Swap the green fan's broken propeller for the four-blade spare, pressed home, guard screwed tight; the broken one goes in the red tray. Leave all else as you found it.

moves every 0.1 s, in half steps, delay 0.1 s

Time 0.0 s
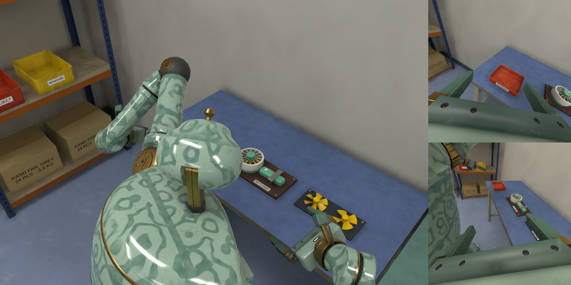C540 R548693399463542583579467552110e575723306 L439712525534540585593496464110e470646505

hold
B501503505
B504510517
B509519533
B513529549
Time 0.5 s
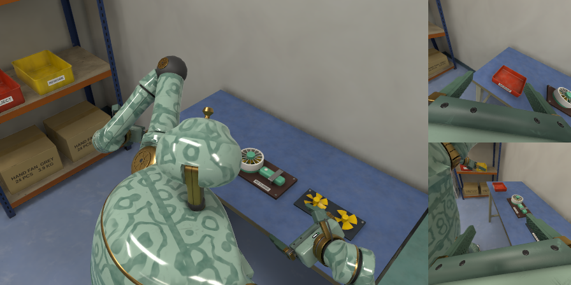C540 R547693404460541582578467554110e576723309 L434711526531540586594497467110e468646507

R499500506 L499504506 B515536561
B516541569
B517542571
B517542570
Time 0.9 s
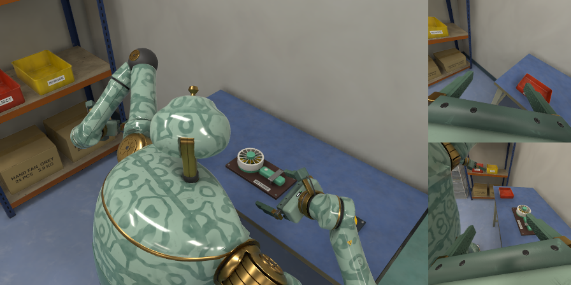C540 R538693435446542573567468567110e584723343 L405712535515540590599497485110e444646520

B515538565
B513532555
B510524541
B506515524
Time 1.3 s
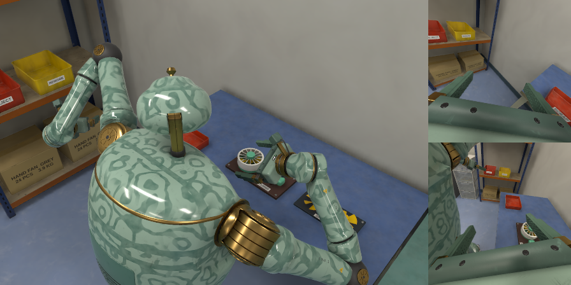C540 R523693463434542563554468578110e585723383 L375712538499540592600496502110e414646530

hold
hold
hold
hold
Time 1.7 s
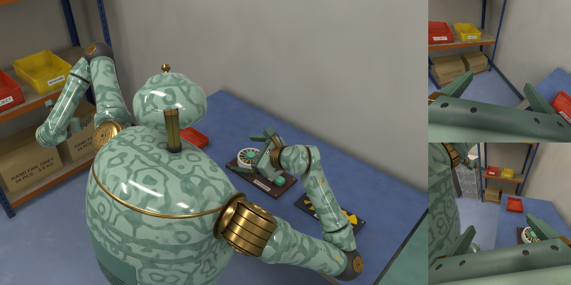C540 R521693466433542561552467579110e584723392 L371711537497540592600497505110e407646532

hold
hold
hold
R508502497498504501460
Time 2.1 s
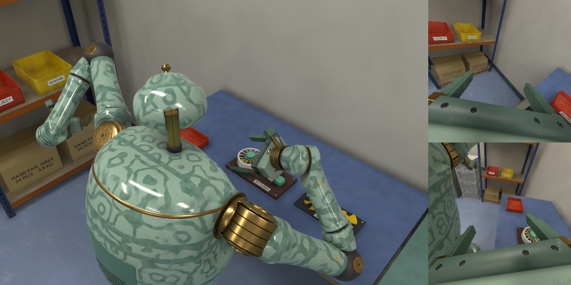C540 R521693466433542561552468579110e584723392 L371712537497540592600497505110e407646532

R516506499496508500460
R531512497493514500460
R546518494489520502462
R561526492486526504500
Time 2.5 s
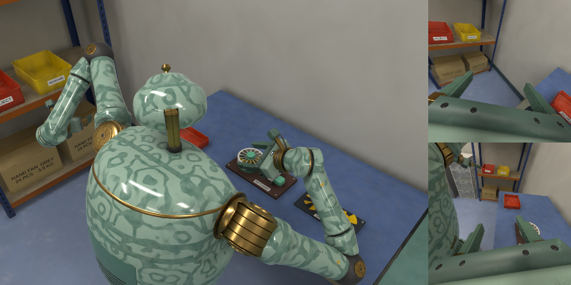C540 R525695466437544564558471576055e584723388 L371712537497540592600497505110e407646532

R570528494483532503500
R572530494482534505500
R571530493482534505500
R568528492482534505500
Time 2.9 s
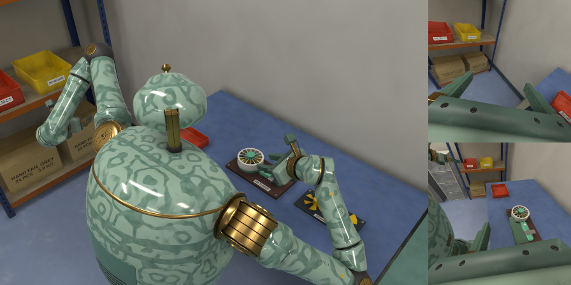C540 R540701464450550571574482564042e585722376 L371712537497540592600497505110e407646532

R568528492481534503500e500488462
R568528492481534503500
R568528492481534503500
R567528490481534503500
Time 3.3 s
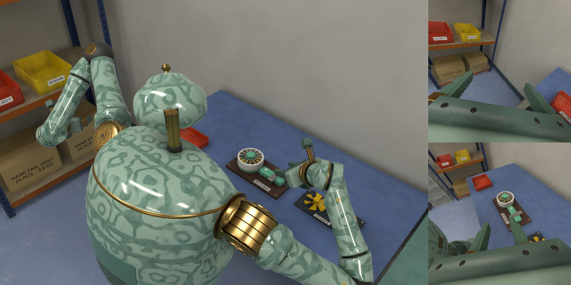C540 R554707463466558574588492546042e584719367 L371712537497540592600497505110e407646532

R567528490482534505500
R567528490483534503500
R566528489482534502500
R568528488481534503500
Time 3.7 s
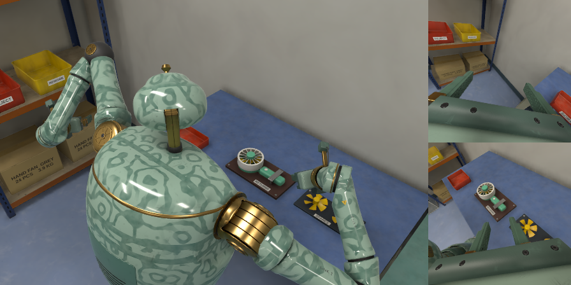C540 R569713461483567572597499524042e585715361 L371712537497540592600497505110e407646532

R568528488481532503500
R569528489482534505500e506488498
R566528489482534505500e507490503
R565528487481534503500e508488505
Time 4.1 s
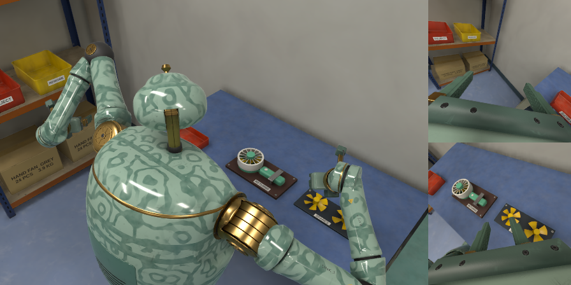C540 R583719459497576565600505500042e586712359 L371712537497540592600497505110e407646532

R565530487482534502500
R562532486482534502500
R562532486482534505500
R559532489482532505500
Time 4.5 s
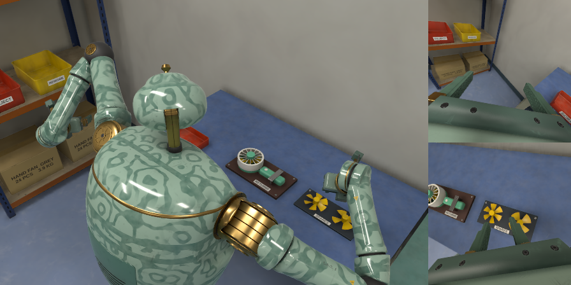C540 R596726456509584553597505475042e587709360 L371712537497540592600497505110e407646532

R554536487481532503500
R542540488481534503500
R530542491482534502500
R517540494485530502500e507494519
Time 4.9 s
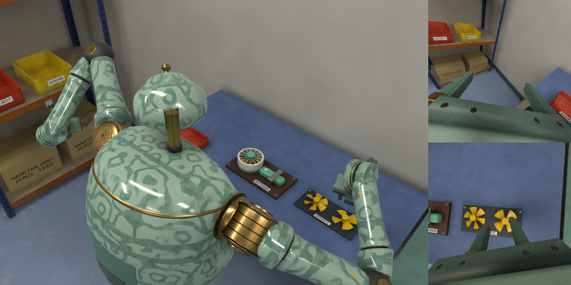C540 R607734453517591538588504452042e589708364 L371712537497540592600497505110e407646532

R506536494487524501500e509488514
R501526494489516502500e508488509
R498516497494510502500e505492508
R499506498
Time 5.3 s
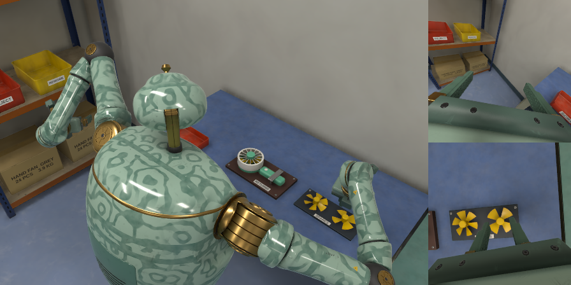C540 R608741452521594527579500439042e591707367 L371712537497540592600497505110e407646532

R499502498500502500500
hold
R500498500
R500498500 L501498497498502501460
L507486481493514504460
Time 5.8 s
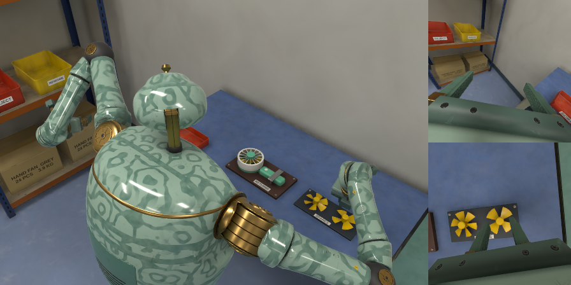C540 R608741452521594527578500438042e591706367 L371712537497540592600497505110e407646532

L513472464485528507460
L518464453482534509470
L518464453480534510500
L519464455479536508500
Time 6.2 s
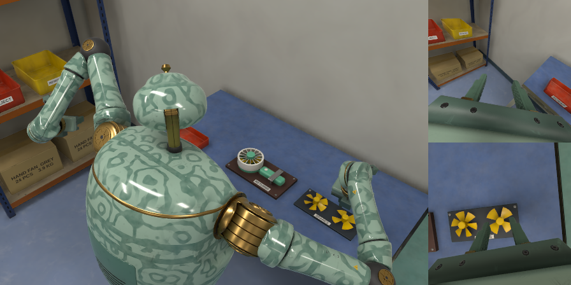C540 R608741452521594527578500438042e591706367 L373707531509547588599501489050e406640528

L518466453479536508500
L517464452479536508500
L517462452479534508500
L518460453479534508500
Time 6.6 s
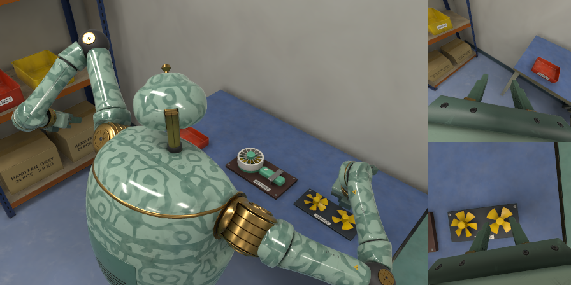C540 R608741452521594527578500438042e591706367 L377700522526560575594504465050e408632523

L517460452479536508500
L515460453479536508500
L515458453479534508500e530476483
L515456453479534508500
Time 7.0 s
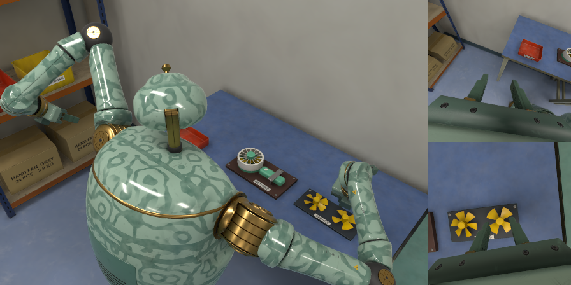C540 R608741452521594527578500438042e591706367 L380692512538572558582504443050e413624518

L515456453479536508500
L515456453479536508500
L513456454479534508500e532484487
L513454454478534507500e533488489
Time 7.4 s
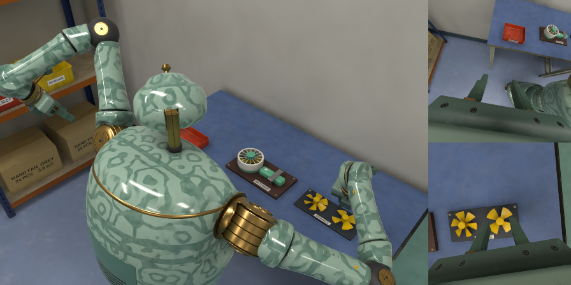C540 R608741452521594527578500438042e591706367 L383683502544582536565499424050e421619514

L512454455478534507500e535482480
L515452453478534507500e540478470
L518448450478532507500
L524446452477532505500e547488480
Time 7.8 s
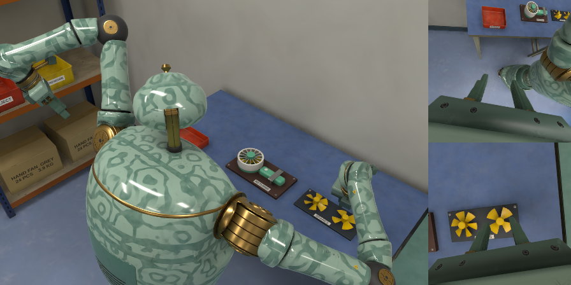C540 R608741452521594527578500438042e591706367 L386673492545589512545489411050e428615510

L528444454476532503500e549492481
L532442454475534502500
L535440454477534501500
L535434454477534501500e556496472
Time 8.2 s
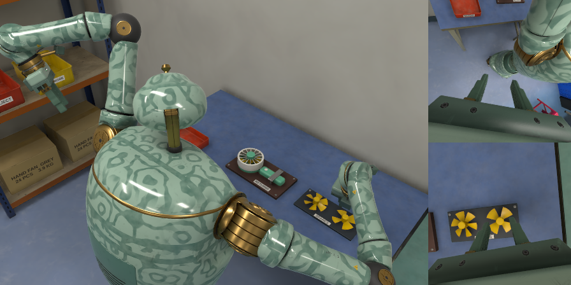C540 R608741452521594527578500438042e591706367 L392662482541590486524475406050e439613504

L535430459477532501500e551508491
L539424464476532499500e548518508
L545420467476532496500e544528522
L557418471477532491500e541540535
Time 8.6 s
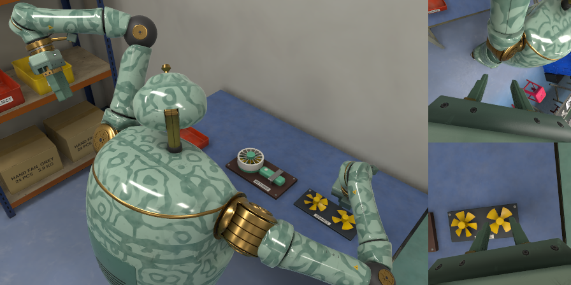C540 R608741452521594527578500438042e591706367 L399647473534586463502460408050e451614501

L572420478480530487500e535556556
L589432491484528482500e521580586
L603448501488524477500e503600605
L611472515495522477500e485614607
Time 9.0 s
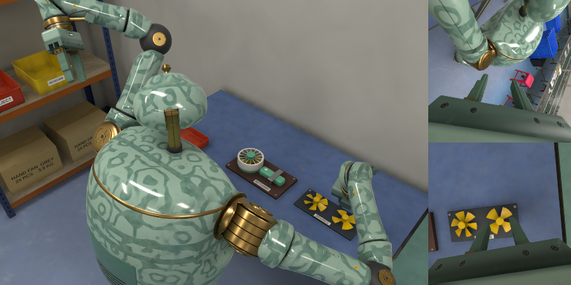C540 R608741452521594527578500438042e591706367 L413631468529578444478449417050e458625512

L615494524501522478500e465618598
L610520532506522480500e458618583
L602540537510522482500e448612568
L591558539512524485500e440604555
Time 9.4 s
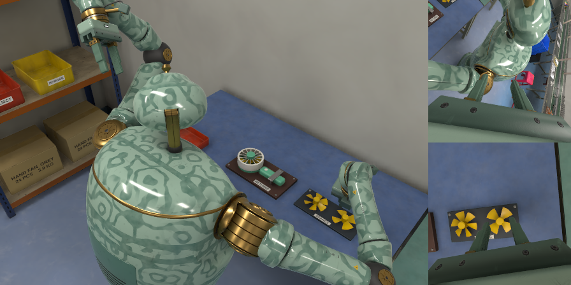C540 R608741452521594527578500438042e591706367 L437629472530573439457453423050e454648531

L584570539514526489500e429598545
L581576539515526493500e423580532
L581576539516528495500e417558522
L578576538517528494500e423536513
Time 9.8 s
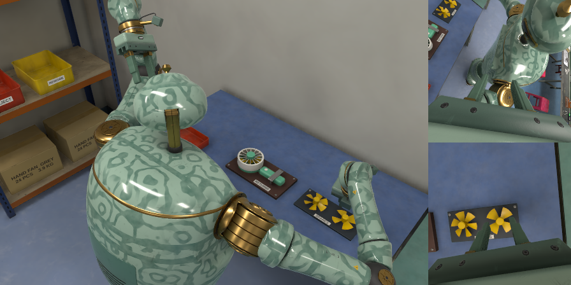C540 R608741452521594527578500438042e591706367 L455642480524577440440463429050e441667540

L577578539517526494500e445522506
L577584539518526495500e473518503
L573586537520528494500
L569590534520530494500
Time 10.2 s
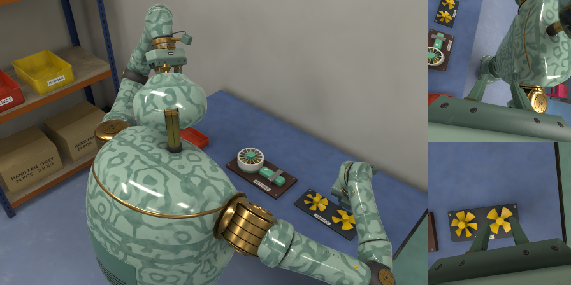C540 R608741452521594527578500438042e591706367 L472658487515583446426473439050e431673542

L569590534520530494500
L569590534521528496500
L570588536523528495500
L568588537520530494500
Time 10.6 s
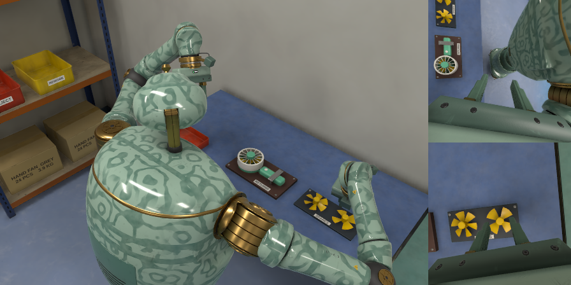C540 R608741452521594527578500438042e591706367 L487676494507589455413484453050e433675542

L567588538520530494500
L567588538521530496500
L570588539523530495500
L570586539521530496500e547512492
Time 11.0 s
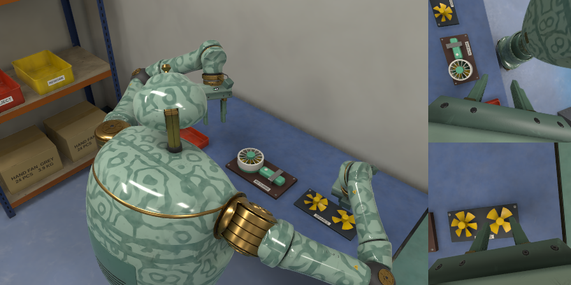C540 R608741452521594527578500438042e591706367 L502694502502595468404492472050e439676541

L570586539521530496500e550516490
L570588539521532496500
L570588539523532495500
L567584538521530496500
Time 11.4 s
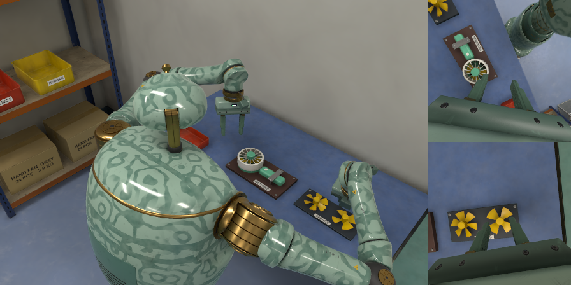C540 R608741452521594527578500438042e591706367 L517712510499598482400497493050e450678539

L563578536521528496500
L558570532518524495500
L547556525514520496500
L526534514508512497500
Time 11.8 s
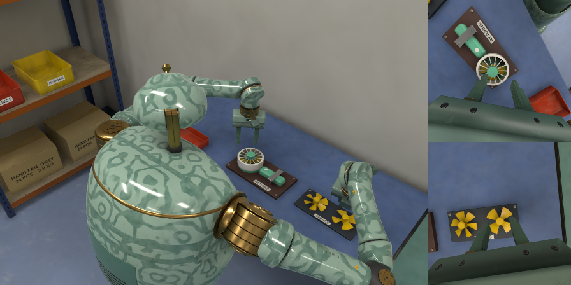C540 R608741452521594527578500438042e591706367 L531728517499600496401499513050e460681535

hold
hold
hold
hold
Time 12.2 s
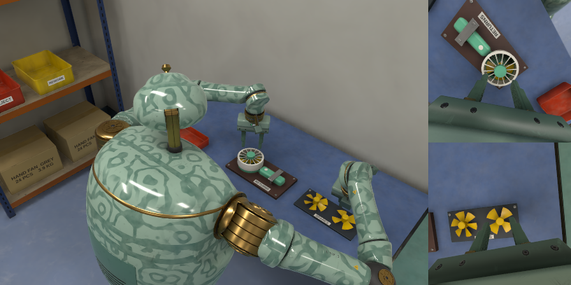C540 R608741452521594527578500438042e591706367 L535733519500600500402500518050e463682534

hold
hold
L497498499
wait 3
L500512493
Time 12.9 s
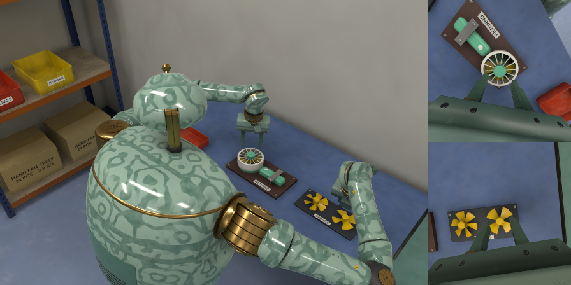C540 R608741452521594527578500438042e591706367 L534733519500600500402500518050e463682534

L500524488499500498500
L500532488e499530498
L499532491
L498528494
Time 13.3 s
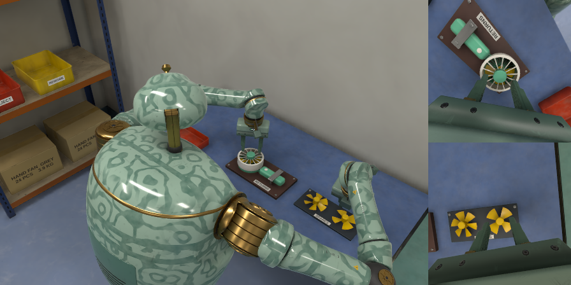C540 R608741452521594527578500438042e591706367 L535738517501600499402501518050e463686534

L499524498
L497516499
L497512499
hold
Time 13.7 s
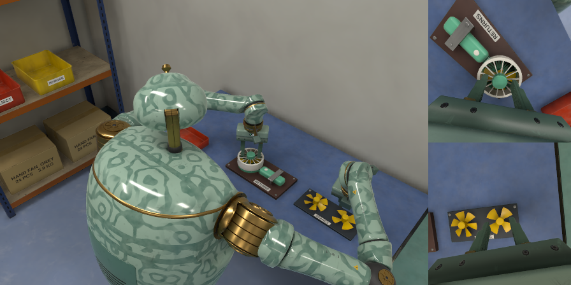C540 R608741452521594527578500438042e591706367 L534742517501600499402501518050e462689533

hold
L500498500
L500498500500500500460
L500498500500500500460
L499500498500500500460
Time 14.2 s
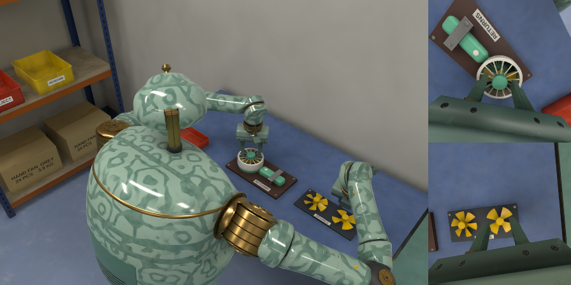C540 R608741452521594527578500438042e591706367 L534743517501600499402501518041e462690533

hold
L499500498500476500500
L499500498500436500500
L500500500501402502500e501526494
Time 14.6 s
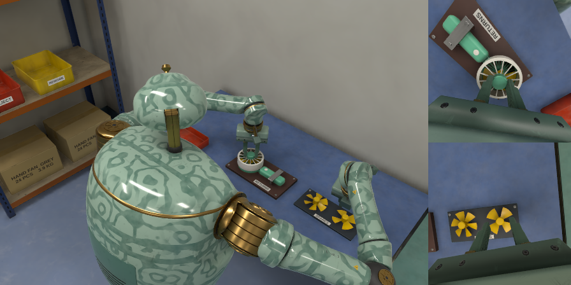C540 R608741452521594527578500438042e591706367 L534743517501600499401501512030e462690533

L500500500501384502500
L500500500500380500500e500516496
L499500498500382500500
L499500498500384500500e500504500
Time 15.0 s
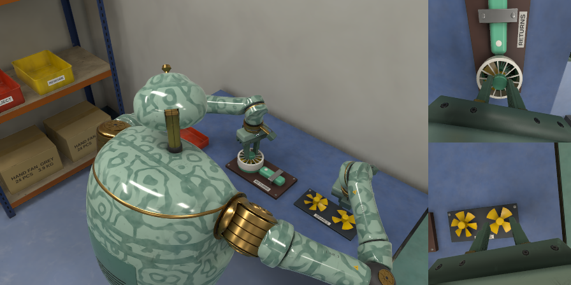C540 R608741452521594527578500438042e591706367 L535743517501600499419500441030e463694532

L497500499500384500500e501498502
L497500499501384502500e499494503
L497500499501386502500
L497500499501386502500e502502499
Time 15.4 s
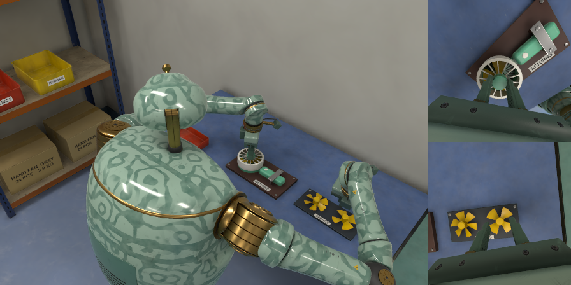C540 R608741452521594527578500438042e591706367 L535743517501600499490499401030e462694532

L499500498501384502500e500496500
L499500498501384502500e502494499
L499500498501384502500e502500499
L498500497501384502500e502500499
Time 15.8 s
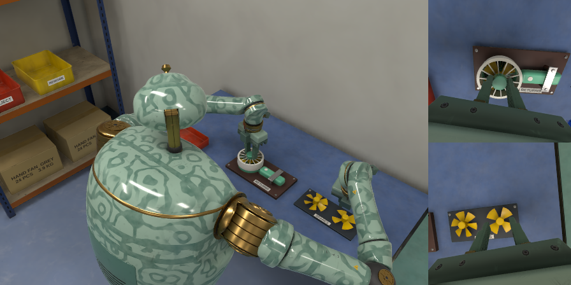C540 R608741452521594527578500438042e591706367 L535742517501600499566498425030e462694532

L498500497501384502500e502498499
L498500497501384502500
L498500497501384502500e503500498
L498500497499386503500e503496501
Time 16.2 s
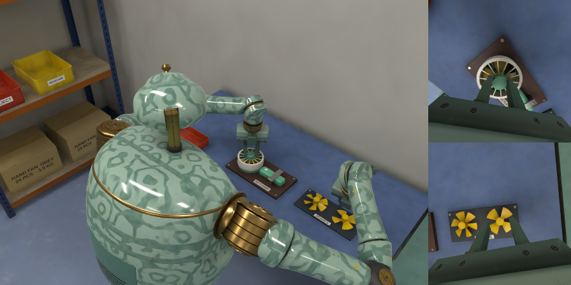C540 R608741452521594527578500438042e591706367 L535742517502600500600498499030e462695532

L499500498498384501500e503496501
L501500497498384501500e503498501
L501500497498384501500
L501500497498386501500e503504498
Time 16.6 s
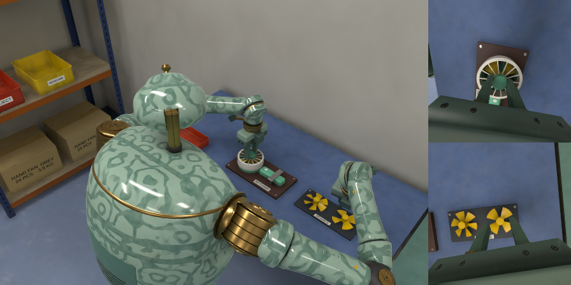C540 R608741452521594527578500438042e591706367 L534742517501600500568499573030e462694532

L501500497498388501500
L501500497498414501515
L501500497498456501500
hold
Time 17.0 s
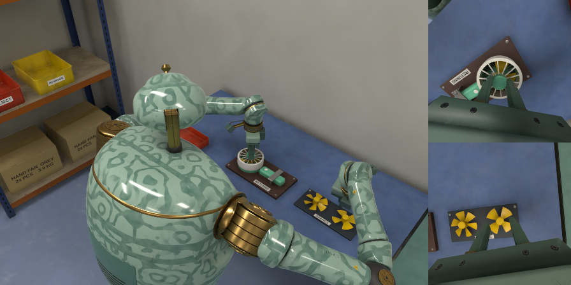C540 R608741452521594527578500438042e591706367 L534742517501600500500500600030e463696532

L499498498500498500500
L497498499500516500500
L498498501500546500500
L500498500500578500500
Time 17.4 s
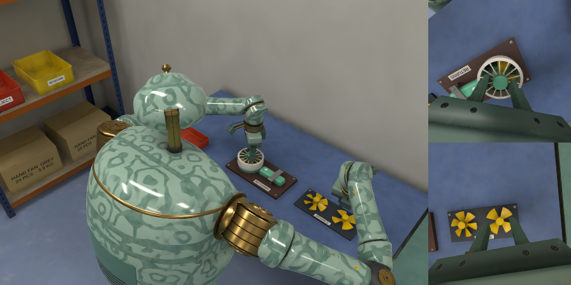C540 R608741452521594527578500438042e591706367 L534742517501600499498501600045e463697532

L500498500499600498500
L500498500499612498500
L500498500500614500500
L500498500500614500500
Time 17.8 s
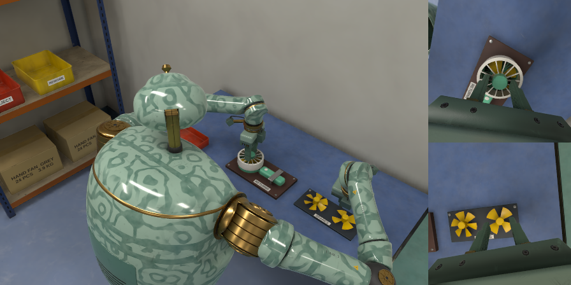C540 R608741452521594527578500438042e591706367 L535742517501600499560500580045e462692533

L500498500500614500500
L498498501500614500500
L498498501500616500500
L499498498499616498500
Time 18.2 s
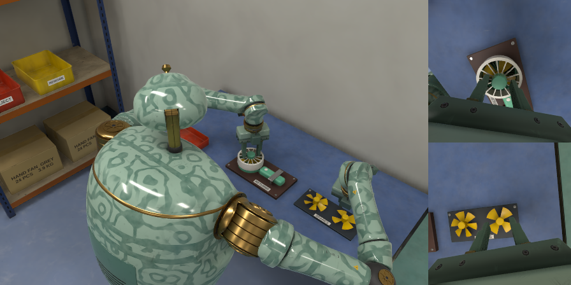C540 R608741452521594527578500438042e591706367 L535742517501600500599499510045e463686534

L499498498499614498500
L500498500500614500500
L500498500500616500500
L502498499500616500500
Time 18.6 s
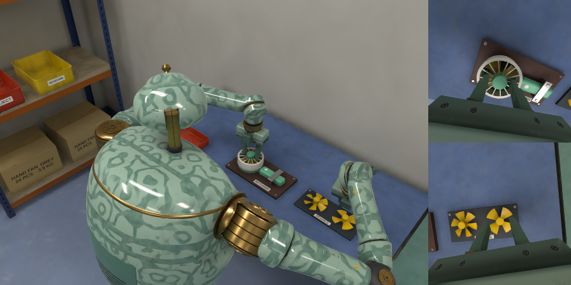C540 R608741452521594527578500438042e591706367 L534742517501600499575499433045e463681534

L500498500500614500500e502488499
L500498500500614500500
L499498498499616498500
L500498500499616498500
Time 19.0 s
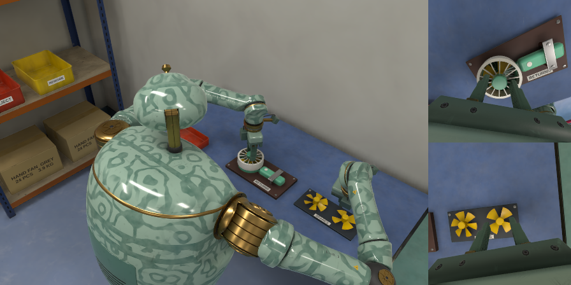C540 R608741452521594527578500438042e591706367 L535742517500600499501499400045e464678533

L498498501500614500500
L499498498500614500500
L499498498500616500500
L499498498500608500500
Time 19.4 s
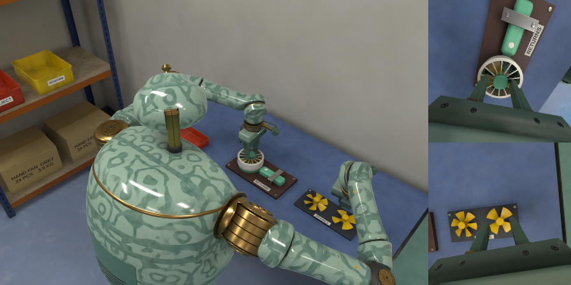C540 R608741452521594527578500438042e591706367 L534742517501600499427500432045e464674533

L500500500500592500500
L500500500500564500500
L500498500500530500500
hold
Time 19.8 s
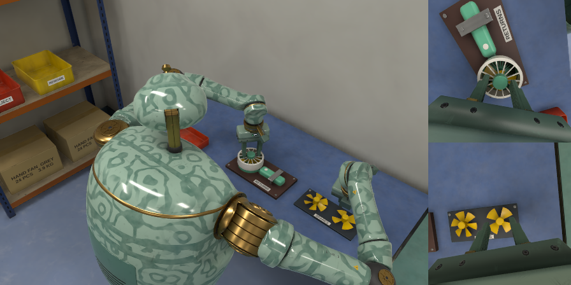C540 R608741452521594527578500438042e591706367 L534742517500600499400500491045e464671533

L499498498500500500500
hold
L497500499500500500460
L497502499500500500460
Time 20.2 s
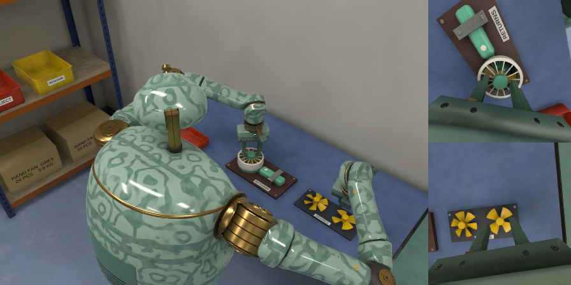C540 R608741452521594527578500438042e591706367 L535742517500600499400500494044e465671533

L498502501501478497469
L498502501502436499500
L498500501500402500500
L500500500500388500500
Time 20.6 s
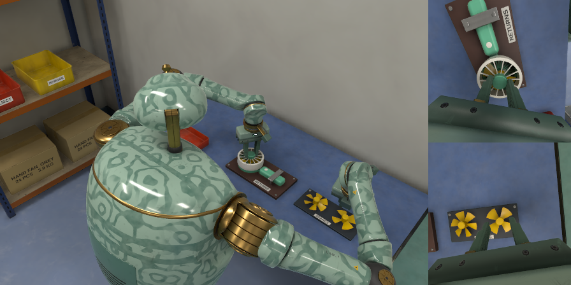C540 R608741452521594527578500438042e591706367 L534742517500600500406500466030e464672533

L500500500500384500500
L500500500500384500500
L498500501500384500500
L497500499500384500500e495524503
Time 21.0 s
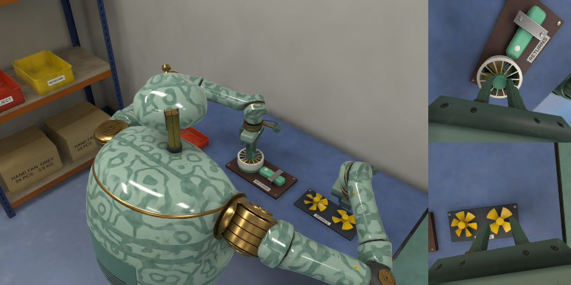C540 R608741452521594527578500438042e591706367 L534742517501600499461500408030e464674533

L497500499500384500500
L499498498500384500500
L499498498500384500500
L499498498500384500500
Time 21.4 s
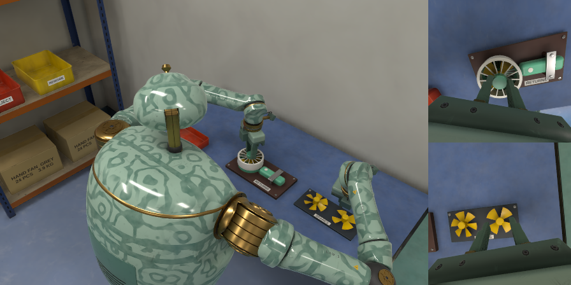C540 R608741452521594527578500438042e591706367 L534742517501600499542499409030e463679534

L499498498500384500500
L499498498500386500500
L499498498500384500500
L499498498500384500500
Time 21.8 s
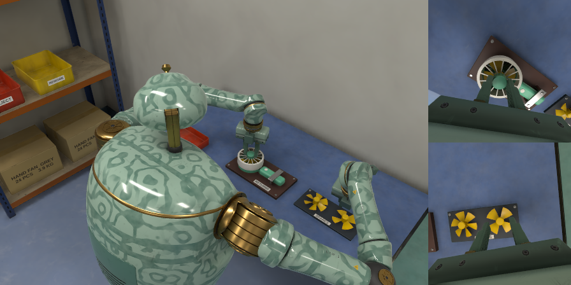C540 R608741452521594527578500438042e591706367 L534742517501600500595499470030e462683534

L499498498500384500500
L499498498500384500500
L499496498500384500500
L499496498500384500500e501532494
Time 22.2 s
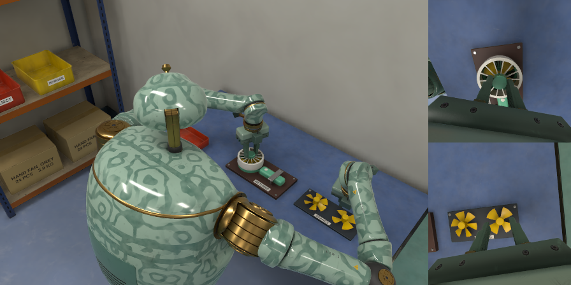C540 R608741452521594527578500438042e591706367 L534742517501600500586499551030e462687534

L499496498500386500500
L499496498500384500500
L499496498500386500500
L499496498500388500500
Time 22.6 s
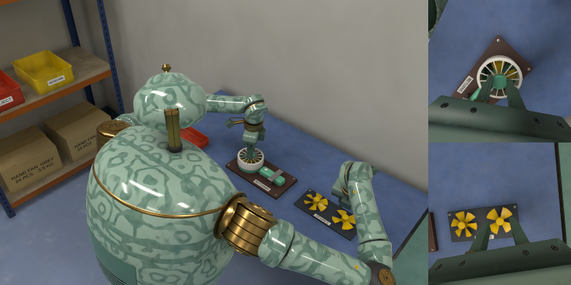C540 R608741452521594527578500438042e591706367 L534741517500600500521500598030e463693532

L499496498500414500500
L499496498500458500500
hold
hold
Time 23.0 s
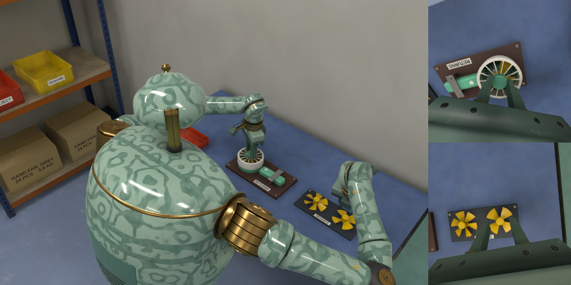C540 R608741452521594527578500438042e591706367 L534741517501600499472501596030e463697531

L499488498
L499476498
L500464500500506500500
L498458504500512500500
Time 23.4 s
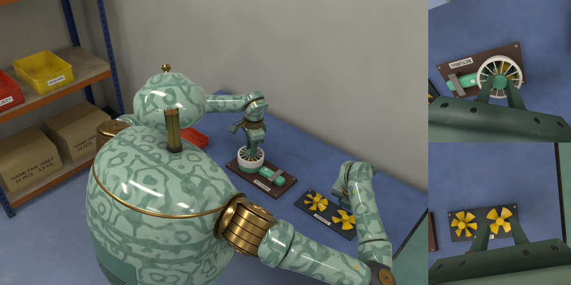C540 R608741452521594527578500438042e591706367 L534738517501600499473501596030e463696532

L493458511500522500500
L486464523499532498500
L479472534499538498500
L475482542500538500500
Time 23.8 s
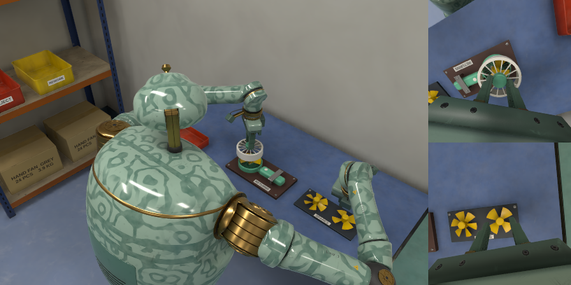C540 R608741452521594527578500438042e591706367 L533730520501600499491501600030e462689533

L472488549500538500500
L469494553500538500500
L467496556500538500500
L465498557500540500500
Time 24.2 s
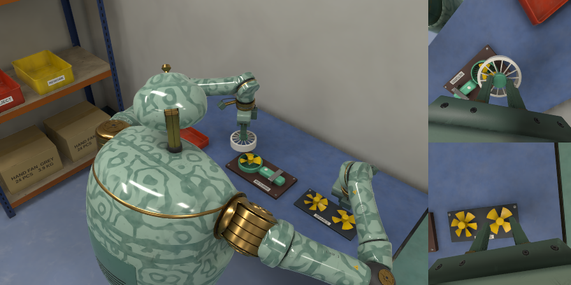C540 R608741452521594527578500438042e591706367 L527728531501600499519501598030e455685537

L465500557500540500500
L467500556502538499500
L469506553502538499500
L472510546500540500500
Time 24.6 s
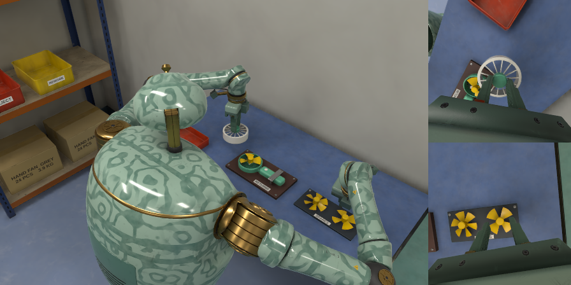C540 R608741452521594527578500438042e591706367 L520729543501600499545500589030e448682539

L475518539501540502500
L480528532500538500500
L485540521500538500500
L491550513502538499500
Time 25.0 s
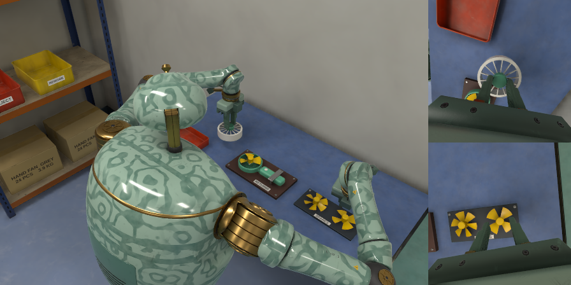C540 R608741452521594527578500438042e591706367 L516734551501600499569500573030e443682540

L496554505502538499500
L498554501500534500500
L497544499500526500500
L499532498502516499500
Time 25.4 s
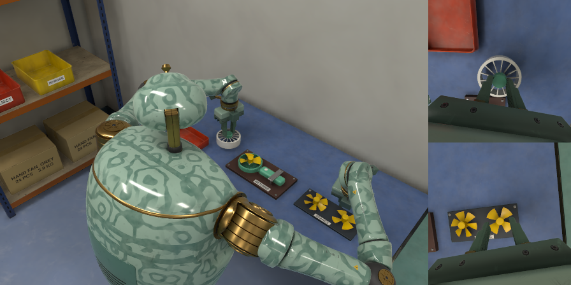C540 R608741452521594527578500438042e591706367 L515745552501600499585500553030e443687540

L499522498502508499500
L500516500
L500512500
hold
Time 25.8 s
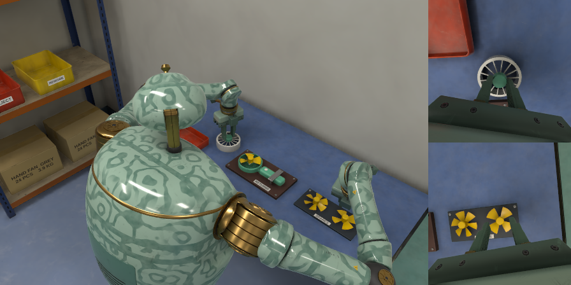C540 R608741452521594527578500438042e591706367 L515748552502600500588498548030e442689540

hold
hold
L500506500498500501515
L500500500
L500484500498500501500
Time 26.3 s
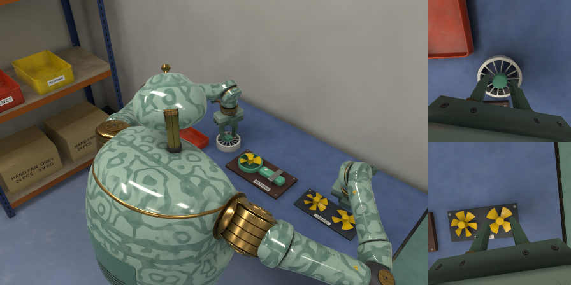C540 R608741452521594527578500438042e591706367 L515749552501600500588499548045e442690540

L499470498500502500500
L499464498503510501500
L501464497506522498500
L505462492509532499500
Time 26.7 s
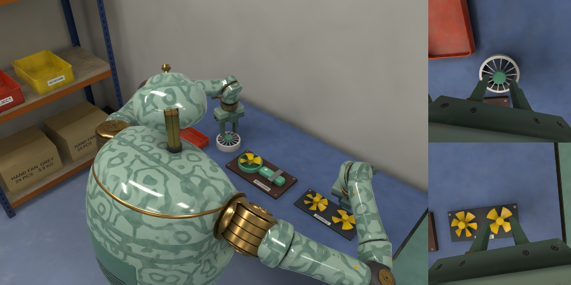C540 R608741452521594527578500438042e591706367 L515743552501600501590499543045e442687540

L507460489509536499500
L513464483509536499500
L514472477509538499500
L517478470511538498500
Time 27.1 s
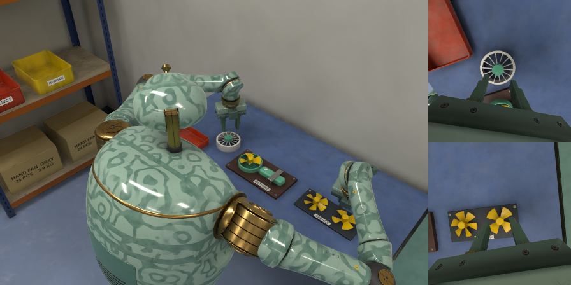C540 R608741452521594527578500438042e591706367 L517736549503600507598496519045e442682541

L518484465511538498500
L522490460509538499500
L524494456509538499500
L525496453511538498500
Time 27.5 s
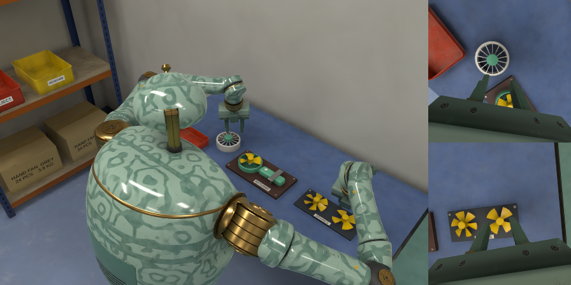C540 R608741452521594527578500438042e591706367 L521733541507599513599494490045e444679540

L525498453510538496500
L527498452508538497500
L527498452509538499500
L526498451511538498500
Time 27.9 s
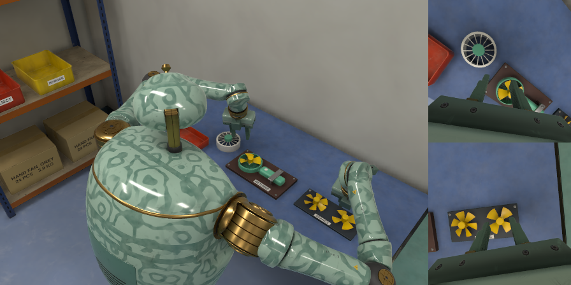C540 R608741452521594527578500438042e591706367 L527733531513598517593494463045e447678539

L526500451511538498500
L525500453511538498500
L526502455509536499500
L520506464509534499500
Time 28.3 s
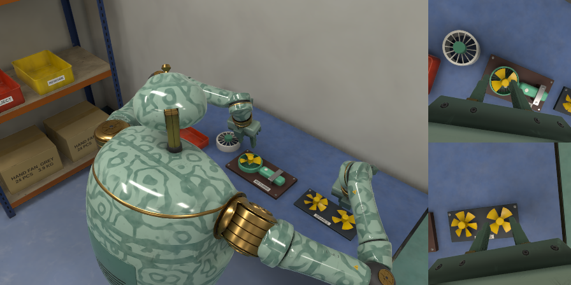C540 R608741452521594527578500438042e591706367 L532733522519596521579497439045e453677538

L515512472506530498500
L506514484503520498500
L503514493503512498500
hold
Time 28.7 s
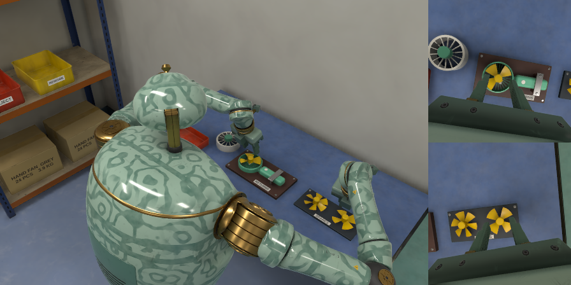C540 R608741452521594527578500438042e591706367 L534736517524595521566500425045e455678537

hold
hold
R498514501e502498499 L497514499
R497530502e501498497 L497526499
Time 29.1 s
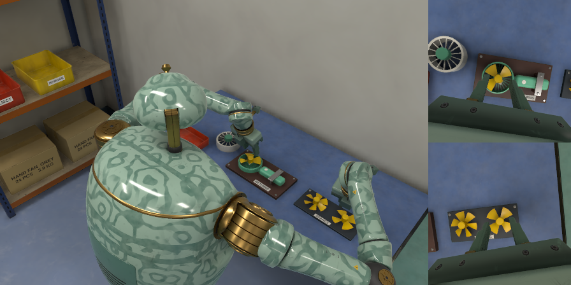C540 R608741452521594527578500438042e591706367 L535736517525594521565500424045e455678537

R497538502 L497532499
R496536500 L498530501
R496534500 L497530499
R498528501 L499524498
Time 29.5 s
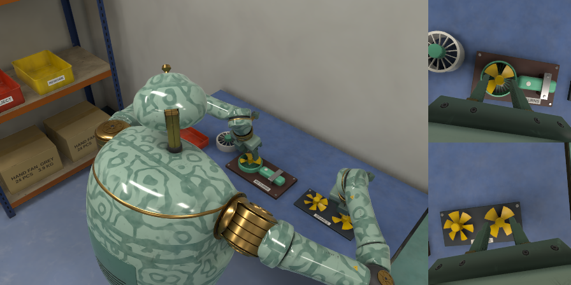C540 R608749453521594527578500438042e591707367 L534743517525595521565500424045e455682537

R499520498 L499516498
R499512498 L499510498
L498504501
L500502500
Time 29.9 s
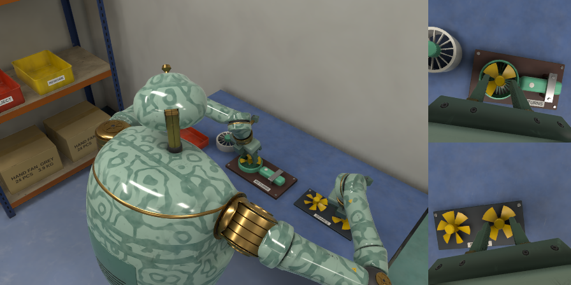C540 R608753453521594527578500438042e590709366 L534747516525595521566500425045e455684537

R500500500
R500500500500500500460 L499500498500500500460
R500500500500500500460 L497498499500500500460
R499500498500500500467 L500498500500500500467
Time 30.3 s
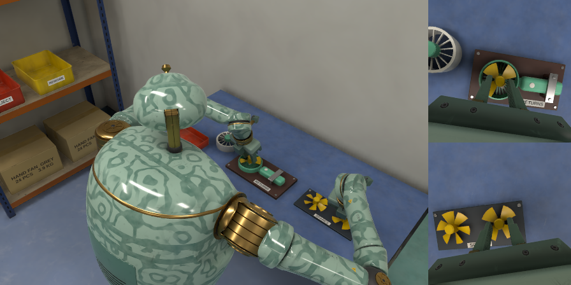C540 R608753453521594527578500438021e590709366 L534747516525595521566500424021e455685537

L500498500
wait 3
L500492500
R500498500 L500486500
R500488500 L500480500500500500500
R500474500 L500474500
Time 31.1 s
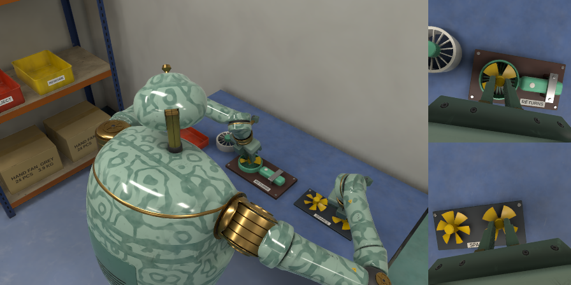C540 R608753453521594527578500438020e590709366 L534747517524595521566500424020e455685537

R499452498500496500500 L500468500
R494436502500492500500 L498480497
R480424517500486500500 L497478499
R462420534500482500500 L495466503500498500500
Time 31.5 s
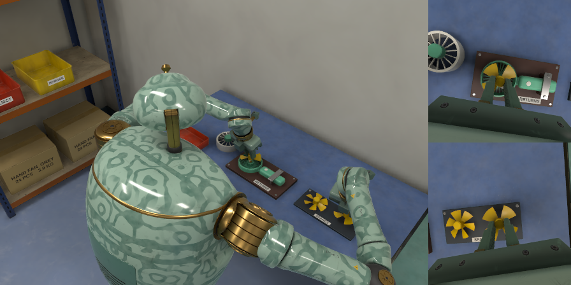C540 R607745453520594527580500440020e591706367 L534742516525595521566500424020e455682537

R438440551500482500500 L477454512500492500500
R423468565500484500500e513486572 L458452524500486500500
R414488573500484500500e511484581 L435464539500484500500
R412496575500484500500e507482583 L417482548498486501500
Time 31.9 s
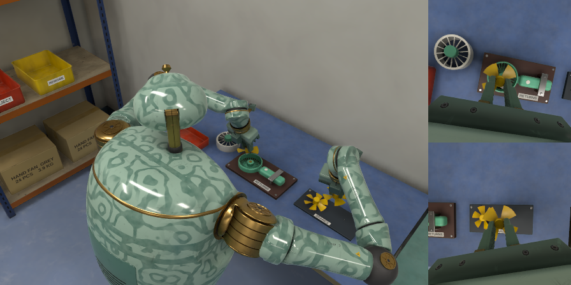C540 R596733463517594529586500450020e594702378 L530734519524594523569500428020e451677539

R411500576500484500500e502486589 L406494553498486501500
R412498577501484502500e496480590 L407498554500486500500
R411498576501484502500e491476591 L407500554501486502500
R412498575501484502500e485478592 L406498553501486502500
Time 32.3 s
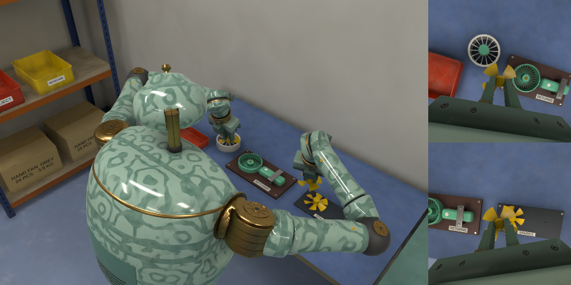C540 R578732479514594531592500460020e595698396 L512732530522594525576499435020e431676542

R412498575500484500500e477480595 L406498553499486503500
R412498575500484500500e471480592 L408500553498486501500
R412498575502484499500e462484590 L408500553500486500500
R412498575503484501500e456480587 L407500552500486500500
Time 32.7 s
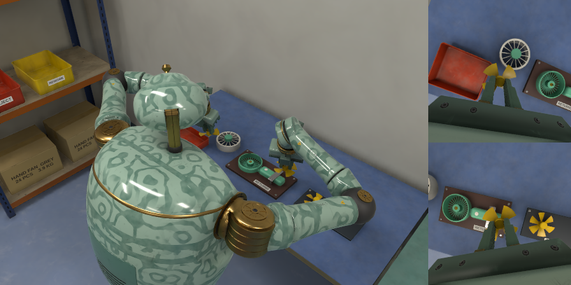C540 R560732495510594531596500471020e590693416 L493732542518595526582500443020e411676540

R412500575501484502500e449482584 L407506552501484502500
R416504572501484502500e443494579 L412516548501484502500
R429518559501486502500 L437536535501486502500
R447532543503488501500 L465550520501488502500
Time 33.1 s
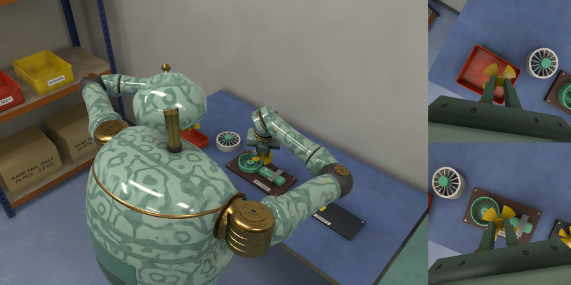C540 R542733511506594532598500482020e580690434 L474733553516595528588500453020e393677534

R474536523503490501500 L487544506501492502500
R493530507 L497528499
R499516498 L499514498
R501506497500500500500
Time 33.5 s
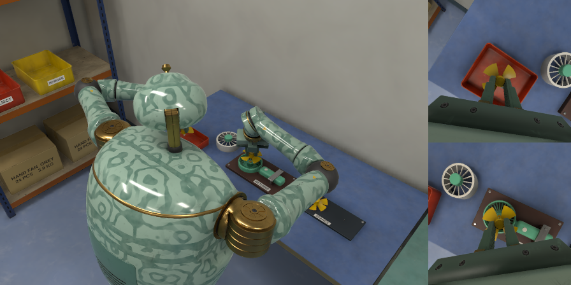C540 R535739517504594534599500489020e574694440 L470742556513595529591500458020e390680532

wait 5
R499498498
hold
hold
R500498500
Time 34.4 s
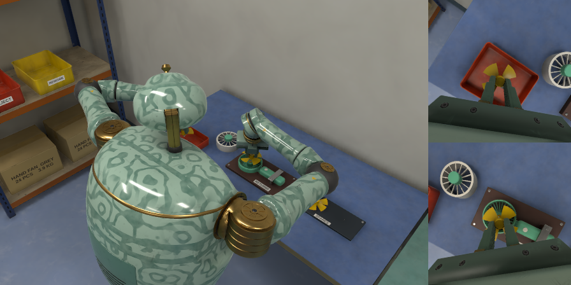C540 R535740517504594533599500489020e574694439 L470743556513595529591500458020e390680532

hold
R500504504 L500504500
R499514513e494496509 L500514500
R496520517e490494511 L499524498
R496520512 L500528500
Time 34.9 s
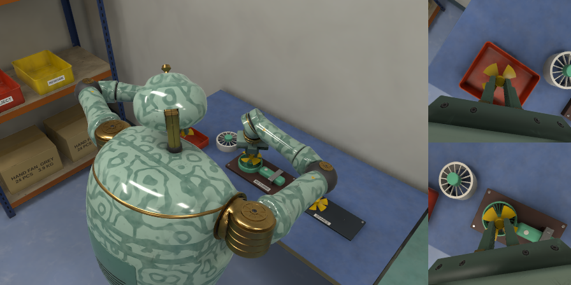C540 R535742518504594533599500489020e574694440 L470745556513595529591500458020e391681533

R499518506 L499528498
R500516500 L499526498
R500512500 L499522498
R499510498 L500518500
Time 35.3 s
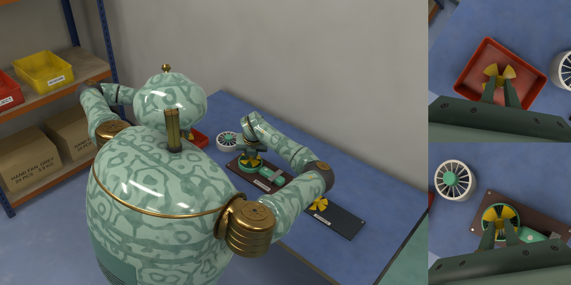C540 R534746520504594533599500489020e572695441 L470751556513595529591500458020e391683533

R500512500 L500512500
R500514500 L500508500
R500516500 L500504500
R500524500
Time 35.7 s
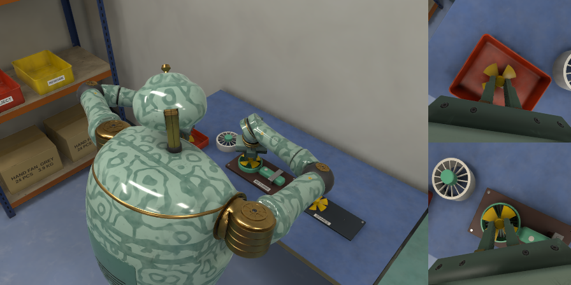C540 R534747520504594534599499489020e572696441 L470753556513595529591500458020e392683533

R500530500
R500536500
R500538500
R500538500
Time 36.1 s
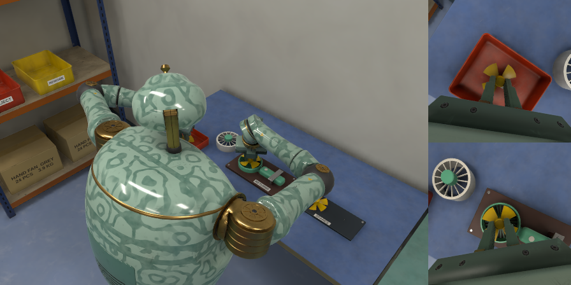C540 R534748520505593536599499489020e572697441 L470753555513595529591500458020e392684533

R500532500
R500522500
R500510500
R500500500
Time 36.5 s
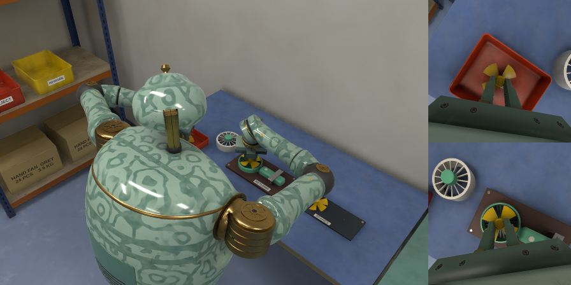C540 R534748520505594535599499489020e572697441 L470753556513595530591500458020e392684533

R500494500
hold
L499502498
hold
hold
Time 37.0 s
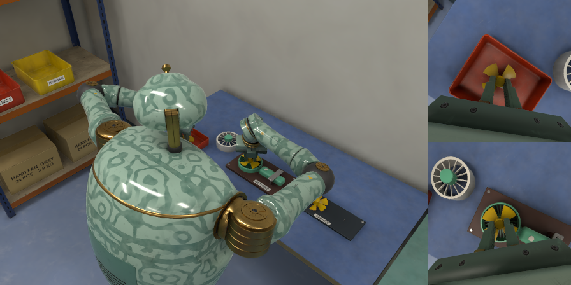C540 R534748520504594533599500489020e572696441 L470753556513595530591500458020e392684533

R500496500
R500498500501500502522 L499502498500498500530
hold
hold
hold
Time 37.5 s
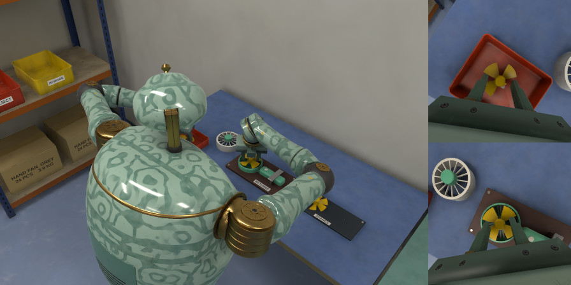C540 R535747520504594534599500489042e572696441 L470754556513595530591500459050e392684533

R499500498 L499496498
R499490498 L499488498
R499478498 L500476500
R502454496 L502462499497492499500
R508436490 L501450497494482499500
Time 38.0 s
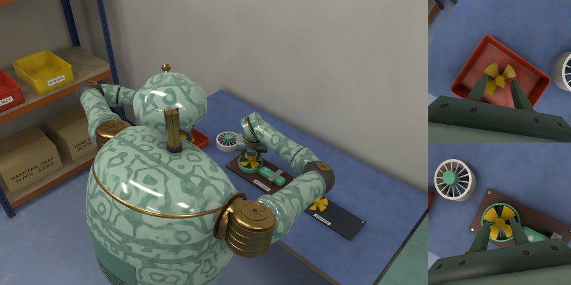C540 R534745520503594534599500489042e572695441 L470752556513595530591500459050e392683533

R525430468499504498500 L507444496492472498500
R542436447499506498500 L514444496489468498500
R558454430500508500500 L526452496487464499500
R565472419500508500500 L538462497489464498500
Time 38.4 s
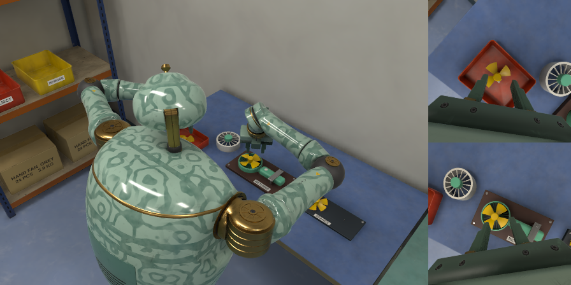C540 R539732514505594534599500487042e578686437 L471741555509596526597497475050e393680534

R567486415500508500500 L549474495489462498500
R567492415500508500500 L556484495489464498500
R569494414498508501500 L563492495490464499500
R569494414498508501500 L571498496490464499500e581496520
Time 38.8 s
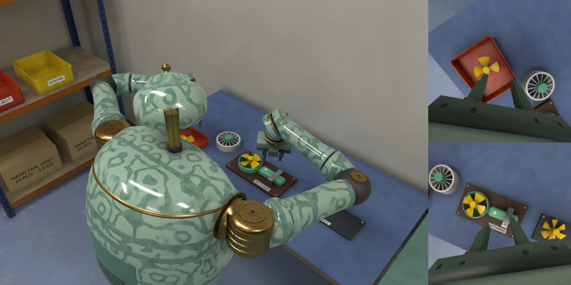C540 R553728497507594534598500481042e590684419 L481735555505598520600495502050e405679538

R569492414497508499500 L572500494489464498500
R567494415499508498500 L572498494489464498500
R561492424500508500500 L572500494489464498500
R550496437500506500500 L572500494489464498500
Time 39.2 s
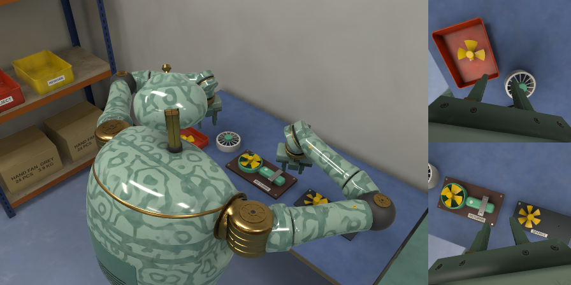C540 R567726480509594534597500475042e597683399 L495735553501599512596496529050e422679542

R536496456 L572502494489464498500
R521498473497504499500 L566506496491464496500
R508498486 L552512496492468498500
L536518496493474497500
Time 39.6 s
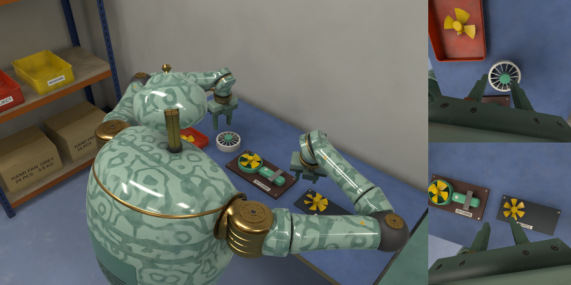C540 R575725470510594533596500472042e598683386 L510735552500600504585498553050e437681541

R499500498500500500500 L518520498496482498500
R500500500 L504518500499490498500
hold
L499504498
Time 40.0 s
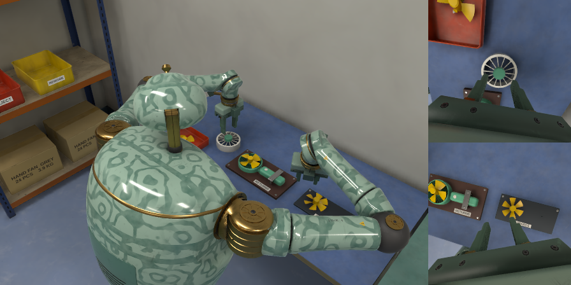C540 R575725469510594533596500472042e598683385 L515739552501600500576500565050e442684540

L499500498500500500500
hold
hold
L500510500
L500522500
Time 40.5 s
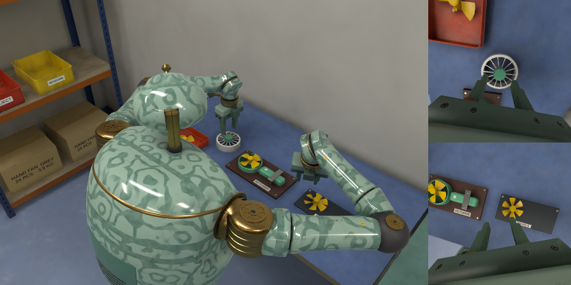C540 R575725469510594533596500472042e598683385 L515740552501600500576500565050e442684540

L499530498
L499532498
L499528498
L499522498
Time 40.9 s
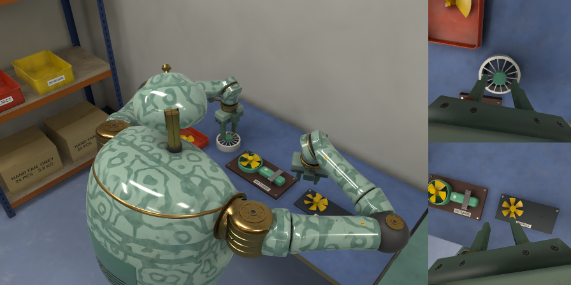C540 R575725469510594533596500472042e598683385 L515746552501600499576500565050e443688540

L499516498
L500510500
L500506500
hold
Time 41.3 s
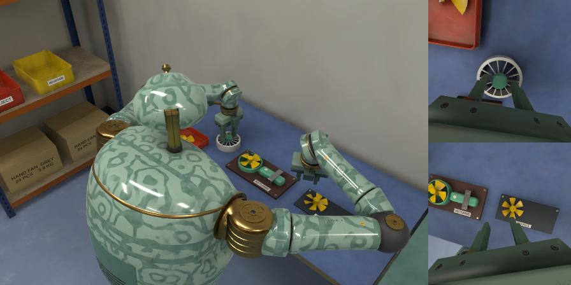C540 R575725469510594533596500472042e598683385 L515750552501600499576500565050e443690540

hold
L499498498500500500460
L499498498500500500460
L500498500500500500462
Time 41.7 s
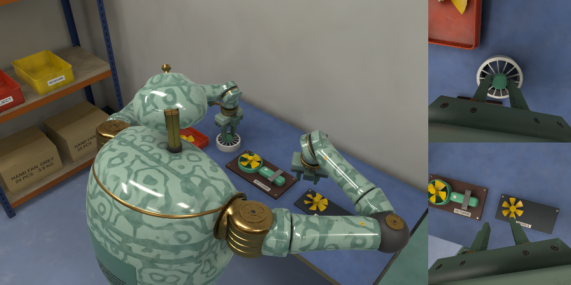C540 R575725469510594533596500472042e598683385 L515750551501600499576500565031e443690540

hold
hold
hold
L499490498
L499478498500496500500
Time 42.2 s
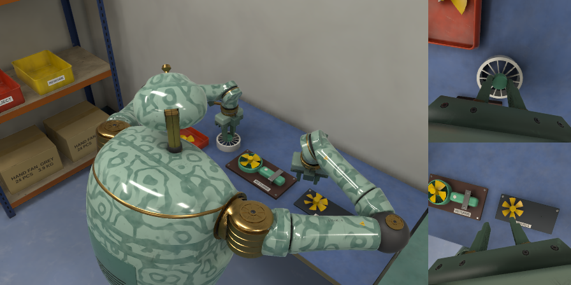C540 R575725469510594533596500472042e598683385 L516750552501600499576500565030e443690540

L499462498500486500500
L499450498500478500500
L503440493500470500500
L509438487500466500500
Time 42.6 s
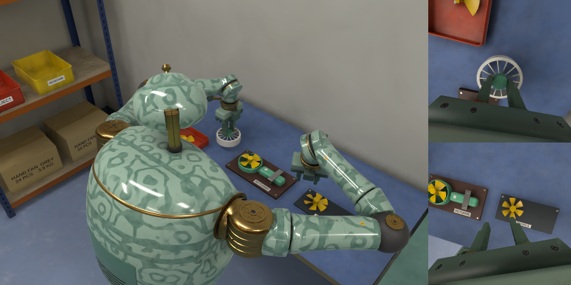C540 R575725469510594533596500472042e598683385 L515742551501600500568500573030e442687540

L514446477500462500500
L518458465500462500500
L525472453500464500500
L531480445500464500500
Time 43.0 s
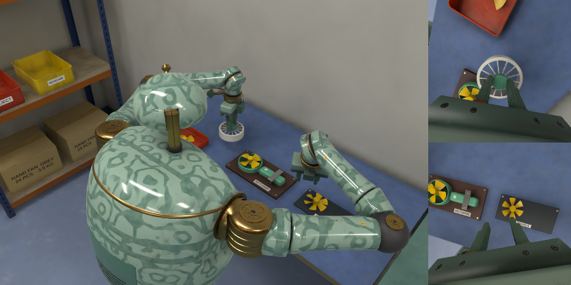C540 R575725469510594533596500472042e598683385 L518731546501600500546500589030e444682540

L536490437500462500500
L537498432498462501500
L539500430500462500500
L539500430500462500500
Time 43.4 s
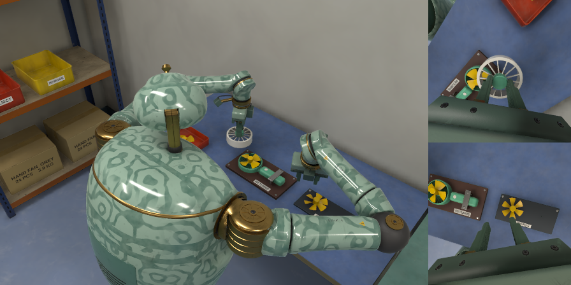C540 R575725469510594533596500472042e598683385 L526730533500600499521500598030e452683538

L538502433499464498500
L534506438499464498500
L524516452500468500500
L516524469500472500500
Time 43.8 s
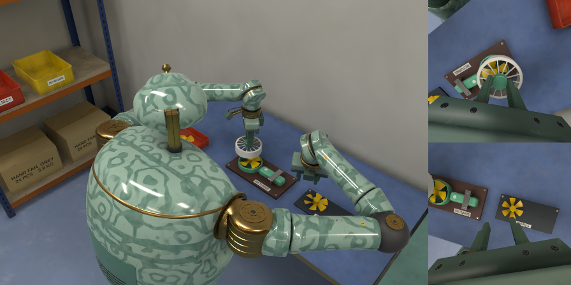C540 R575725469510594533596500472042e598683385 L533731519501600499494501600030e461686535

L508524486500482500500
L502520496500490500500
L499510498
L499504498
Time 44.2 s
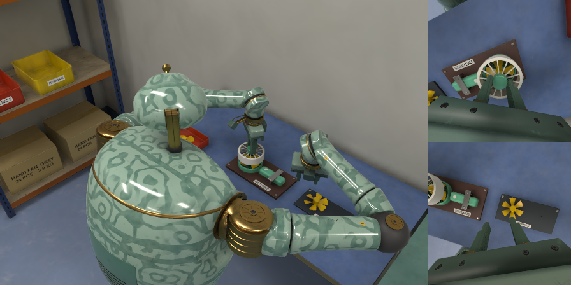C540 R575725469510594533596500472042e598683385 L535736517501600499482501598030e463690533

hold
hold
L498508501
L498516501
L498520501
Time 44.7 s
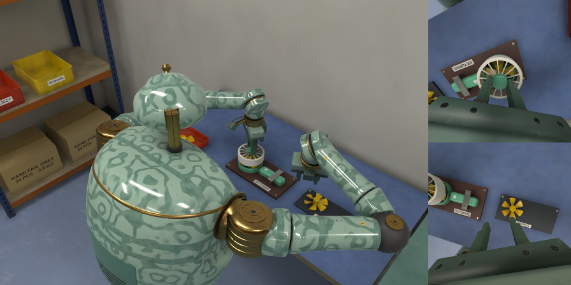C540 R575725469510594533596500472042e598683385 L535737517501600499482501598030e463691533

L500518500
L499516498
L499514498
L498510501
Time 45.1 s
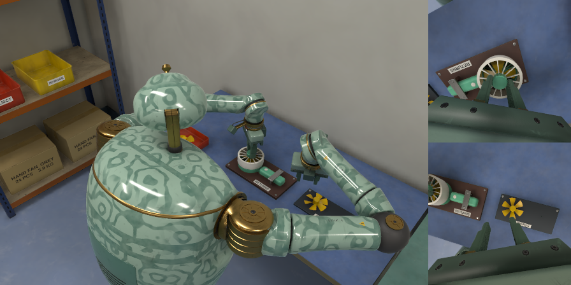C540 R575725469510594533596500472042e598683385 L535741517501600499482501598030e463694532

L498508501
hold
hold
hold
L499504498500536500500
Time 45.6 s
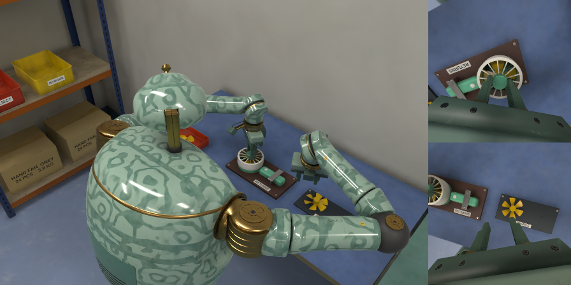C540 R575725469510594533596500472042e598683385 L535742517501600499482501598030e463695532

L499504498500574500500
L499504498500600500500
L497504499500610500500
L497504499499614498500
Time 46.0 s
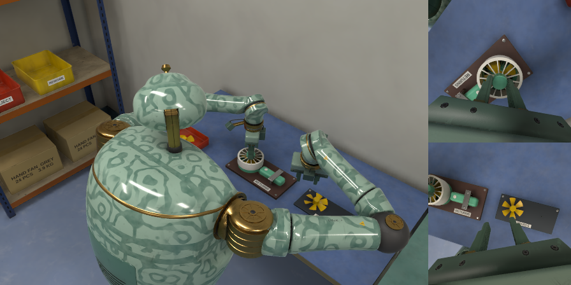C540 R575725469510594533596500472042e598683385 L535742517501600499525500597030e463691533

L498504501500616500500
L498504501500616500500
L498502501500618500500
L498502501500616500500
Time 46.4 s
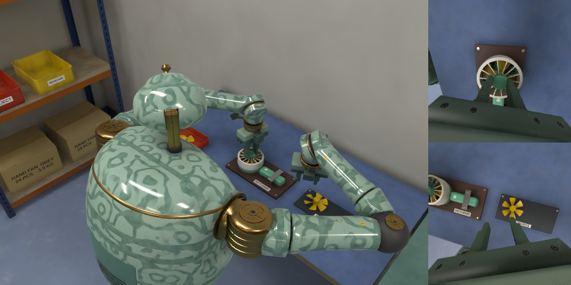C540 R575725469510594533596500472042e598683385 L534742517501600499588500547030e463686534

L498502501500618500500
L498502501500616500500
L498502501502616499500
L498500501502616499500
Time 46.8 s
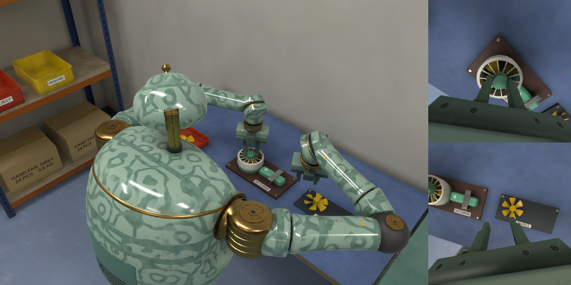C540 R575725469510594533596500472042e598683385 L534742517501600499594499467030e463681534

L498500501500616500500
L498500501500616500500
L498500501499616498500
L498500501499616498500
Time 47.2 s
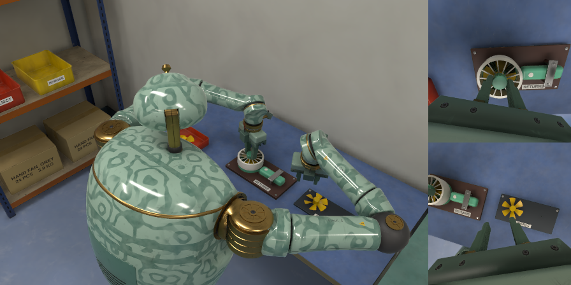C540 R575725469510594533596500472042e598683385 L534742517500600499539499408030e463677534

L498500501499616498500
L498498501500616500500
L498498501500614500500
L498498501500616500500
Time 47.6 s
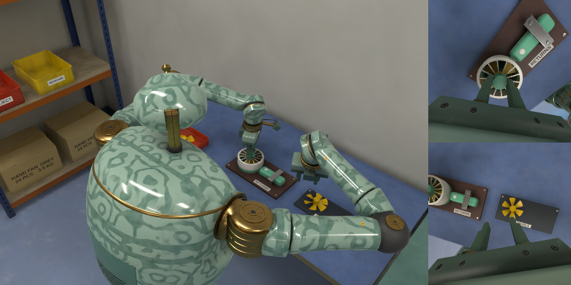C540 R575725469510594533596500472042e598683385 L534743517501600499457500409030e464673533

L498498501500614500500
L498498501500604500500
L498498501500590500514
L498498501500556500500
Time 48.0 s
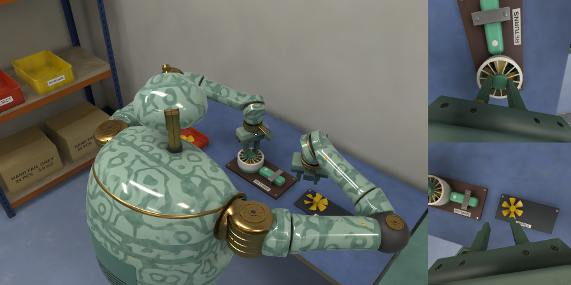C540 R575725469510594533596500472042e598683385 L534743517501600499405500468030e464670533

L499498498500522500500
L499498498
L499498498500494500500
L500498500500468500500
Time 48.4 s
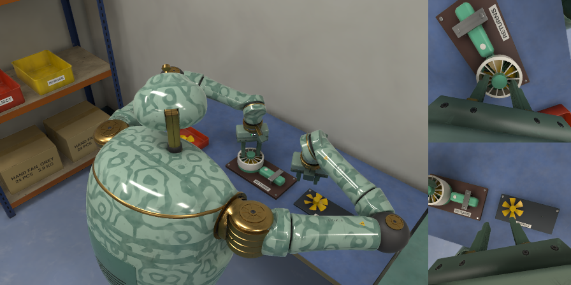C540 R575725469510594533596500472042e598683385 L534743517501600499400501493044e464669533

L499498498500438500500
L499498498500410500500e498520504
L500500500500394500500
L500500500500386500500
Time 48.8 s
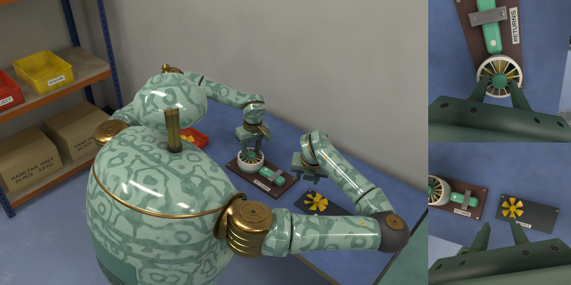C540 R575725469510594533596500472042e598683385 L534742517501600499411500455044e464671533

L499500498500384500500
L499500498500384500500
L500500500500384500500
L500500500500384500500
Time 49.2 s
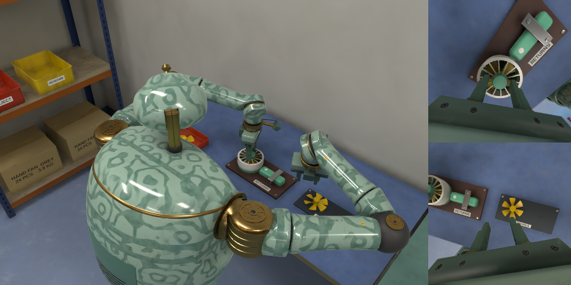C540 R575725469510594533596500472042e598683385 L534742517501600499473499404044e463675534

L499498498500384500500
L497500499500386500500
L497498499500384500500
L500500500500384500500
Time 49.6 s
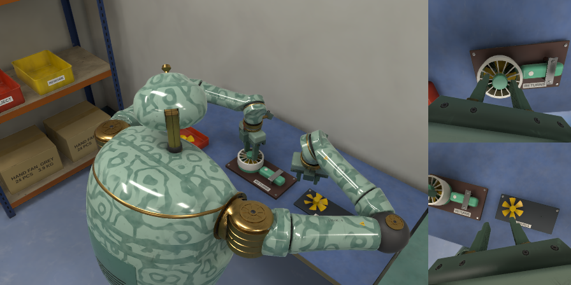C540 R575725469510594533596500472042e598683385 L534742517501600499552499415044e463678534

L500500500501384502500
L499500498501384502500
L501498497500386500500
L499498498500384500500
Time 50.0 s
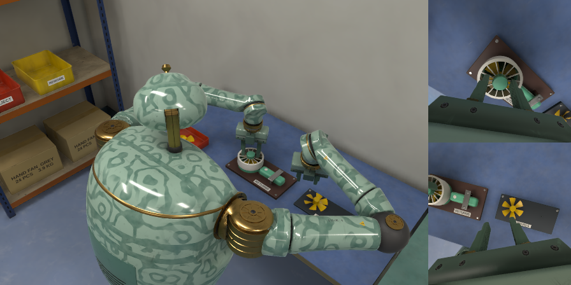C540 R575725469510594533596500472042e598683385 L534742517501600500598499482044e462682534

L499500498500384500500
L499500498500384500500
L500500500500384500500
L500500500500384500500
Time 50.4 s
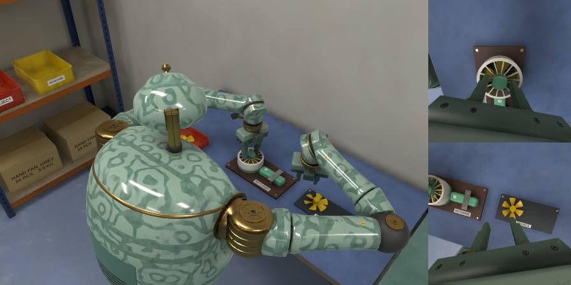C540 R575725469510594533596500472042e598683385 L534742517501600499580500560044e462687534

L499500498500388500500
L499500498501400502500
L499498498501420502500
L499498498500454500500
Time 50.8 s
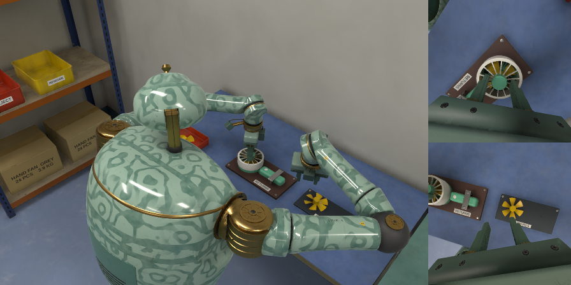C540 R575725469510594533596500472042e598683385 L534742517501600500513500599044e462692533

L499500498500482500500
hold
L500500500500500500460
L500498500500502500460
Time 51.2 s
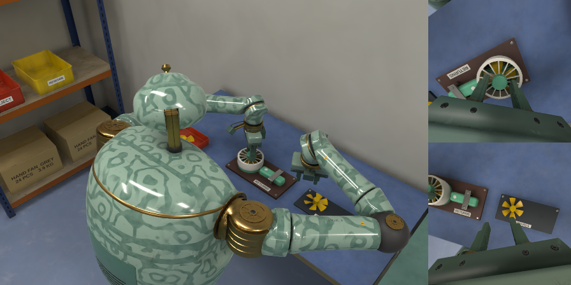C540 R575725469510594533596500472042e598683385 L534742517501600500491501600044e463693532

L498498501500502500465
hold
hold
hold
L500498500500542500500
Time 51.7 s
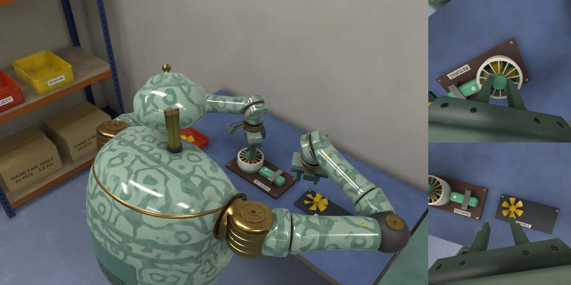C540 R575725469510594533596500472042e598683385 L534742517501600499492501600030e463693532

L500498500499586498500
L498498501499610498500
L498498501500614500500
L498498501500616500500
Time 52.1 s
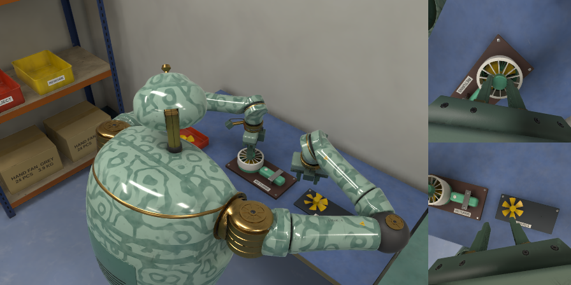C540 R575725469510594533596500472042e598683385 L534742517501600499540500592030e462690533

L498498501500616500500
L498498501500616500500
L498496501500616500500
L498496501500616500500
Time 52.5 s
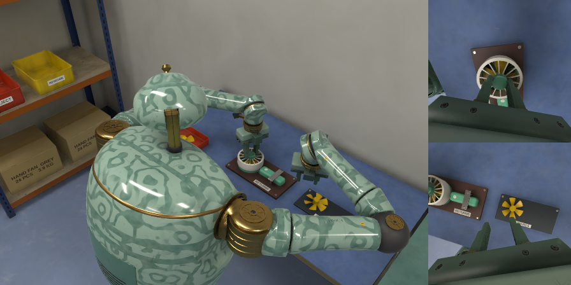C540 R575725469510594533596500472042e598683385 L534743517501600499595499532030e462685534

L498496501502616499500
L498496501502616499500
L498496501502616499500
L498496501502614499500e500486500
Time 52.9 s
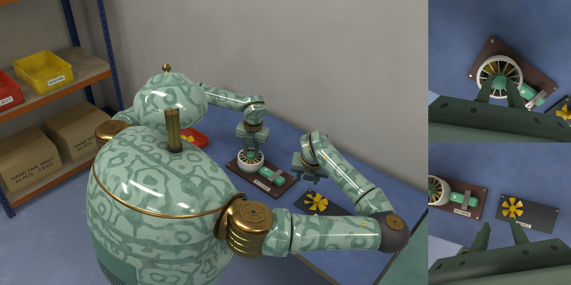C540 R575725469510594533596500472042e598683385 L534743517501600499587499451030e463680534

L498496501502616499500
L498496501502616499500
L498496501499616498500
L498496501500616500500
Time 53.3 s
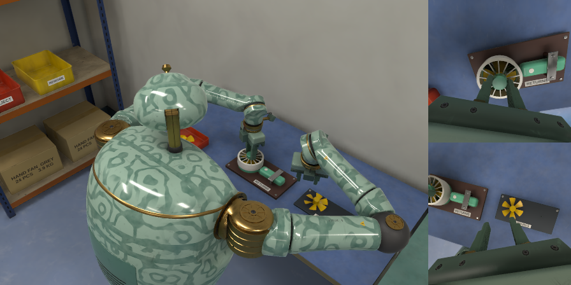C540 R575725469510594533596500472042e598683385 L534743517501600499523499403030e463677534

L498496501500616500500
L498496501500616500500
L498494501500616500500
L498494501500616500500
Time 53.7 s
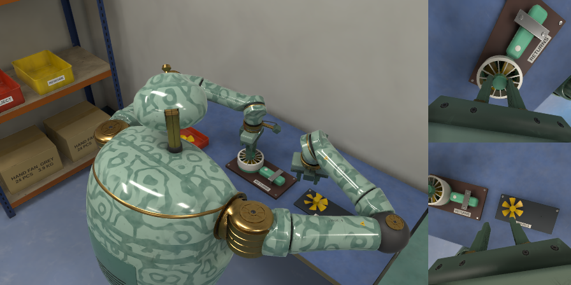C540 R575725469510594533596500472042e598683385 L534743517501600499443500418030e464673533

L498494501500616500500
L498494501500612500500
L497494499502602499500
L497494499502566499500
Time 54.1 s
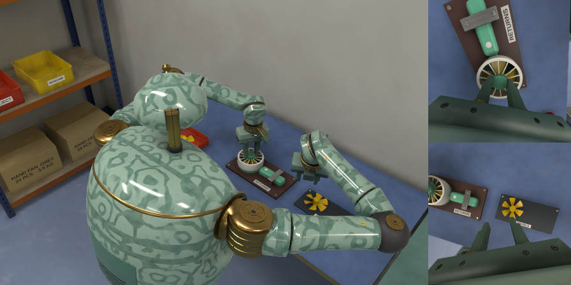C540 R575725469510594533596500472042e598683385 L534743517500600499401500485030e464670533

L497494499500528500500
hold
hold
L499494498500506500530
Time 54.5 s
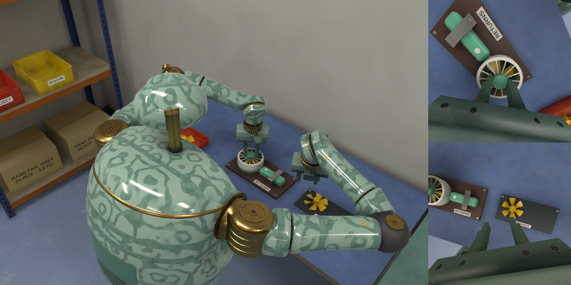C540 R575725469510594533596500472042e598683385 L534743517501600499401501512030e464669532

hold
hold
hold
hold
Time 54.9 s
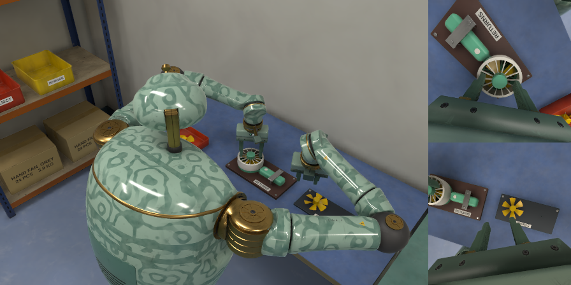C540 R575725469510594533596500472042e598683385 L534743517501600499401501514060e464669532

L499490498
L499480498
L499468498502494496500
L499458498502488492500
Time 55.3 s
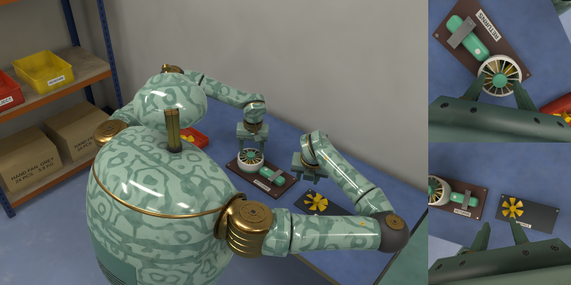C540 R575725469510594533596500472042e598683385 L534741517501600499401501515060e464668532

L496450498503480486500
L490448495504476483500
L481450488505472482500
L474454486505472482500
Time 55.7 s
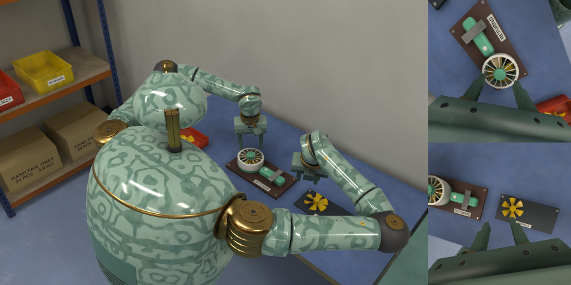C540 R575725469510594533596500472042e598683385 L533732516509600502400509502060e459663534

L468458483505472482500
L465462482504472483500
L469468484505476485500
L474474486504480488500
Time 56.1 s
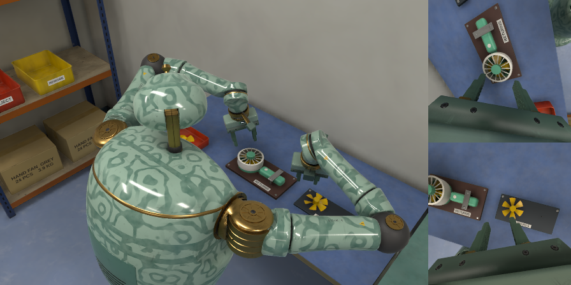C540 R575725469510594533596500472042e598683385 L527723513521597509404522483060e449659537

L482480490502486492500
L489488493500492496500
L493496497499496498500
hold
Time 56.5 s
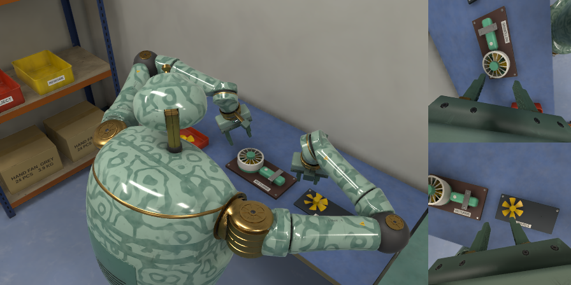C540 R575725469510594533596500472042e598683385 L523719511526596513408529473060e444657537

hold
hold
hold
hold
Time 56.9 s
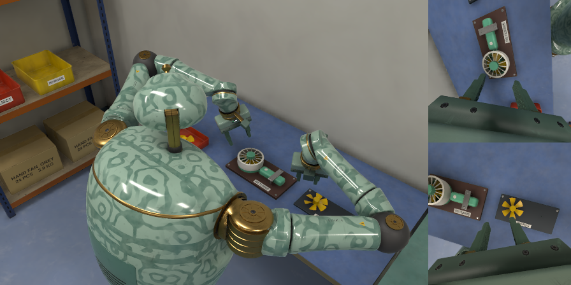C540 R575725469510594533596500472042e598683385 L522719511526596513409529472060e443657537

hold
hold
hold
hold
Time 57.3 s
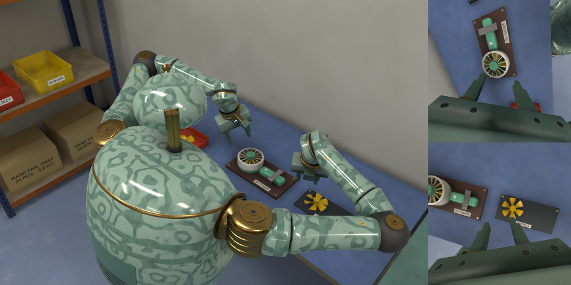C540 R575725469510594533596500472042e598683385 L522719511526596513408529472060e443657537

done
